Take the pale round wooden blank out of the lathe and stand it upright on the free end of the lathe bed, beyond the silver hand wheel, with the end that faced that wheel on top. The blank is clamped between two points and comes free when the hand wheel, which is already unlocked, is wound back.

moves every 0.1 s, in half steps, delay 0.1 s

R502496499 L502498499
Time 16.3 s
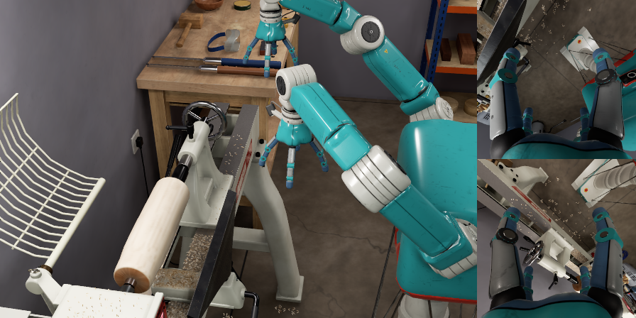C536 R518680615501600500481500402126t500427623i572500623m500572623r428500623e581661616 L527696515500600500519500598126t500573623i573500623m500427623r427500623e558658451

Lt500503499i503500499m500497499r497500499
R502498499 Lt500512494i512500494m500488494r488500494
Lt500523485i523500485m500477485r477500485
Lt500527480i528500479m500472479r472500479
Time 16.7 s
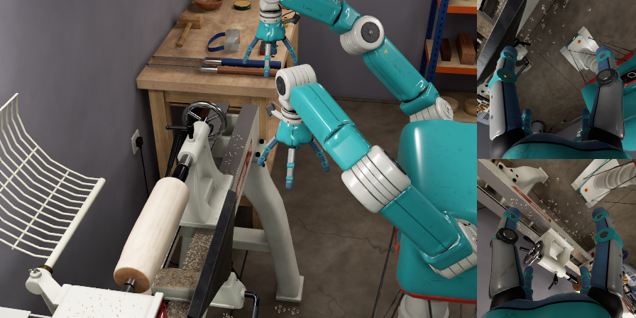C536 R518680615501600500481500402126t500427623i572500623m500572623r428500623e581661616 L527696515500600500519500598126t500584618i583500618m500417618r417500618e558658451

Lt500521482i523500480m500477480r477500480
hold
Lt500505494
hold
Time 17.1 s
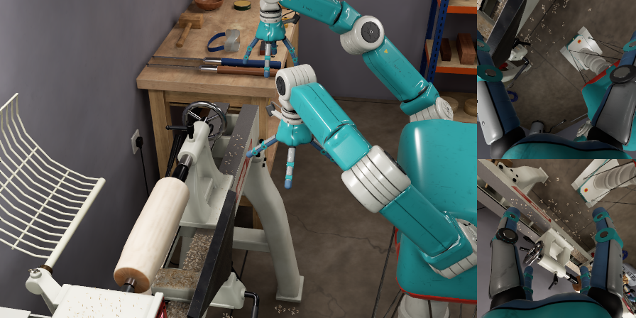C536 R518680615501600500481500402126t500427623i572500623m500572623r428500623e581661616 L527696515500600500519500598126t500604600i604500600m500396600r396500600e557658451

hold
Rt500506503i497500501m500497501r503500501
Rt500526508i483500506m500483506r517500506
Rt500554507i465500509m500465509r535500509
Rt500574494i454500507m500454507r546500507
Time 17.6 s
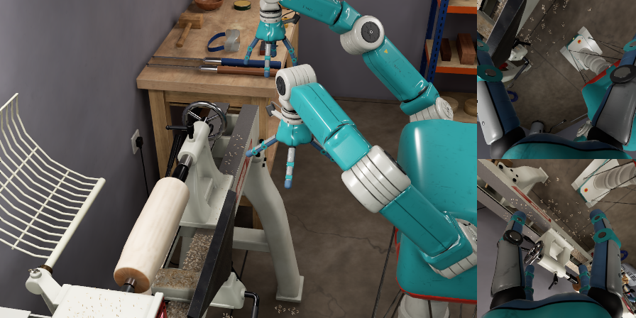C536 R518680615501600500481500402095t500451631i560500628m500560628r440500628e581661616 L527696515500600500519500598126t500605599i604500600m500396600r396500600e558658451

Rt500572480i458500502m500458502r542500502
Rt500547480
Ri491500499m500491499r509500499
Rt500505496i497500499m500499500r503500499
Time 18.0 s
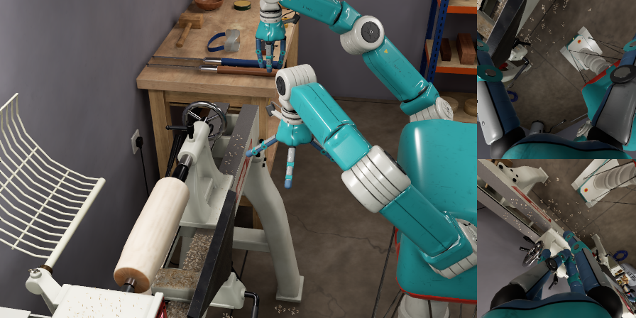C536 R518680615501600500481500402000t500518615i521500631m500523631r479500631e581661616 L527696515500600500519500598126t500605599i604500600m500396600r396500600e558658451

Rt500501499i495500493m500489492r505500493
Rt500489506i494500479m500491478r506500479
Rt500483508i499500465m500495463r501500465
Ri505500468m500499465r495500468
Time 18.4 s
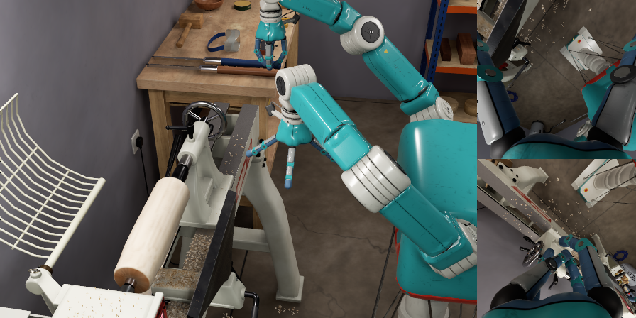C536 R518680615501600500481500402000t500515616i512500612m500522619r488500612e581661616 L527696515500600500519500598126t500605599i604500600m500396600r396500600e558658451

Rt500484508m500497473
Rt500494502i503500491m500502492r497500491
Ri503500497m500502497r497500497
Rm500501498
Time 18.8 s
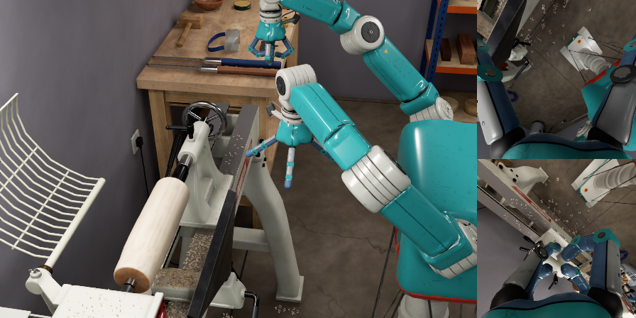C536 R518680615501600500481500402005t500500623i518500591m500519593r482500591e581661616 L527696515500600500519500598126t500605599i604500600m500396600r396500600e558658451

R500502504500498504500 L494498496501498504500
R496508512497496514500 L482498492505494507500
R493514520495494521500 L470498488505490509500
R492518523494490524500 L463500487506488510500
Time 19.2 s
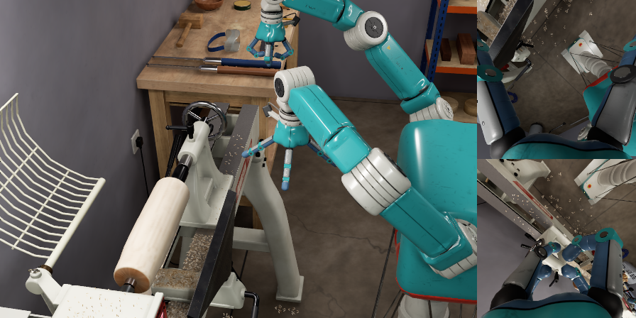C536 R516682618492600498484497401006t500500623i520500591m500519591r480500591e587659623 L523696514496600503515498599126t500605599i604500600m500396600r396500600e557658449

R486522525492490529500 L455502483507486512500
R485526527491488531500 L452502480509484513500
R486526531491488533500 L447502480510482515500
R486526531491488533500 L445502480511482517500
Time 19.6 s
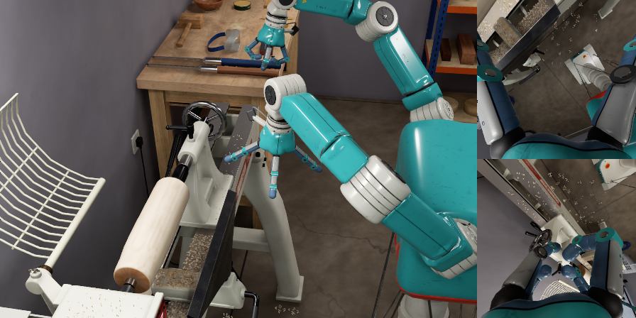C536 R512688624470595491494489401006t500500623i520500591m500519591r480500591e597659637 L512697510486599508504492600126t500605599i604500600m500396600r396500600e556660445

R484528532491488533500 L442502477511482517500
R484530532491488533500 L442502477511482517500e501506485
R484528530491488533500 L442502477511482517500e501504487
R486528531491488533500 L442502477509482518500
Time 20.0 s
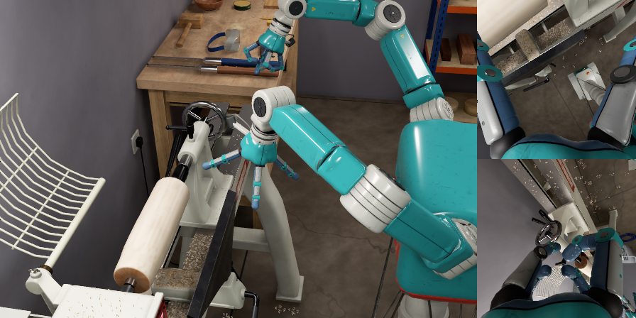C536 R508695630449584481507482402006t500500623i520500591m500519591r480500591e605666650 L498698506472595514492483598126t500605599i604500600m500396600r396500600e556662442

R484528532491488533500 L442504477509482518500
R483530532491488533500 L440504478511482517500
R483528528491488533500 L443504479511482517500
R483528524491488533500 L443506479511482517500
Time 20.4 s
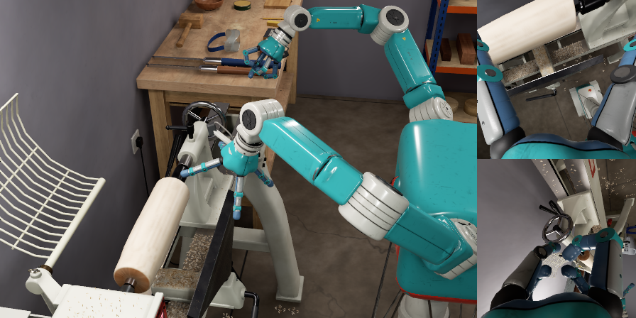C536 R504701637432567471521479404006t500500623i520500591m500519591r480500591e611675661 L484700501458590516481474595126t500605599i604500600m500396600r396500600e554665439

R482530520491488533500 L445508479511482517500
R480532516491488533500 L443510479511482517500
R478532509491488533500 L445512479511482517500
R475532503491488533500 L447514480509482518500
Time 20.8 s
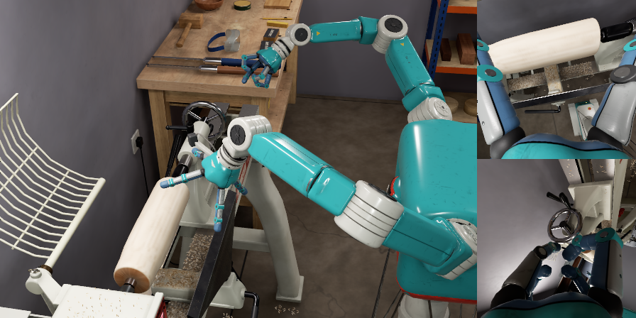C536 R498708640421546460535480408006t500500623i520500591m500519591r480500591e613686667 L471702497445582517472463589126t500605599i604500600m500396600r396500600e552668438

R476530499491488533500 L452514482508484516500
R474530495493488533500 L457512484508486514500e493506503
R478528493494490528500 L463512487507488512500e495504504
R480524493494492524500 L468510489506488510500
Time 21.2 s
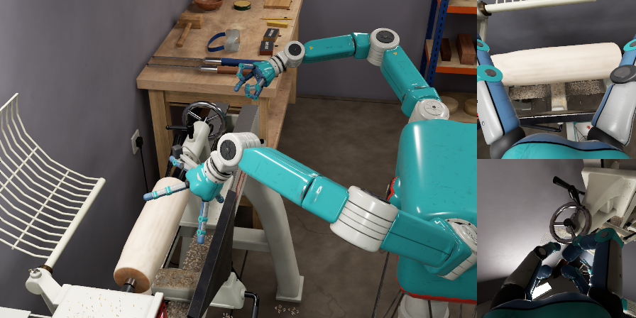C536 R493715638416525451546485413006t500500623i520500591m500519591r480500591e610699672 L461705493435575515467455583126t500605599i604500600m500396600r396500600e551670438

R484518493495492521500 L475508490505490509500
R489514494496494517500 L479504491505494507500
R495508498498496511500 L487502494504496505500
R499502498
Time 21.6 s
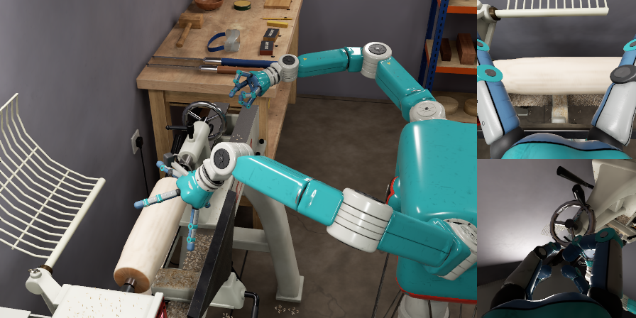C536 R490718637416513447552488415006t500500623i520500591m500519591r480500591e607709673 L456707491431571514464450579126t500605599i604500600m500396600r396500600e549671438

hold
hold
L502496499
hold
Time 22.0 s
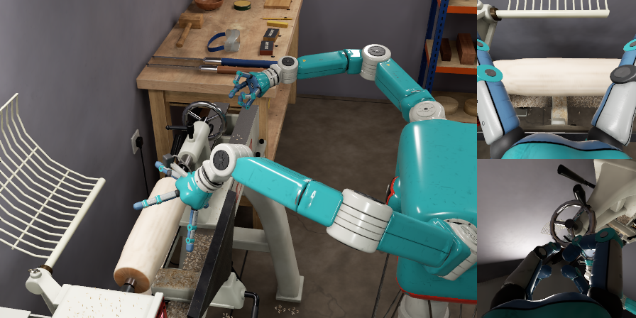C536 R490719637416513447552488415006t500500623i520500591m500519591r480500591e606710673 L456707491431571514464450579126t500605599i604500600m500396600r396500600e549671438

hold
R504494499 L504494499
hold
hold
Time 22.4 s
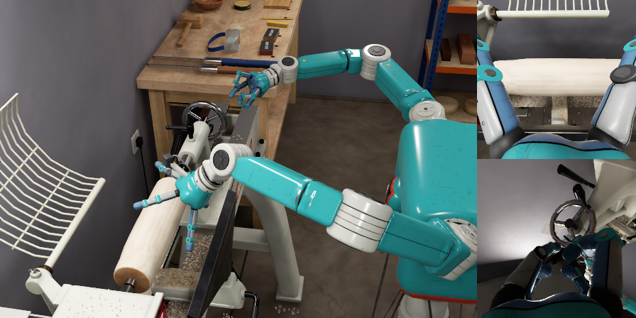C536 R490718637416513447552488415006t500500623i520500591m500519591r480500591e606710673 L456707491431571514464450579126t500605599i604500600m500396600r396500600e549671438

hold
R496516501 L494516502
R491538504 L484538504
R485556506 L476554505
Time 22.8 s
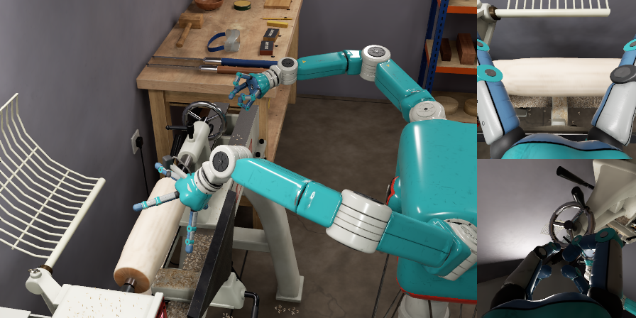C536 R489723637416513447552489415006t500500623i520500591m500519591r480500591e605712673 L454711492431571514464450579126t500605599i604500600m500396600r396500600e548673439

R484560504 L472558506
R486558503 L469554508
R486550503 L469544508
R488542502 L472534506
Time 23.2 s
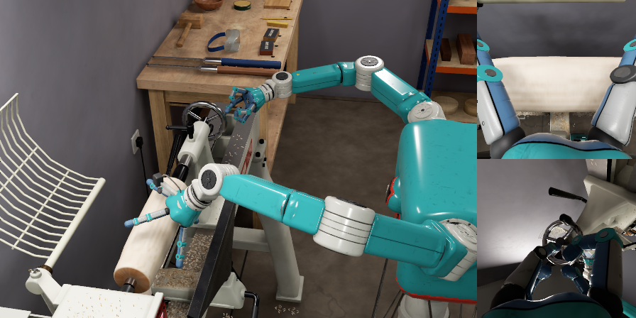C536 R485736638416513447552488416006t500500623i520500591m500519591r480500591e602721672 L447723494431571514464450579126t500605599i604500600m500396600r396500600e542679443

R492532501 L475526503
R498516501 L488512502
R502502499 L498500501499500503500
hold
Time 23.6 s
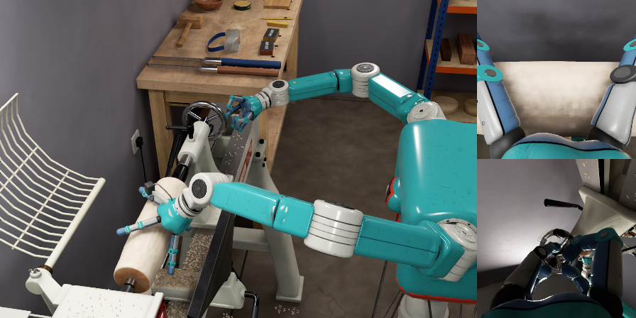C536 R484741639416513447552488416006t500500623i520500591m500519591r480500591e600725672 L443727494431571514464450579126t500605599i604500600m500396600r396500600e540681445

L504496499500500500500
hold
hold
Li501500499m500499499r499500499
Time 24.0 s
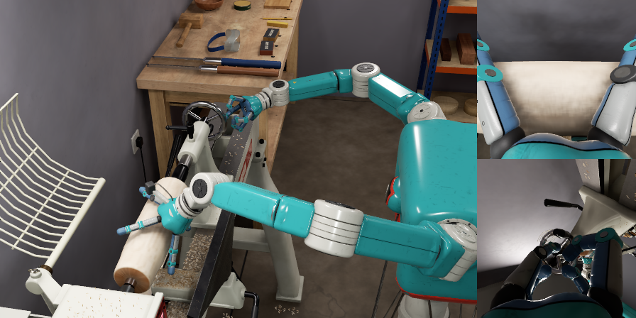C536 R484741639416513447552488415006t500500623i520500591m500519591r480500591e600725672 L444727494431571514464450579126t500605599i604500600m500396600r396500600e540681445

Lt500496505i497500503m500503503r503500503
Lt500486514i487500512m500513512r513500512
Lt500476520i477500518m500523518r523500518
Lt500473519i474500518m500526518r526500518
Lt500480512i479500513m500521513r521500513
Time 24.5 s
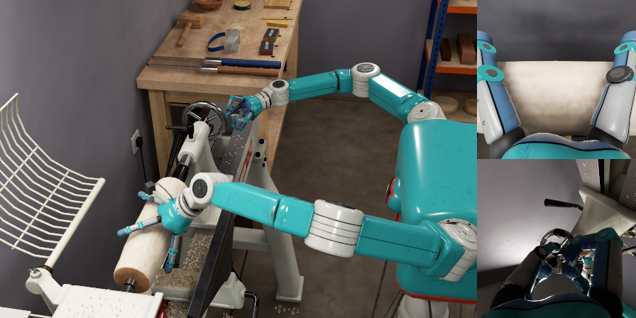C536 R484741639416513447552488415006t500500623i520500591m500519591r480500591e600725672 L444727494431571514464450579126t500588615i589500614m500411614r411500614e540681445

hold
Lt500493503m500511505r511500505
Lt500492503i494500503m500512505r511500505
R499498498 Lt500489504i487500505m500517507r517500507
R498498488 Lt500478506i468500508m500533509r533500509
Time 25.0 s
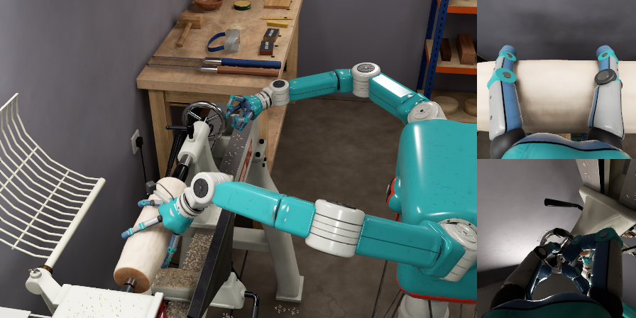C536 R484740639416513447552488415006t500500623i520500591m500519591r480500591e600725672 L444727494431571514464450579126t500576622i577500621m500422620r421500620e540681445

R495498476 Lt500467506i449500505m500550507r551500507
R494498468 Lt500464506i445500503m500557505r557500505
R495498465 Lt500466505m500555504r554500504
R493498466
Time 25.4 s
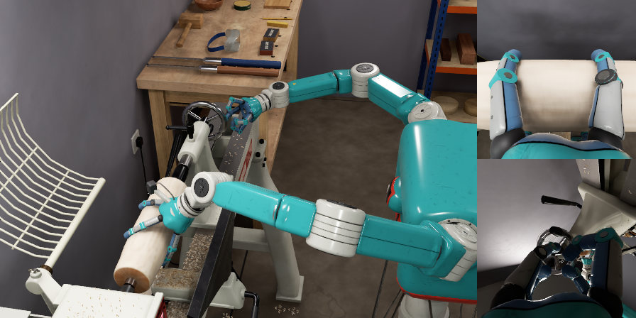C536 R483740633416513447552488415006t500500623i520500591m500519591r480500591e599725671 L444727494431571514464450579126t500570623i570500623m500426622r427500622e540681445

R492498469
R495498476
R497498482
R498498488
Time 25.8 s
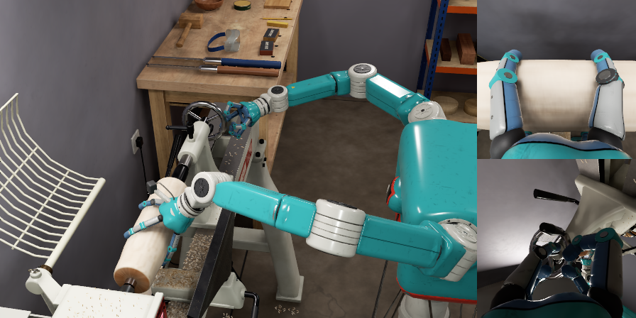C536 R482740627416513447552489415006t500500623i520500591m500519591r480500591e597725670 L444727494431571514464450579126t500570623i570500623m500426622r427500622e540681445

hold
hold
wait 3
R498500501
hold
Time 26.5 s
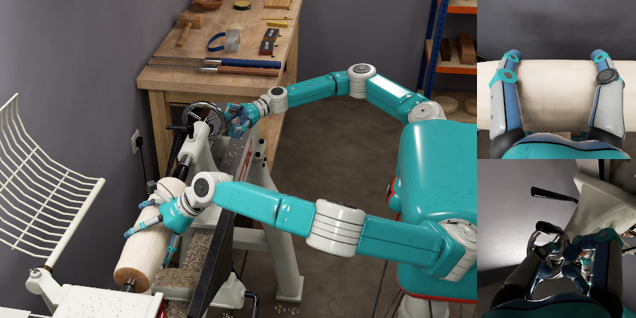C536 R482740626416513447552489415006t500500623i520500591m500519591r480500591e596725670 L444727494431571514464450579126t500570623i570500623m500426622r427500622e540681445

hold
hold
R478508504 L496500500
R452514508 L496498500
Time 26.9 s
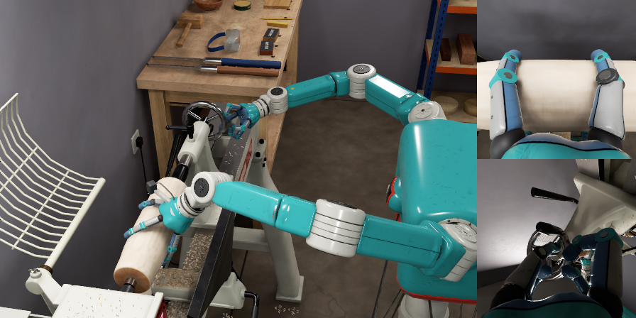C536 R480741627416513447552489415006t500500623i520500591m500519591r480500591e595726669 L444727494431571514464450579126t500570623i570500623m500426622r427500622e540681445

R430508512 L497496499
R416492515
R416466515 L497494499
R430442512t500498502
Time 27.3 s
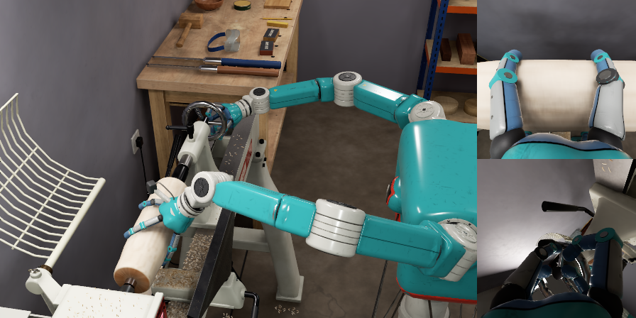C536 R463740630417513446553488416004t500502622i520500591m500519591r480500591e579726658 L444727494431571514464450579126t500570623i570500623m500426622r427500622e540681445

R454418509t500498502 L498492501
R479408506t500497502 L500492500
R507404502e508436505 L500490500i449499502r553499504e500500500
R534412493t500498501 Li449499502r553499504e501494504
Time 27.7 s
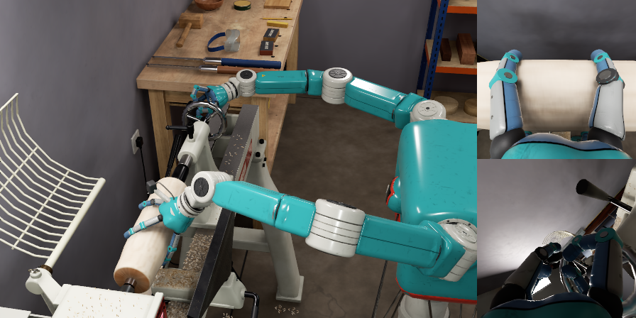C536 R457722631417513446552489416007t500499624i520500591m500519591r480500591e574715652 L444727494431571514464450579126t500570623i570500623m500426622r427500622e540681445

R562426489 L500488500i449499502r553499504
R580450486 Li449499502r553499504
R590480483t500502499 Li449499502r553499504
R592506482t500503499 Li449499502r553499504
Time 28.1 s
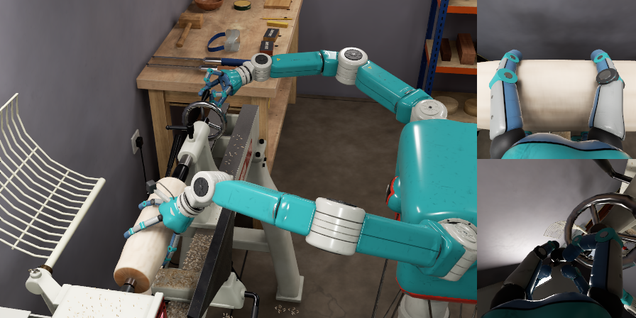C536 R472711628416513447552488415009t500497625i520500591m500519591r480500591e589705664 L444727494431571513464450579126t500570623i570500623m500426622r427500622e540680445

R585536482t500504498 Li449498502r553498504
R568560487t500504498 Li449498502r553498504
R543578490t500504498 Li449498502r553498504
R518586495 Li449498502r553498504
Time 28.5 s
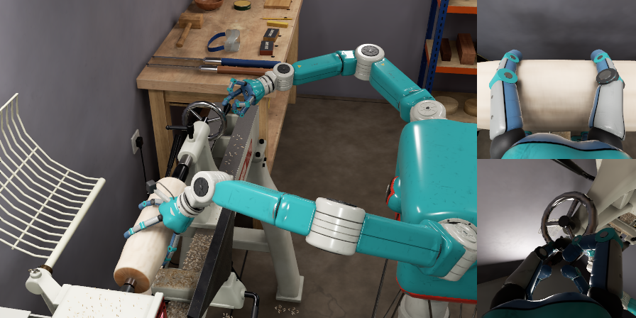C536 R487723626416513447552488415006t500500623i520500591m500519591r480500591e602711671 L444727494431571513464450579126t500570623i570500623m500426622r427500622e540680445

R488588502 Li449498502r553498504
R462580508t500501499 Li449498502r553498504
R438562511 Li449498502r553498504
R422540515t500499500 Li449498502m499554504r553498504
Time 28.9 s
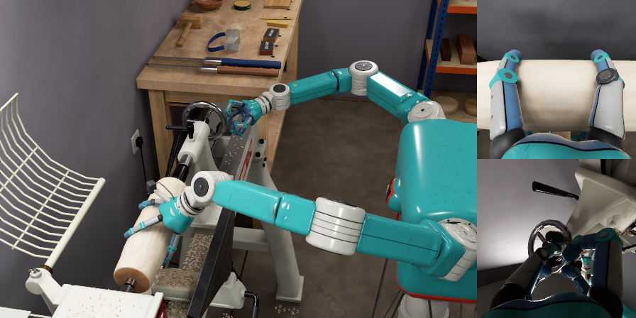C536 R479741627417513446552488416002t500504621i520500591m500519591r480500591e595726669 L444727494431571513464450579126t500570623i570500623m500426622r427500622e540680445

R414508516 Li449498502m499554504r553498504
R414482516t500496502 Li449498502m499554504r553498504
R424450514500502500500 Li449498502m499554504r553498504
R440428512t500495503 Li449498501r553498503
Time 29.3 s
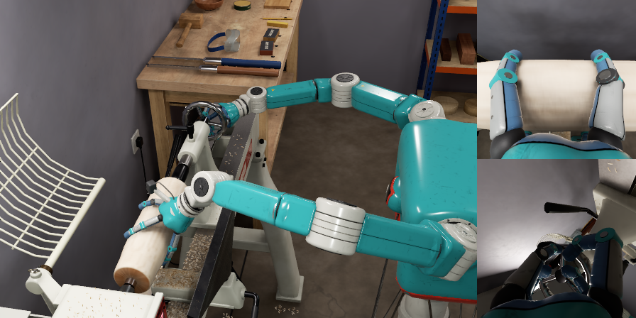C536 R461739630417513446553488416003t500503621i520500591m500519591r480500591e578726657 L444727494431571513464450579126t500570623i570500623m500426622r427500622e540680445

R466410507 Li449498501m499554503r553498503
R493406503t500496503 Li449498501m499554503r553498503
R525406497 Li450498501m499554503r553498503
R552414491 Li449498501m499553503r553498503
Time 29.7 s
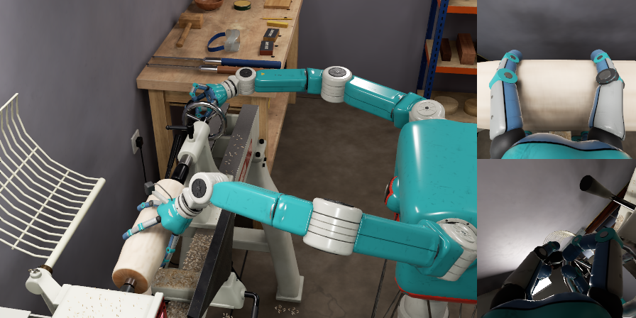C536 R457720631416513447552488415009t500496625i520500591m500519591r480500591e575715654 L443728494431571513464451579126t500570623i569500623m500427622r427500622e540680445

R576434486 Li450498501m499553503r553498503
R588460483 Li450497501m499553503r553498503
R594492483t500503498 Li450497501m499553503r553497503
R592518482t500504497 L506486500i450497501m499553503r553497503
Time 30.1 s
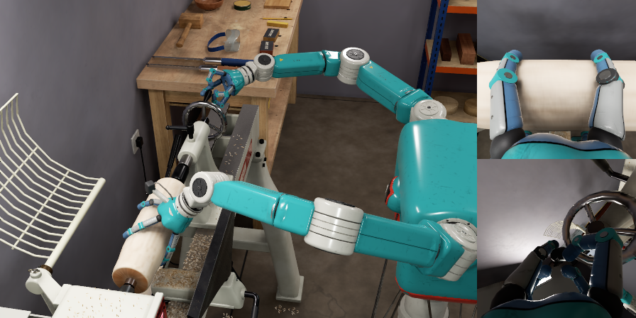C536 R474712628416513447551488415010t500496626i520500591m500519591r480500591e592706665 L444727494431571514464450579126t500570623i569500623m500427622r427500622e540680445

R580546484t500504498 Li450497501m499553503r553497503
R561566487t500504498 Li450497501m499553503r553497503
R534582493t500504498 Li450497501m499553503r553497503
R508588499 L507488502i450497501m499553503r553497503
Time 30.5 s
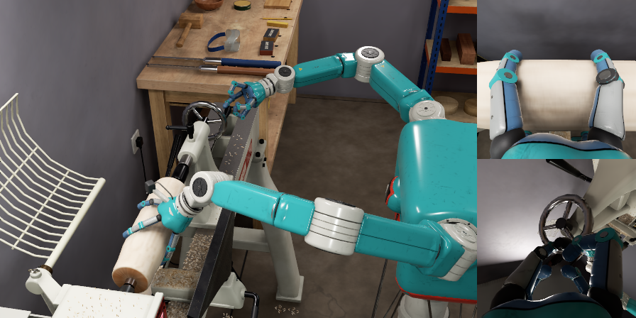C536 R487726626416513447551488415006t500500623i520500591m500519591r480500591e602714672 L444727494431571514464450579126t500570623i569500623m500427622r427500622e540680445

R478584504 Li450497501m499553503r553497503
R456572508t500501499 Li449497501m499553503r553497503
R452548510 Li449497501m499553503r553497503
R461526509t500499501 Li450497501m499554503r553497503
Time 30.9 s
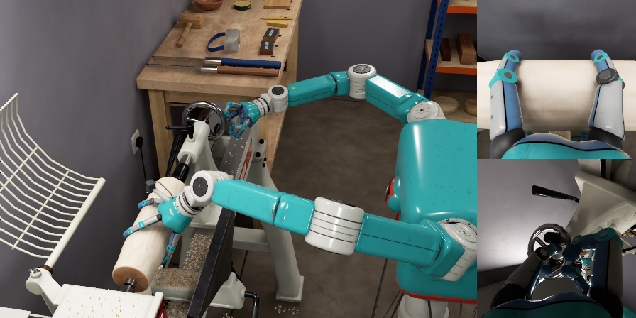C536 R479742627416513447552488415002t500503621i520500591m500519591r480500591e595728669 L444727494431571513464450579126t500570623i569500623m500427622r427500622e540680445

R480506503t500498501 Li450497501m499554503r553497503
Rt500497502 L507488502i449497501m499554503r553497503
Rt500496502 Li449497501m499554503r553497503
Li449497501m499554503r553497503
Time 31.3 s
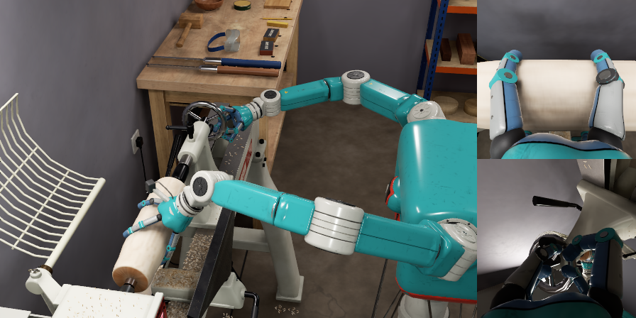C536 R476743627416513447552488415003t500503622i520500591m500519591r480500591e592729667 L444727495431571513464450579126t500570623i569500623m500427622r427500622e540680446

Rt500496502 L506490500i449497501m499554503r553497503
Rt500496502 Li449497501m498554503r553497503
Rt500496503 Li449497501m498554503r553497503
Li449497501m498554503r553497503
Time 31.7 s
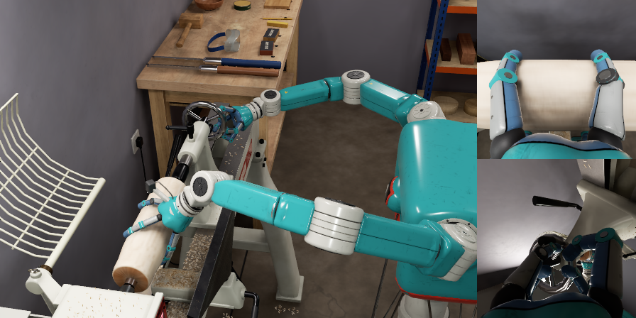C536 R476743627416513447552488415005t500501623i520500591m500519591r480500591e592729667 L444727495431571513464450579126t500570623i569500623m500427622r427500622e540680446

Rt500496502 Li449497501m498554503r553497503
Li449497501m498554503r553497503
Li449497501m498554503r553497503
R508494514 L506482500i450497501m498554503r553497503
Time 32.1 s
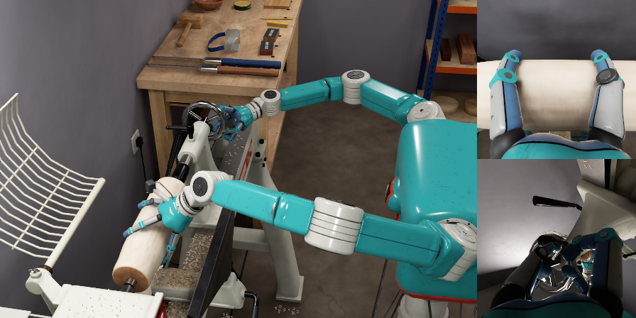C536 R476743627416513447552488415007t500499623i520500591m500519591r480500591e592729667 L444727495431571513464450579126t500570623i569500623m500427622r427500622e540680446

R516494537 L508470499i450496501m498554503r553497503
R511492551t500499501 L511456500i450496501m498554503r553497503
R495488553t500502499 L511446500i449496501m498554503r553496503
R470484539t500503499 L513434499i449496501m498554503r553496503
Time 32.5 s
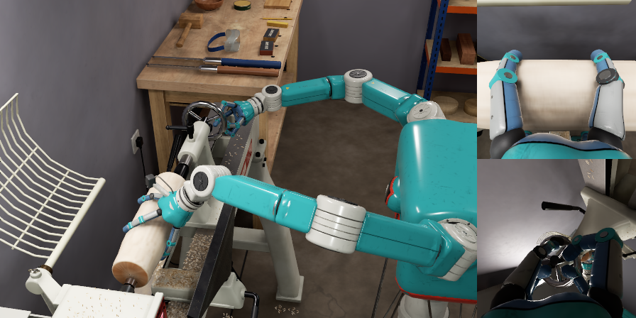C536 R476742637416513447552488415008t500498624i520500591m500519591r480500591e593729668 L444721495431571513465450579126t500570623i569500623m500427622r427500622e541678445

R447482525 L513424499502500499500i450496501m498554503r553496503
R442482505 L519416504506502498500i450496501m498554503r553496503
R449484483 L527412509509504496500i450496501m498554503r553496503
R462486463 L540410519516506492500i449496501m498554503r553496503
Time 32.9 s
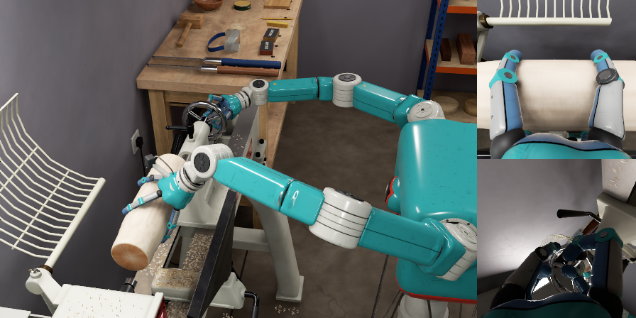C536 R464740639416513447552488416006t500500624i520500591m500519591r480500591e581728659 L447705496432571517465448578126t500570623i570500623m500427622r427500622e544675446

R478490448 L549420528525508486500i449496501m498554503r553496503
R504502454 L554428535530510484500i450496501m498554503r553496503
R530516473 L555432537532510483500i450496501m498554503r553496503
R558520488 L556438539530510484500i449496501m498554503r553496503
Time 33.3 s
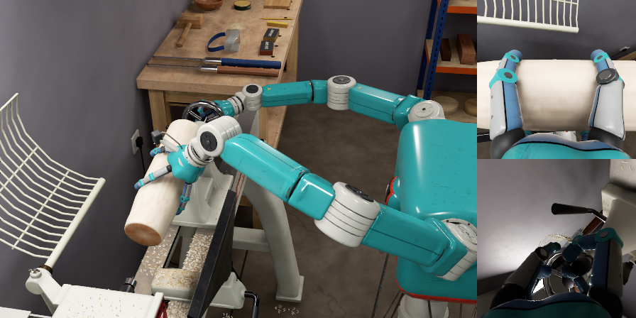C536 R463741630416513447552488415006t500500623i520500591m500519591r480500591e581729659 L457691503442573536463437569126t500570623i570500623m500427622r427500622e546672444

R580514484 L554442541531510486500i449496501m498554503r553496503
R592506482 L554452541530510484500i449496501m498554503r553496503
R593498479 L554468546530510484500i449496501m498554503r553496503
R588484479m500502498 L554482552532510483500i449496501m498554503r553496503e504506483
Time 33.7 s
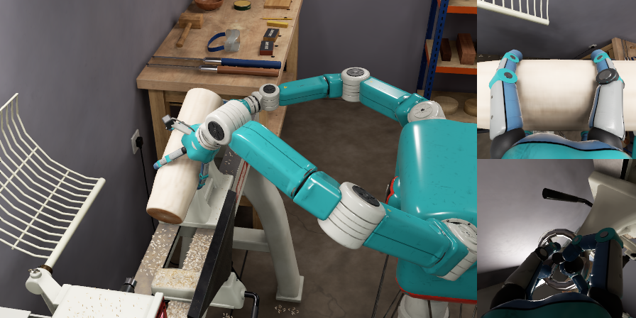C536 R476735628414511450549488414000t500500623i520500591m500514597r480500591e594724669 L468683513455569556459428556126t500570623i570500623m500427622r427500622e547672442

R509492501500500500500m500505495 L509486495497500503500i449496501m498554503r553496503e499500503
R499506503499500503500m500507493 Li449496501m498554503r553496503e497496510
Ri499500500m500506495 L497484480493496505500i449496501m498554503r553496503
Rm500504497 Li449496501m498554503r553496503
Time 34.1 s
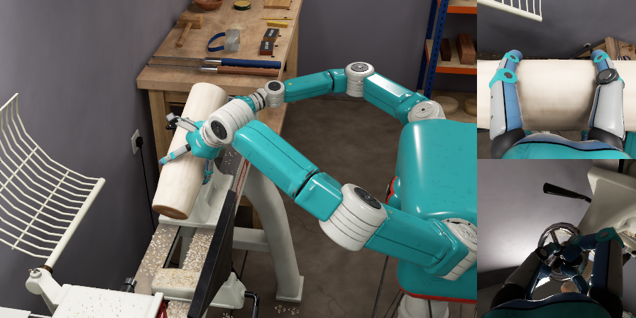C536 R478734628414511450549488414005t500500623i520500591m500518591r480500591e595723669 L469682512454569555460428557126t500570623i570500623m500427622r427500622e547672442

Rm500501499 L503494501i449496501m498554503r553496503
R502494499 Li449496501m498554503r553496503
R509492512m500499501 L513488501504502499500i449496501m498554503r553496503
R512494530 L520488514509504496500i449496501m498554503r553496503
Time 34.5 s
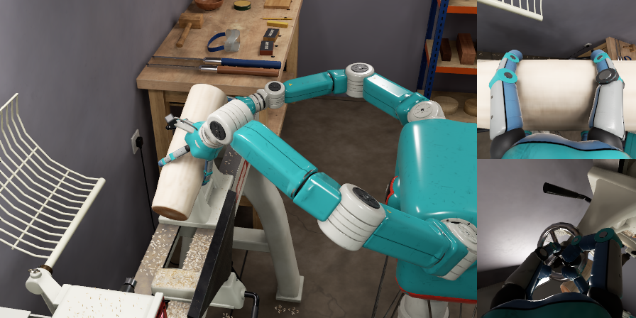C536 R478734629414511450549488414006t500500623i519500591m500520590r480500591e595724669 L468683513455569556459428556126t500570623i570500623m500427622r427500622e547672442

R515504539500498500500 L526492522512504493500i449496501m498554503r553496503
R519516538502496499500 L530492527516504492500i449496501m498554503r553496503
R519524527502496499500 L536492531518506491500i449496501m498554503r553496503
R518528514502496499500 L540492536522508489500t500468504i449496501m498554503r553496503
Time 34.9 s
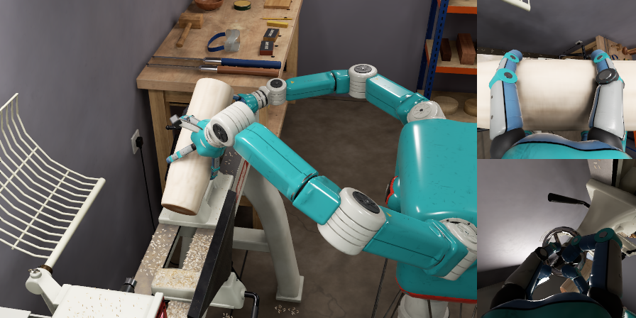C536 R481738637415512448551488415006t500500623i519500591m500519591r480500591e598726671 L474683519461565565456425549126t500570623i570500623m500427622r427500622e546673440

R513518506502496499500 L544492543525510488500i449496501m498554503r553496503
R509506501 L548494548529510487500i449496501m498554503r553496503
L552496553528510485500i449496501m498554503r553496503
L555496554530510484500i449496501m498554503r553496503
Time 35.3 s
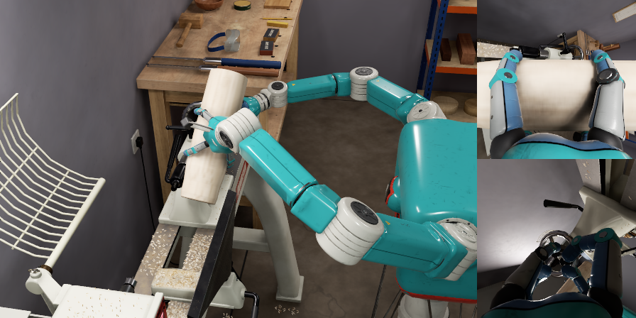C536 R482741638416513447552489415006t500500623i519500591m500519591r480500591e599728671 L483684530472554580451421537126t500570623i570500623m500427622r427500622e545677437

L556496556530510484500i449496501m498554503r553496503
L555496554531510486500i449496501m498554503r553496503e491520493
L556496556531512486500i449495501m498554503r553496503e489522498
L554496556530512484500i449495501m498554503r553496503
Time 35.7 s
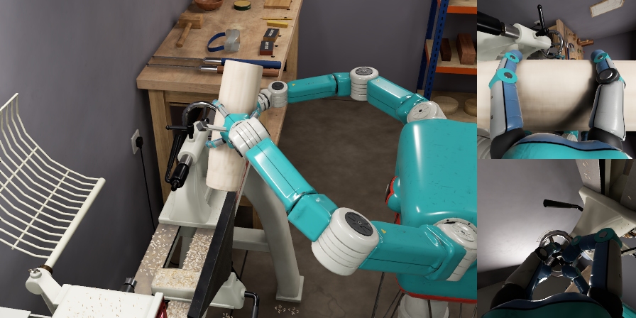C536 R482741638416513447552489415006t500500623i519500591m500519591r480500591e599728671 L495684543485537592444420523126t500570623i570500623m500427622r427500622e543682435

L554496556530510484500i449495501m498554503r553495503
L553498555530510484500i449495501m498554503r553495503
L549496550527508487500i449495501m498554503r553495503
L543496545525508488500i449495501m498554503r553495503
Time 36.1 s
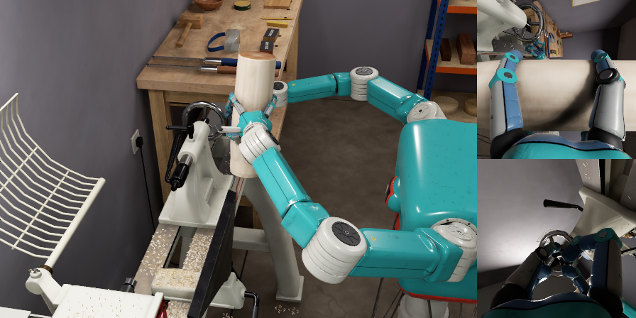C536 R482741638416513447552489415006t500500623i519500591m500519591r480500591e599728671 L506685555495517598436424510126t500570623i570500623m500427622r428500622e538689437

L539494539522508489500i449495501m498554503r553495503
L535494534518506491500i449495501m498554503r553495503
L530492527515504494500i449495502m498554503r553495503
L526494522513504495500i449495502m498554503r553495503
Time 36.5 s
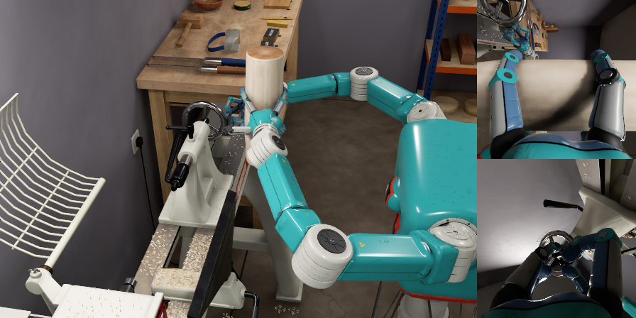C536 R482741638416513447552489415006t500500623i519500591m500519591r480500591e599728671 L513686563500503600430428503126t500570623i570500623m500427622r428500622e534696441

L518492512i449495502m498554503r553495503
R502496499 Li449495501m498554503r553495503
Li449495501m498554503r553495503
Li449495502m498554503r553495503
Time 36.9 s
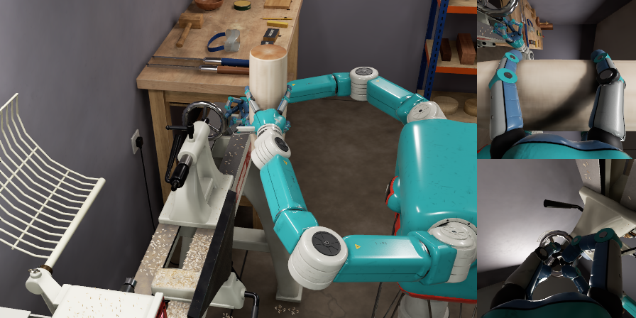C536 R482741638416513447552489415006t500500623i519500591m500519591r480500591e599728671 L515686565501500600429429501126t500570623i570500623m500427622r428500622e533698443

Li449495502m498554503r553495503
Li449495501m498554503r553495503
R506494498 Li449495501m498554503r553495503
R507494497 L506492500i449495501m498554503r553495503
Li449495501m498554503r553495503
Li449495501m498554503r553495503
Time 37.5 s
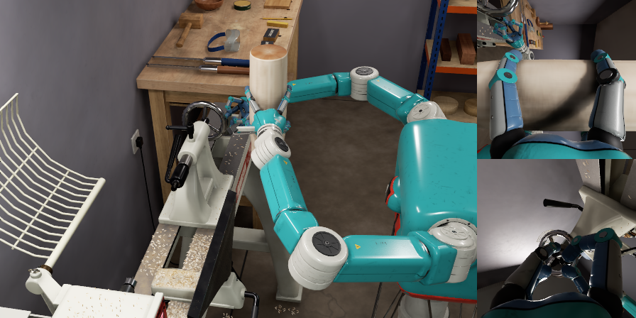C536 R483741637416513447552489415006t500500623i519500591m500519591r480500591e600728671 L515686565501500600429429501126t500570623i570500623m500427622r428500622e533698443

L506490498i449495501m498554503r553495503
Li449495501m498554503r552495503
R503494497 Li449495501m498554503r552495503
R501496485 Li449495501m498554503r552495503
R498496473 Li449495501m498554503r552495503
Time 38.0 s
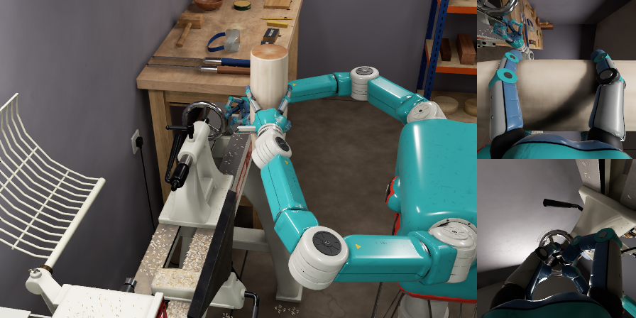C536 R483741637416513447552489415006t500500623i519500591m500519591r480500591e599728671 L515685565501500600429429501126t500570623i570500623m500427622r428500622e533698442

R498496467 Li449495501m498554503r552495503
R498494467 L504492499i449495501m498554503r552495503
R499496470 Li449495501m498554503r552495503
R503494475 Li448495501m498554503r552495503
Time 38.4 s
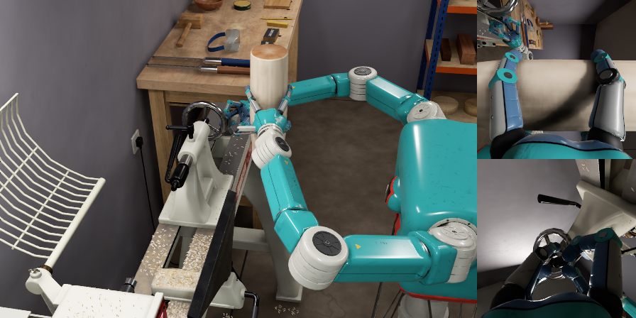C536 R481741630416513447552489415006t500500623i519500591m500519591r480500591e597727670 L515685565501500600429429501126t500570623i570500623m500427622r428500622e533698442

R513486484 Li448495501m498554503r552495503
R524474491 Li448495501m499554503r552495503
R534456493 Li448495501m499554503r552495503
R536436493 Li448495501m499554503r552495503
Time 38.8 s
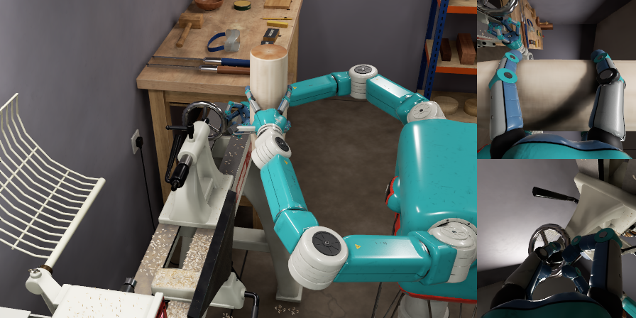C536 R484738627416513447552488415007t500499624i519500591m500519591r480500591e600723672 L515686565501500600429429501126t500570623i570500623m500427622r428500622e533698442

R526416494t500502499 Li448495501m499554503r552495503
R506406498 Li448495501m499554503r552495503
R478408504t500502498 Li448495501m499554503r552495503
R454422509t500502498 Li448495501m499554503r552495503
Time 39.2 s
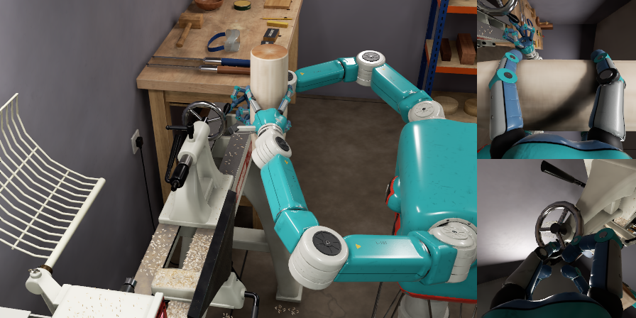C536 R487721627416513447552489415006t500500624i519500591m500519591r480500591e601710671 L515685565501500600429429501126t500570623i570500623m500427622r428500622e533698442

R434442513 Li448495501m499554503r552495503
R422466515 Lt500468505i448495501m499554503r552495503
R414496516 Li448495501m499554503r552495503
R418524515 Li448495501m499554503r552495503
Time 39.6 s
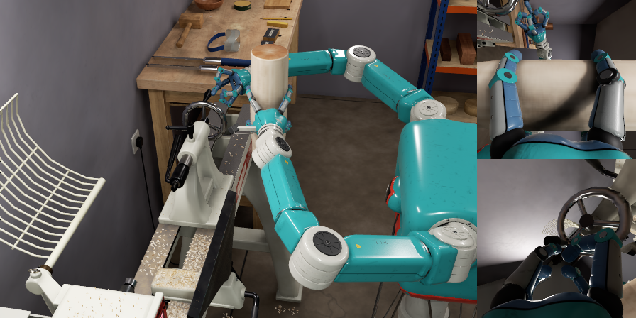C536 R471711630417513446552489416003t500503621i519500591m500519591r480500591e585709662 L515685565501500600429429501126t500570623i570500623m500427622r428500622e533698442

R430550514 Li448495501m499554503r552495503
R450568511t500498502 Li448494501m499554503r552495503
R477584507 Li448494501m499554503r552495503
R504586500t500497502 Li448494501m499554503r552495503
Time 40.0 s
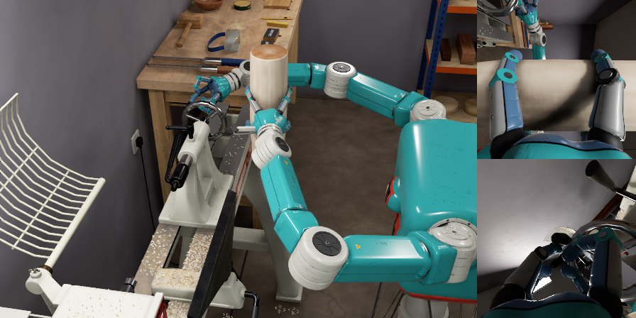C536 R457724632417513446553489416004t500502622i519500591m500519591r480500591e574720652 L515686565501500600429429501126t500570623i570500623m500427622r428500622e533698442

R533582496t500497502 Li448494501m499554503r552494503
R557568491 Li448494501m499554503r552494503
R577546488t500498501 Li448494501m499554503r552494503
R590520483 Li448494501m499554503r552494503
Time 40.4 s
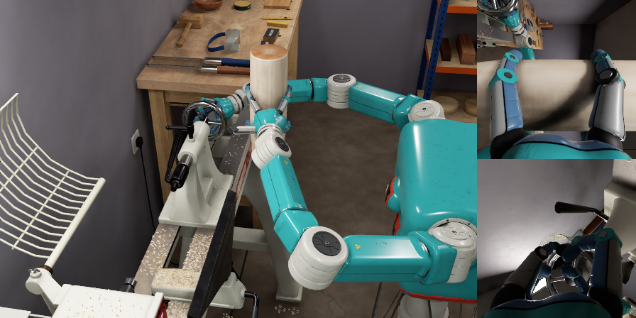C536 R465741631416513447552489415008t500498625i519500591m500519591r480500591e584729662 L515686565501500600429429501126t500570623i570500623m500427622r428500622e533698442

R593490481t500501499 Li448494501m499554503r552494503
R587464481t500503498 Li448494501m499554503r552494503
R571438483t500504498 Li448494501m499554503r552494503
R553420488t500505498 Li448494501m499554503r552494503
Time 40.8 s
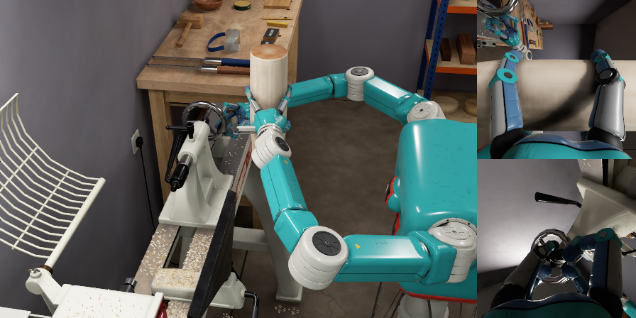C536 R483738628416513447552489415009t500496625i519500591m500519591r480500591e600723672 L515685565501500600429429501126t500570623i570500623m500427622r428500622e533698442

R527408492 Li448494501m499554503r552494503
R501404497t500505497 Li448494501m499554503r552494503
R473410502t500505497 Li448494501m499554503r552494503
R448424509 Li448494501m499554503r552494503
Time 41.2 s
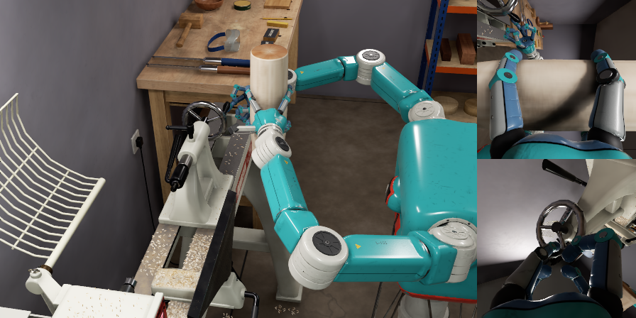C536 R486720627416513447552489415005t500501623i519500591m500519591r480500591e600709671 L515685565501500600429429501126t500570623i570500623m500427622r428500622e533698442

R428448513 Li448494501m499554503r552494503
R417474517 Li448494501m499554503r552494503
R414504516t500497502 Li448494501m499554503r552494503
R420530516 Li448494501m499554503r552494503
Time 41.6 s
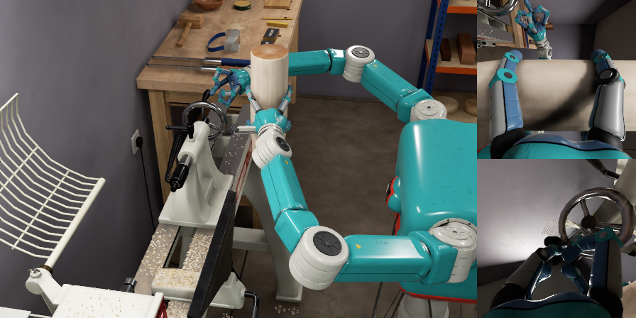C536 R469711630417513446552489416001t500505621i519500591m500519591r480500591e584709661 L515685565501500600429429501126t500570623i570500623m500427622r428500622e533698442

R437558514t500496502 Li448494501m499554503r552494503
R459574510t500495502 Li448494501m499554503r552494503
R484586504t500495502 Li448494501m499554503r552494503
R511586500t500496502 Li448494501m499554503r551494503
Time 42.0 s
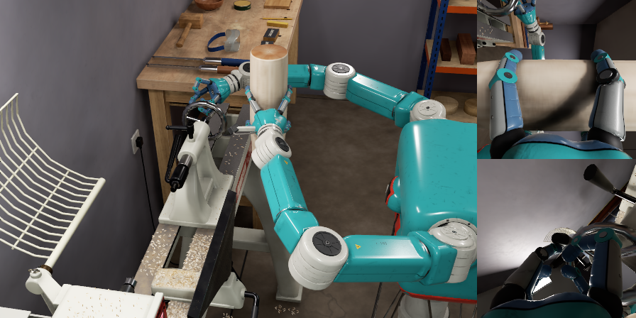C536 R457725632417513446553488416005t500501622i519500591m500519591r480500591e574720653 L515686565501500600429429501126t500570623i570500623m500427622r428500622e533698442

R538576494 Li448494501m499554503r551494503
R557560491t500499501e557534549 Li448494501m499554503r551494503
R558538490e553516544 Li448494501m499554503r551494503
R547516499 Li448494501m499554503r551494503
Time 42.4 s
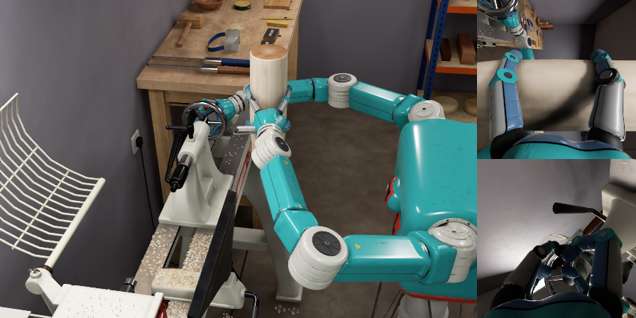C536 R465742631416513447552489415009t500497625i519500591m500519591r480500591e583728661 L515685565501500600429429501126t500570623i570500623m500427622r428500622e533698442

R526504524t500502499 Li448494501m499554503r551494503
R519490549501498502500t500503499 Li448494501m499554503r551494503
R538476554503494507500t500503499 Li448494501m499554503r551494503
R562464545508490514500t500502499 Li448494501r551494503
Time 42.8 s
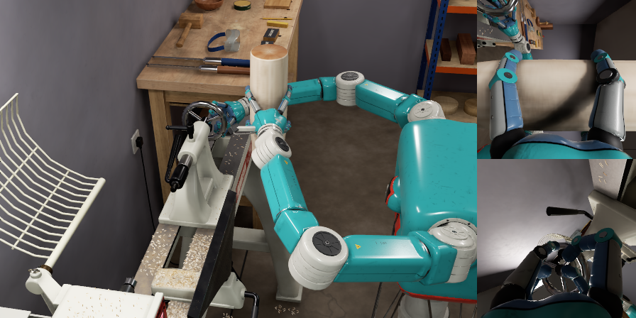C536 R471742638417512446553490416007t500499624i519500591m500519591r480500591e589728665 L515686565501500600429429501126t500570623i570500623m500427622r428500622e533698442

R584456530512486519500 Li448494501r551494503
R593448513512482521500 Li448494501r551494503
R590440500512482521500 Li447494501r551494503
R580434484513482523500 Li447494501r551494503
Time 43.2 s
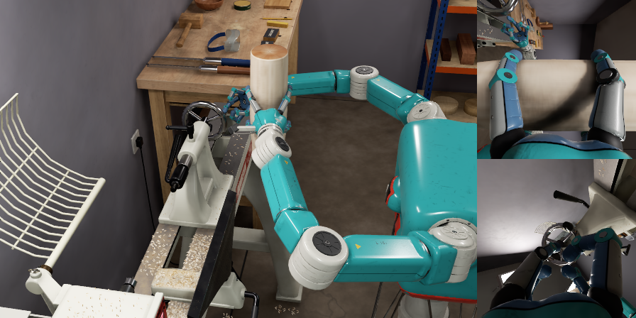C536 R489733643422506438562504422006t500500623i519500591m500519591r480500591e605725673 L515685565501500600429429501126t500570623i570500623m500427622r428500622e533698442

R568426470515482522500 Li447494501r551494503
R559418458514482520500 Li447494501r551494503
R555416453512482521500 Li447494501r551494503
R553416454512482521500 Li447494501r551494503
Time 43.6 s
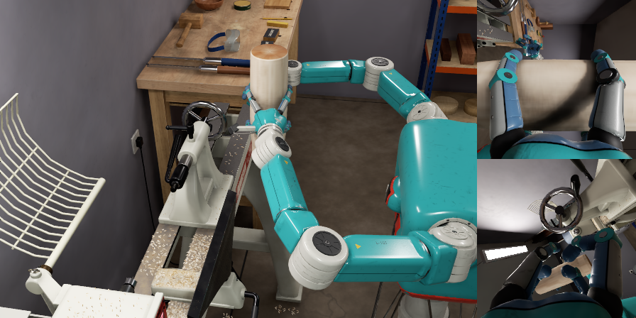C536 R503716636430501429570523432006t500500623i519500591m500519591r480500591e613719676 L515685565501500600429429501126t500570623i570500623m500427622r428500622e533698442

R552418452512482521500 Li447494501r551494503
R550416446513480523500 Li447494501r551494503
R538422436513482523500 Li447494501r551494503
R523428427512482521500 Li447494501r551494503
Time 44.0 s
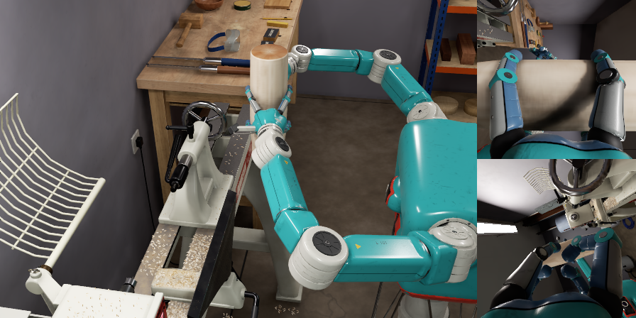C536 R513699625441498420573541445006t500500623i519500591m500519591r480500591e615714676 L515685565501500600429429501126t500570623i570500623m500427622r428500622e533698442

R515432417512482521500e461478487 Li447494501r551494503
R510436415512482521500 Li447494501r551494504
R510434415512484521500 Li447494501r551494504
R510436419512484521500 Li447494501r551494504
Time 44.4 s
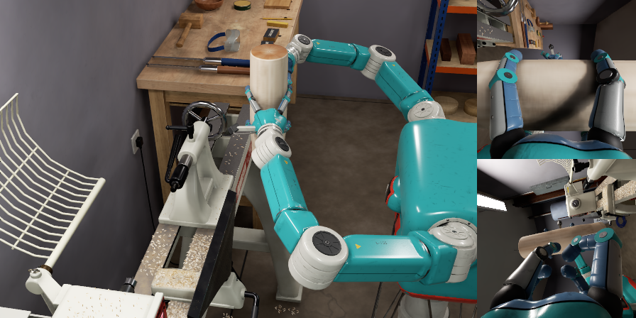C536 R516685607453498412572557460006t500500623i519500591m500519591r480500591e605709673 L515685565501500600429429501126t500570623i570500623m500427622r428500622e533698442

R511442427512486519500 Li447494501r551494504
R508452437510488515500 Li447494501r551494504
R507462452507490512500 Li447494501r551494504
R508470465505492509500 Li447494501r551494504
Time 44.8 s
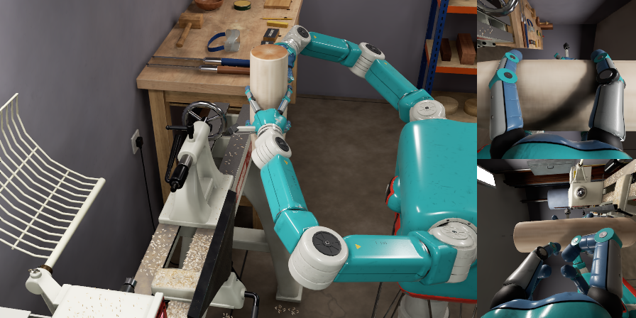C536 R517674591462499407567569472006t500500623i519500591m500519591r480500591e596705667 L515685565501500600429429501126t500570623i570500623m500427622r428500622e533698442

R508482482 Li447494501r551494504
Li447494501r551494504
R504498500 Li447494501r551494504
Li447494501r551494504
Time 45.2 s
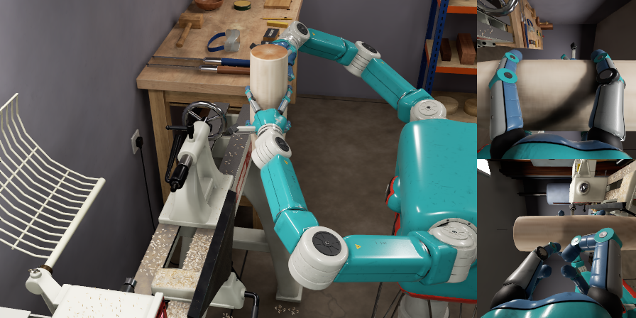C536 R517671588464500407566571475006t500500623i519500591m500519591r480500591e594704666 L515685565501500600429429501126t500570623i570500623m500427622r428500622e533698442

Li447494501r551494504
Li447494501r551494504
Rt500491504i503500507m500503507r497500507 Li447494501r551494504
Rt500459509i523500525m500523525r478500525 Li447494501r551494504
R504496499t500424499i556500527m500556527r444500527 Li447494501r550494504
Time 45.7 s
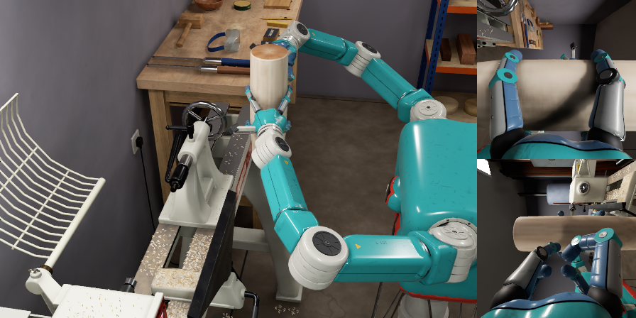C536 R517672588464500407566571475011t500496625i520500594m500520594r479500595e594704666 L515685565501500600429429501126t500570623i570500623m500427622r428500622e533698442

Rt500410476i576500506m500576506r424500506 Li447494501r550494504
Rt500435471i566500487m500565487r435500487 Li447494501r550494504
Rr463500480 Li447494501r550494504
Rt500486485i517500485m500517485r484500485 Li447494501r550494504
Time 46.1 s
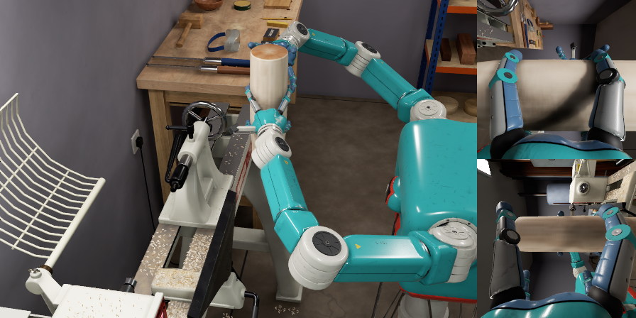C536 R517672588464500407566571475126t500404609i595500609m500595609r405500609e594704666 L515685565501500600429429501126t500570623i570500623m500427622r428500622e533698442

Rt500494493i506500493m500508492 Li447494501r550493504
Rt500496495 Li447493501r550493504
Rt500497497 Li447493501m500553504r550493504
Rt500499499 Li447493501r550493504
R504498481 Li447493501r550493504
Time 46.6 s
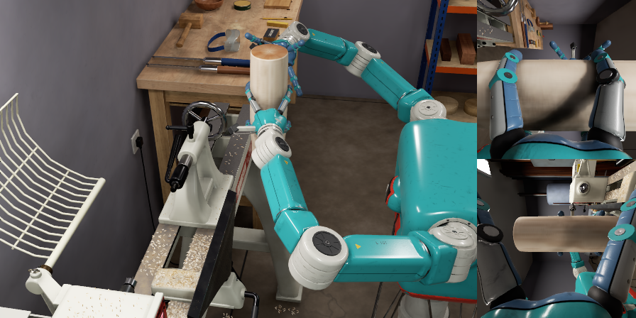C536 R517672588464500407566571475126t500396600i603500602m500604601r396500600e594704666 L515685565501500600429429501126t500570623i570500623m500427622r428500622e533698442

R503500458 Li447493501r550493504
R503502435 Li447493501r550493504
R500502423 Li447493501r550493504
R496502422 Li447493501r550493504
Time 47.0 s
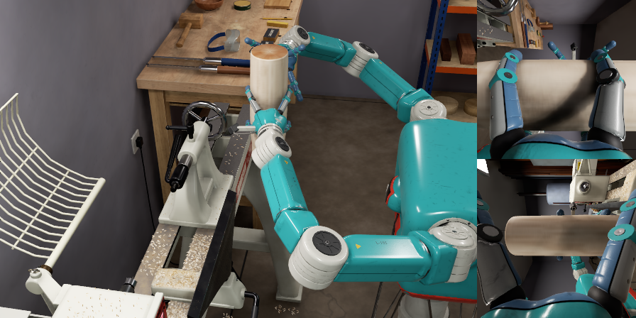C536 R517672578464500407566571475126t500396601i603500602m500604600r396500600e589702663 L515685565501500600429429501126t500570623i570500623m500427622r428500622e533698442

R492500430 Li447493501r550493504
R490498442 Li447493501r550493504
R491496454 Li447493501r550493504
R496496472 Li447493501r550493504
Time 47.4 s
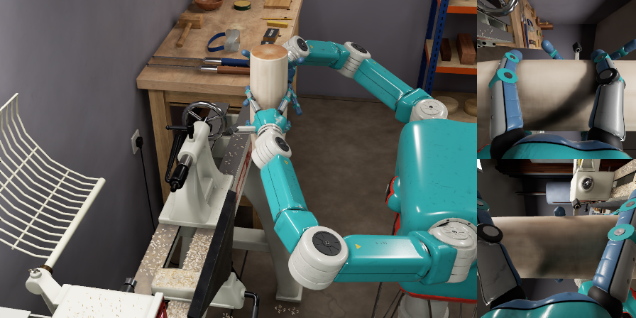C536 R514673565465500406566571475126t500396601i603500602m500604600r396500600e584700659 L515685565501500600429429501126t500570623i570500623m500427622r428500622e533698442

Li447493501r550493504
R504496499 Li447493501r550493504
Li447493501r550493504
Li447493501r550493504
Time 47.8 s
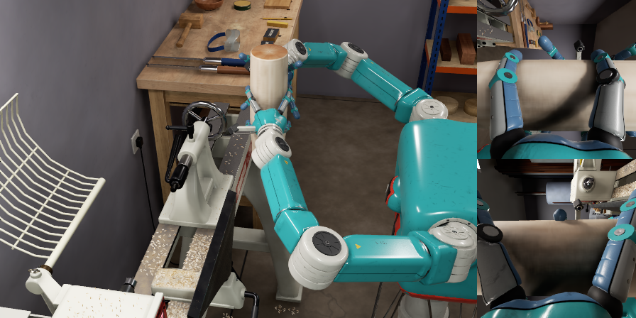C536 R513673562464500407566571475126t500396601i603500602m500604600r396500600e582699656 L515685565501500600429429501126t500570623i570500623m500427622r428500622e533698442

Rt500501501i501500500m500499501r501500501 Li447493501r550493504
Rt500509509i492500508m500491509r509500509 Li446493501r550493504
Rt500520517i480500516m500479518r521500518 Li446493501r550493504
Rt500527519i473500519m500473519r527500519 Li446493501r550493504
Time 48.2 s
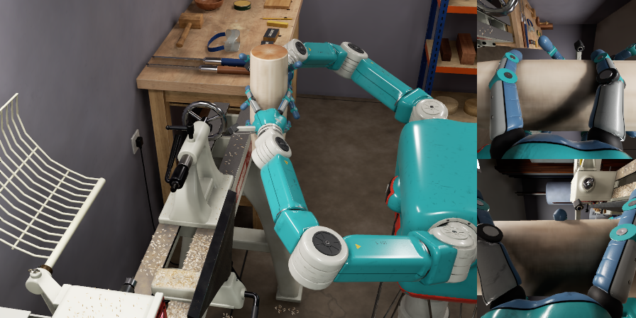C536 R513673562464500407566571475126t500401606i599500605m500598606r401500606e582699656 L515685565501500600429429501126t500570623i570500623m500427622r428500622e533698442

Rt500523514i476500515m500479513r522500513 Li446493501r550493504
Rm500486506r513500506 Lt500468505i446493501r550493504
Rt500510505i486500507m500488504r510500503 Li446493501r550493504
Rt500510505i484500508m500488504r510500502 Li446493501r550493504
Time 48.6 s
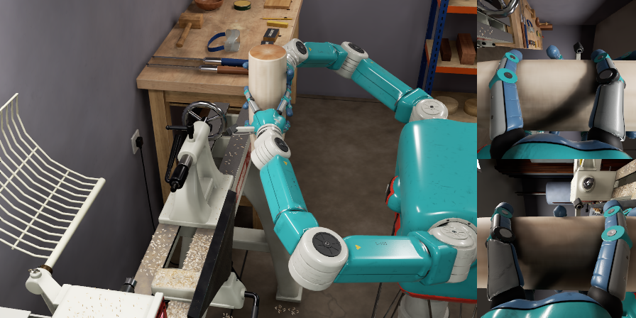C536 R513673562464500407566571475126t500421620i583500618m500580621r422500622e582699657 L514685564501500600429430500126t500570623i570500623m500427622r428500622e533698442

Rt500510504i484500507m500489503r509500502 Li446493501r550493504
R502498495t500519506i471500509m500475507r523500506 Li446493501r549493504
R502498493t500530507i454500509m500456507r541500506 Li446493501r549493504
Rt500537506i444500506m500444504r554500503 Li446493501r549493504
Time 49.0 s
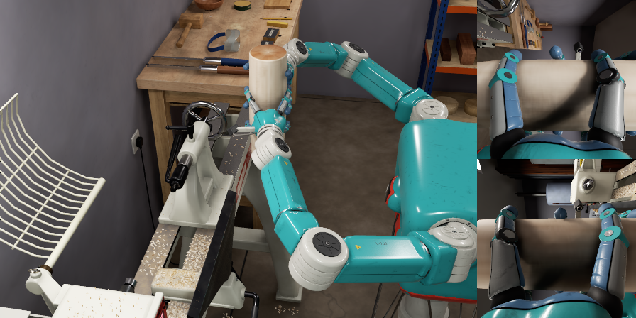C536 R513673562464500407566571474126t500427623i577500621m500574622r428500622e582699657 L514685564500499600429430500126t500570623i570500623m500427622r428500622e533698442

Rt500535505r553500502 Li446493501r549493504
Rm500447503 Li446493501r549493504
Li446493501r549493504
Li446493501r549493504
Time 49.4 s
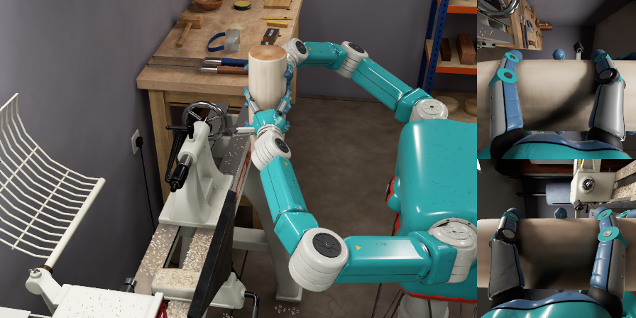C536 R513673562464500407566571475126t500429623i574500621m500572622r430500623e582699657 L514685564500499600429430500126t500570623i570500623m500427622r428500622e533699442

Li446493501r549493504
Li446493501r549493504
Ri450500505m499447503r552500502 Li446493501r549493504
Li446493501r549493504
Li446493501m501553504r549493504
Rm499446503r553500502 L510496505i451496503m501548505r545496505
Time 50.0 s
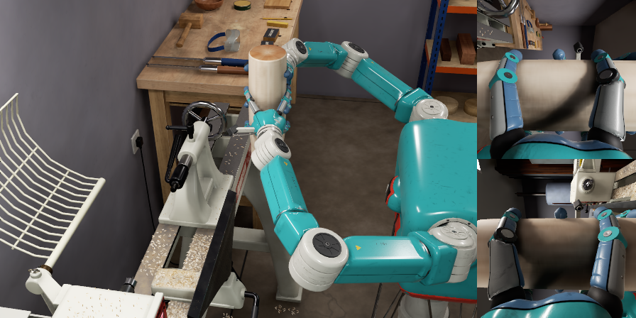C536 R513673562464500407566571475126t500429623i574500621m500572622r430500623e582699657 L514685564500499600429430500126t500570623i570500623m500427622r428500622e533699442

Rm499446503 Lt500477505i461495504m501540506r535495506
Ri451500505m499446502 Lt500495503i481497506m500519507r516497506
Rm499446502 Lt500517492i514498494m500488495r489498496
Rm498446502 Lt500526484i528500482m500474483r471500481
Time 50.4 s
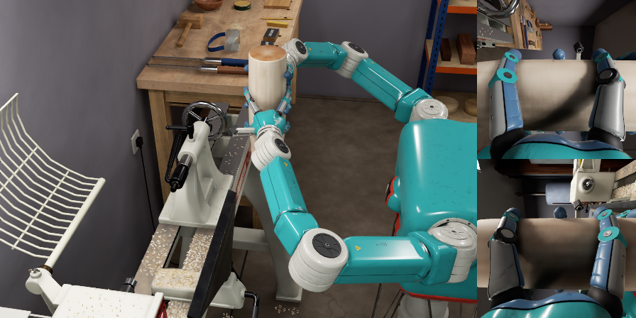C536 R513673562464500407566571475126t500429623i574500621m500571622r430500623e582699657 L514686564501499600429430500126t500576622i574500622m500423621r425500622e533699442

Rm498446502r553500501 Lt500526481i529500479m500473479
Rm498446502 Lt500518485i523500480m500479481r478500481
Rm498446502 Lt500511489r489500488
Rm498446502 Lt500505494
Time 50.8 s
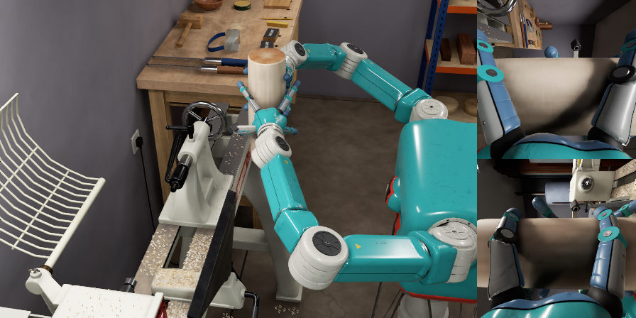C536 R513674561464500407566571475126t500429623i574500621m500571622r430500623e582700656 L515685565501500600429429501126t500602602i603500601m500399604r398500603e533698442

Ri452501505m498446502
R509488507500502500500m498446502r554501501 L503500486
R514490520500504500500m498446502 L504498466t500503496
R519490531501506502500t499533505i452501505m498445502r554501501 L505496451t500504496
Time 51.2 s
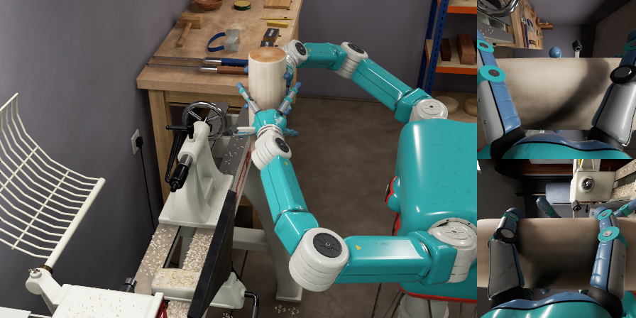C536 R513674563463500407566571474126t500429623i574500621m500571622r430500623e584700658 L515685561501500600429429501126t500600604i602500602m500399603r397500602e534699439

R521492539501508502500i452501505m498445502r554501501 L504498445r497500497
R523492549500510500500m497445502r554501501 L504498445
R522498558500510500500t499533505m497445502r554501501 L503498447
R523502566500512500500t499533505i453501506m497445502r554501501 L502496456t500502498
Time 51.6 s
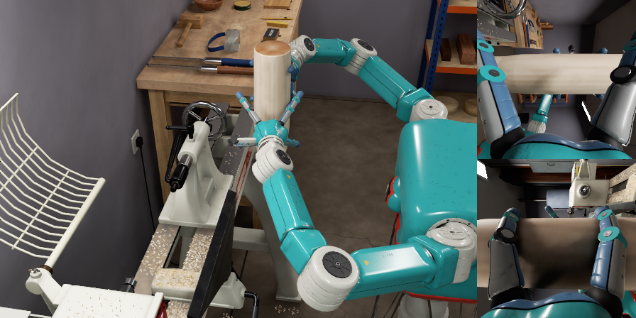C536 R517674574457500410564571469126t500429623i574500621m500571622r430500623e593700665 L515686550501500600429429501126t500604600i602500602m500398603r396500600e537701429

R520508574500514500500t499533505m497445502r554501501e564502533 L503496464
R518514581500516500500t499533505m497445502r554501501 L505496479
R517520588501516502500t499533505m497445502
R514524593501516502500t499533505m497445502 L504496499
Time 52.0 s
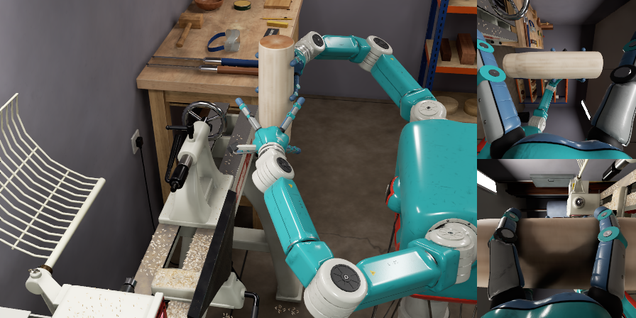C536 R521679592446500416560571462126t500429623i574500621m500571622r430500623e608703672 L515685545501500600430429501126t500604600i602500602m500398603r396500600e539703426

R512526598500518500500t499533505m497445502
R509528595500518500500t499533505i454501506m497445502r555501501
R507530596500520500500t499533505i454501506m497444502
R498532595500520500500t499533505i454501506m497444502
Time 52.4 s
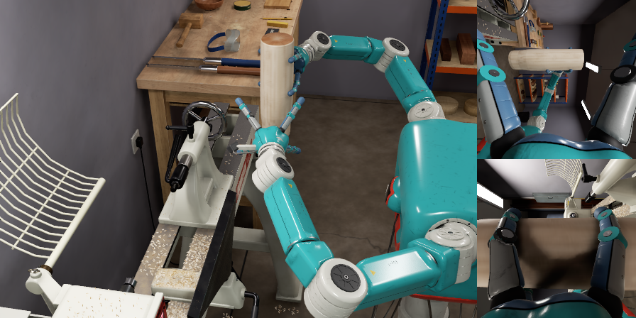C536 R522687614435500424554570453126t500429623i574500621m500571623r430500623e623706676 L515685545501500600429429501126t500604600i602500602m500398603r396500600e539703426

R491532593503520501500t499533505i454501506m496444502
R480532591501520502500t499533505i454501506m496444501r555501500
R469530587500520500500t499533505i454501506m496444501r555501500
R456532579500520500500t499533505i455501506m496444501r555501500
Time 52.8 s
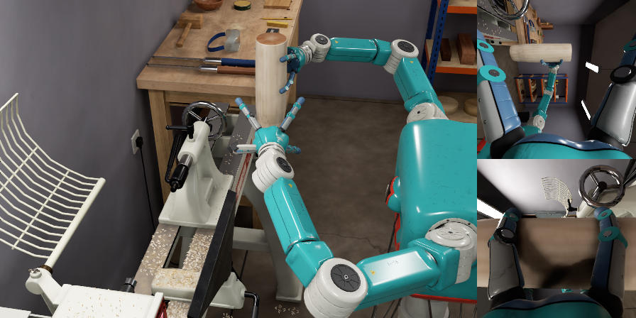C536 R516696635424500435546571446126t500429623i574500621m500571623r430500623e628709677 L515685545501500600429429501126t500605600i602500602m500398603r396500600e539703426

R447532574500520500500t499533505i455501506m496444501r555501500
R437530565500518500500t499533505i455501506m496444501
R432526558500518500500t499533505i455501506m496444501r556501500
R433526549500518500500t499533505i455501506m496444501r556501500e448518492
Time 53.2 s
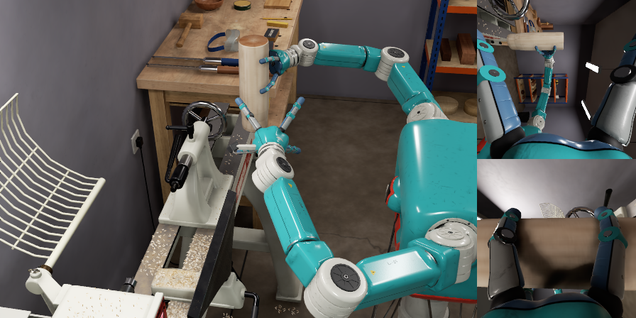C536 R502705651415500447538571440126t500429623i574500621m500571623r430500623e619716677 L515685545501500600429429501126t500605599i602500602m500398603r396500600e539703426

R437524543500518500500t499533505m496444501r556501500
R443520535501516502500t499532505i456501506m496444501r556501500
R446520527500514500500t499532505i456501506m496444501
R453516518500512500500t499532505m496443501
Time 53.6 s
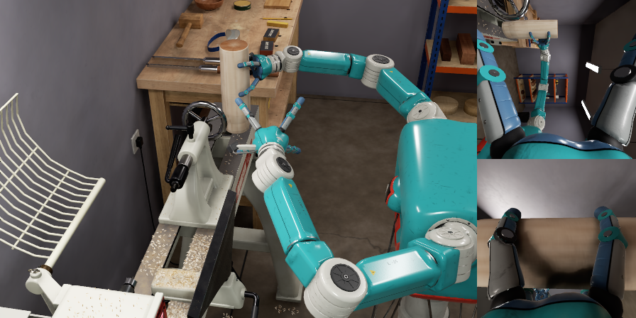C536 R488713661410500457530571436126t500429623i574500621m500571623r431500623e608720675 L515685545501500600429429501126t500605599i602500602m500398603r396500600e539703426

R458516508501510502500t499532505m496443501
R464512501501508502500t499532505m496443501
R470510501500508500500t499532505m496443501
R485500499t499532505i457501506m496443501
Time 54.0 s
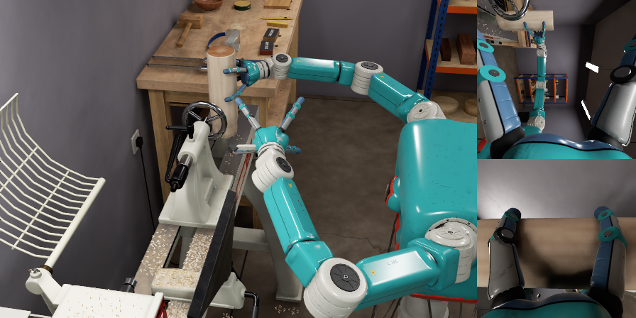C536 R479718663407500463526571435126t500429623i574500621m500571623r431500623e600724672 L514685545501500600429429501126t500605599i602500602m500398603r396500600e539703426

R499494496t499532505m496443501
Rt499532505m496443501
Rt499532505m496443501r557500500
R504490499t499532505m496443501
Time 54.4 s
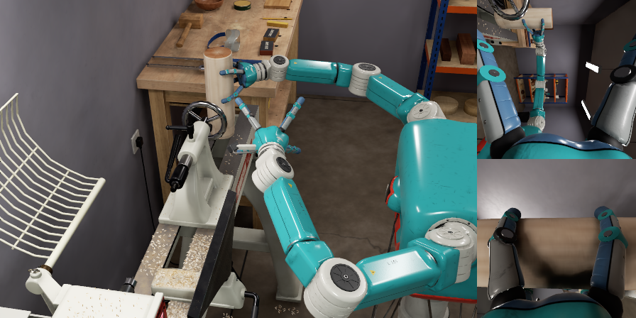C536 R478718663407500464526571434126t500429623i574500621m500571623r431500623e599724671 L515685545501500600429429501126t500605599i602500602m500398603r396500600e539703426

Rt499532505m496443500
R503492497t499532505i458500506m496443500
R503496497t499532505m496443500
R504500499t499532505m496443500r557500499
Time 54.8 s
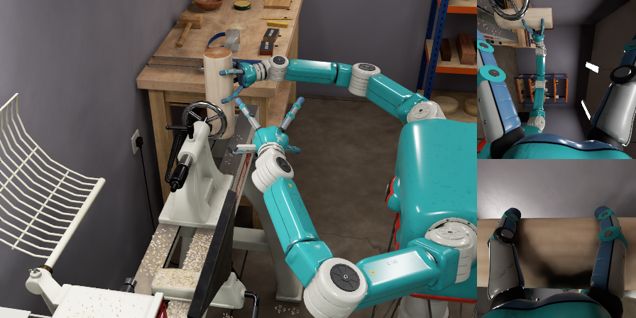C536 R478719662407500464526571434126t500428623i574500621m500570623r431500624e599725671 L515685545501500600429429501126t500605599i602500602m500398603r396500600e539703426

R504502499t499532505m496443500
R504500499t499532505m496443500
R504500499t499532505m496443500
R504500499t499532505m496443500
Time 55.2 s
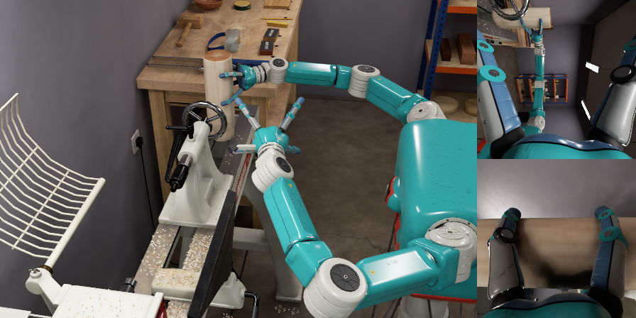C536 R478721663407500464526571434126t500428623i574500621m500570623r431500624e599726671 L515685545501500600429429501126t500605599i602500602m500398603r396500600e539703426

R503502497t499532505m496443500
R503502497t499532505m496443500
R504502499t499532505i459500506m496443500
R504500499t499532505m496443500
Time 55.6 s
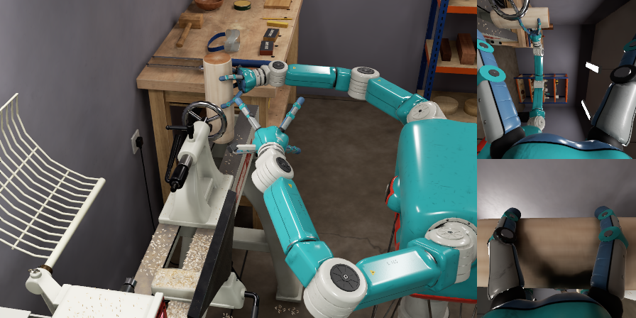C536 R477724663407500464526571434126t500428623i574500621m500570623r431500624e599728671 L515685545501500600429429501126t500605599i602500602m500398603r396500600e539703426

R504500499t499532505m496443500
R505500496t499532505i459500507m496443500
R505502496t499532505m496443500
R504500499t499532505m496443500
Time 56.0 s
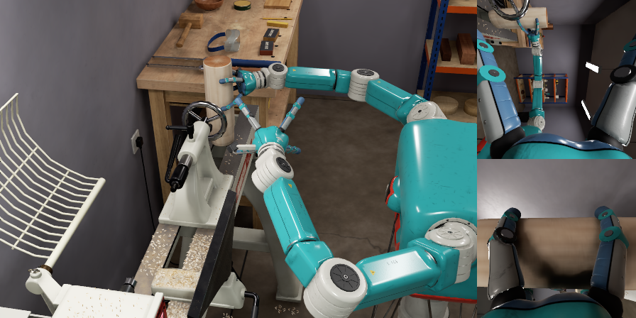C536 R478726663407500464525571434126t500428623i574500621m500570623r431500624e599730671 L515685545501500600429429501126t500605599i602500602m500398603r396500600e539703426

R504504499t499532505m496443500r558499499
R502508499500500500500t499532505m496443500r558499499
R501514497t499532505i460499507m496443500r558499499
R501516497t499532505i460499507m496443500r558499499
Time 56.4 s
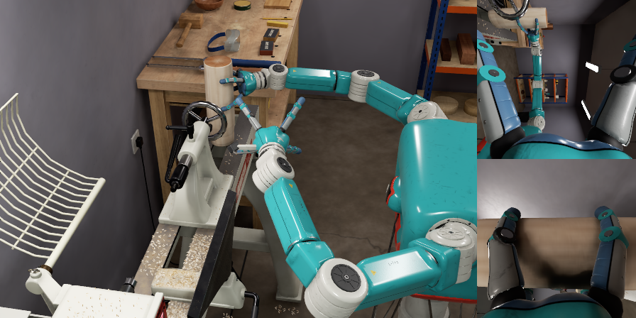C536 R478726663407499464525571434126t500428623i574500621m500570623r431500624e599730671 L515685545501500600430429501126t500605599i602500602m500398603r396500600e539703426

R502496499500500500500t499532505i460499507m496443500r558499499
R501496497t499532505i460499507m496443500r558499499
Rt499532505i460499507m496443500r558499499
Rt499532505i460499507m496443500r558499499
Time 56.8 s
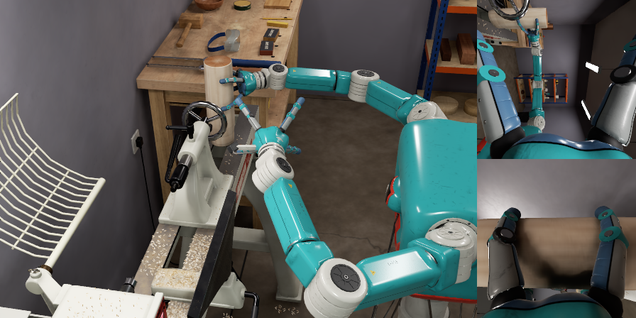C536 R478726663407500464525571434126t500428623i575500621m500570623r431500624e599730671 L515685545501500600429429501126t500605599i602500602m500398602r396500600e539703426

Rt499532505i460499507m496443500r558499499
Rt499532505i460499507m496443500r558499499
Rt499530505i463499507m497448503r556499499
Rt499515504i475499507m497463505r541499504
Rt499496500i500499502m498493504r507499504
Rt500476486i522500487m499521490r480500490
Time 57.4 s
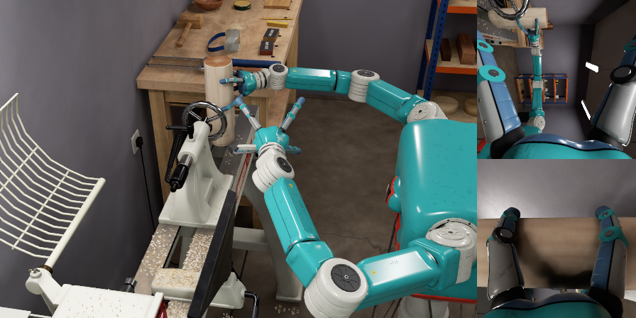C536 R478726663407500464525571434126t500426622i577500620m500571623r430500624e599730671 L515685545501500600430429501126t500605599i602500602m500398602r396500600e539703426

Rt500475483i527500480m500529481r466500476
Rt500477481m500526481r472500480
Rt500486486i513500486m500519482r479500481
Rt500493492
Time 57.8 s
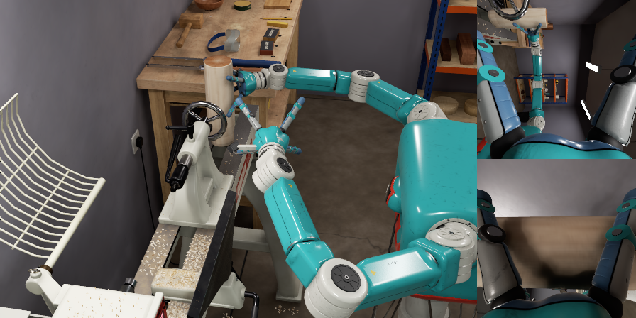C536 R478726663407499464525571434126t500398603i601500603m500599606r401500606e599730671 L515685545501500600430429501126t500605599i603500602m500398602r396500600e539703426

hold
R504498500502500499500
R517496504
R532494511
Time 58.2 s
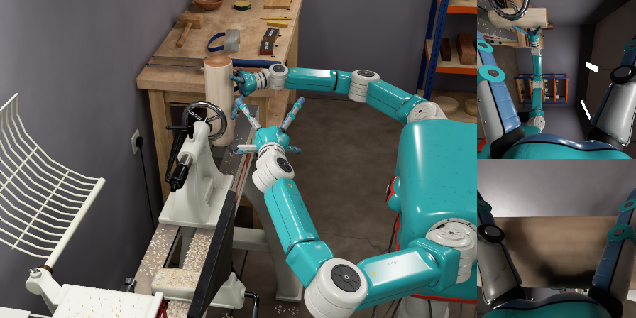C536 R479726663407500464525571434126t500396601i602500603m500604600r397500601e600730671 L515685545501500600429429501126t500605599i603500602m500398602r396500600e539703426

R545492517
R555494520
R564492522
R572492526
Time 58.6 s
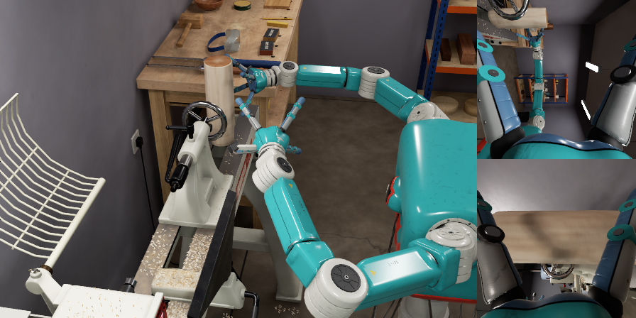C536 R490725667407500464525571434126t500397601i602500603m500604600r396500601e612729675 L515685545501500600430429501126t500605599i603500602m500398602r396500600e539703426

R575492529
R573492528
R564492522
R555492520
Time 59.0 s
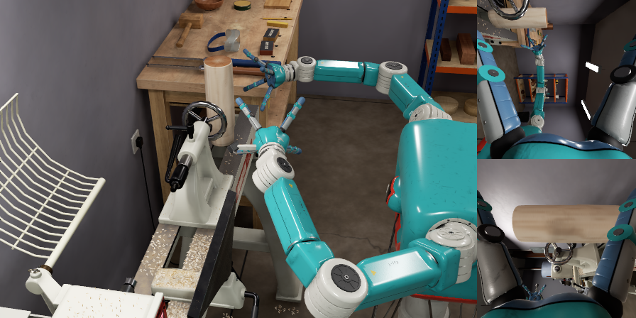C536 R506724673407500464525571434126t500397601i602500603m500604600r396500601e626727678 L515685545501500600430429501126t500605599i603500602m500398602r396500600e539703426

R545494517
R534496510
R517496506
hold
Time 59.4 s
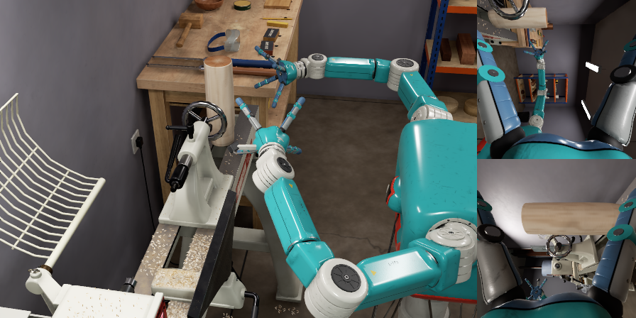C536 R513724676407500464525571434126t500397601i602500603m500604600r396500601e633725679 L515685545501500600430429501126t500605599i603500602m500398602r396500600e539703426

hold
R502498499
hold
hold
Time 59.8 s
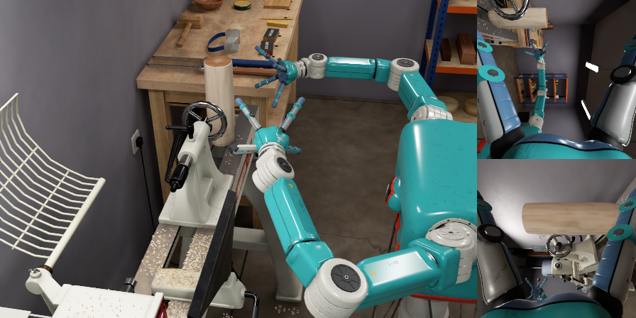C536 R513724676407500464525571434126t500397601i602500603m500604600r396500600e633725679 L515685545501500600430429501126t500605599i603500602m500397602r396500600e539703426

hold
hold
hold
hold
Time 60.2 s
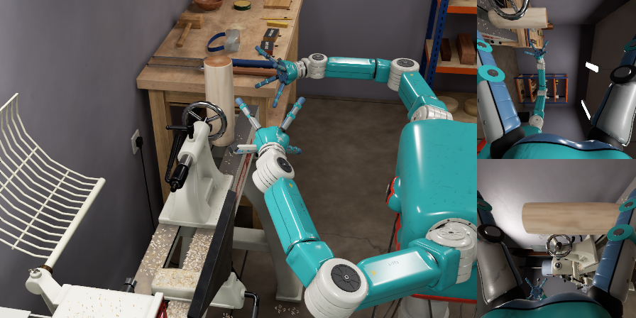C536 R513724676407500464525571434126t500397601i602500603m500604600r396500600e633725679 L515685545501500600430429501126t500605599i603500602m500397602r396500600e539703426

hold
hold
hold
hold
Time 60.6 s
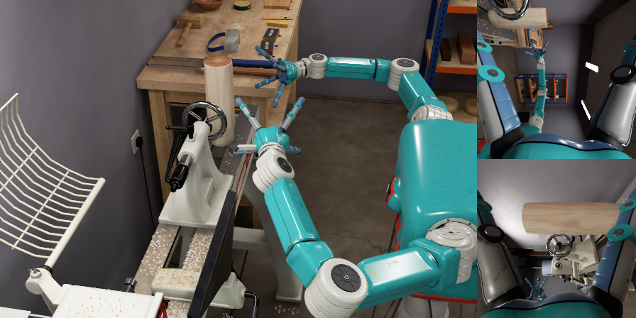C536 R513724676407500464525571434126t500397601i602500603m500604600r396500600e633725679 L515685545501500600430429501126t500605599i603500602m500397602r396500600e539703426

done
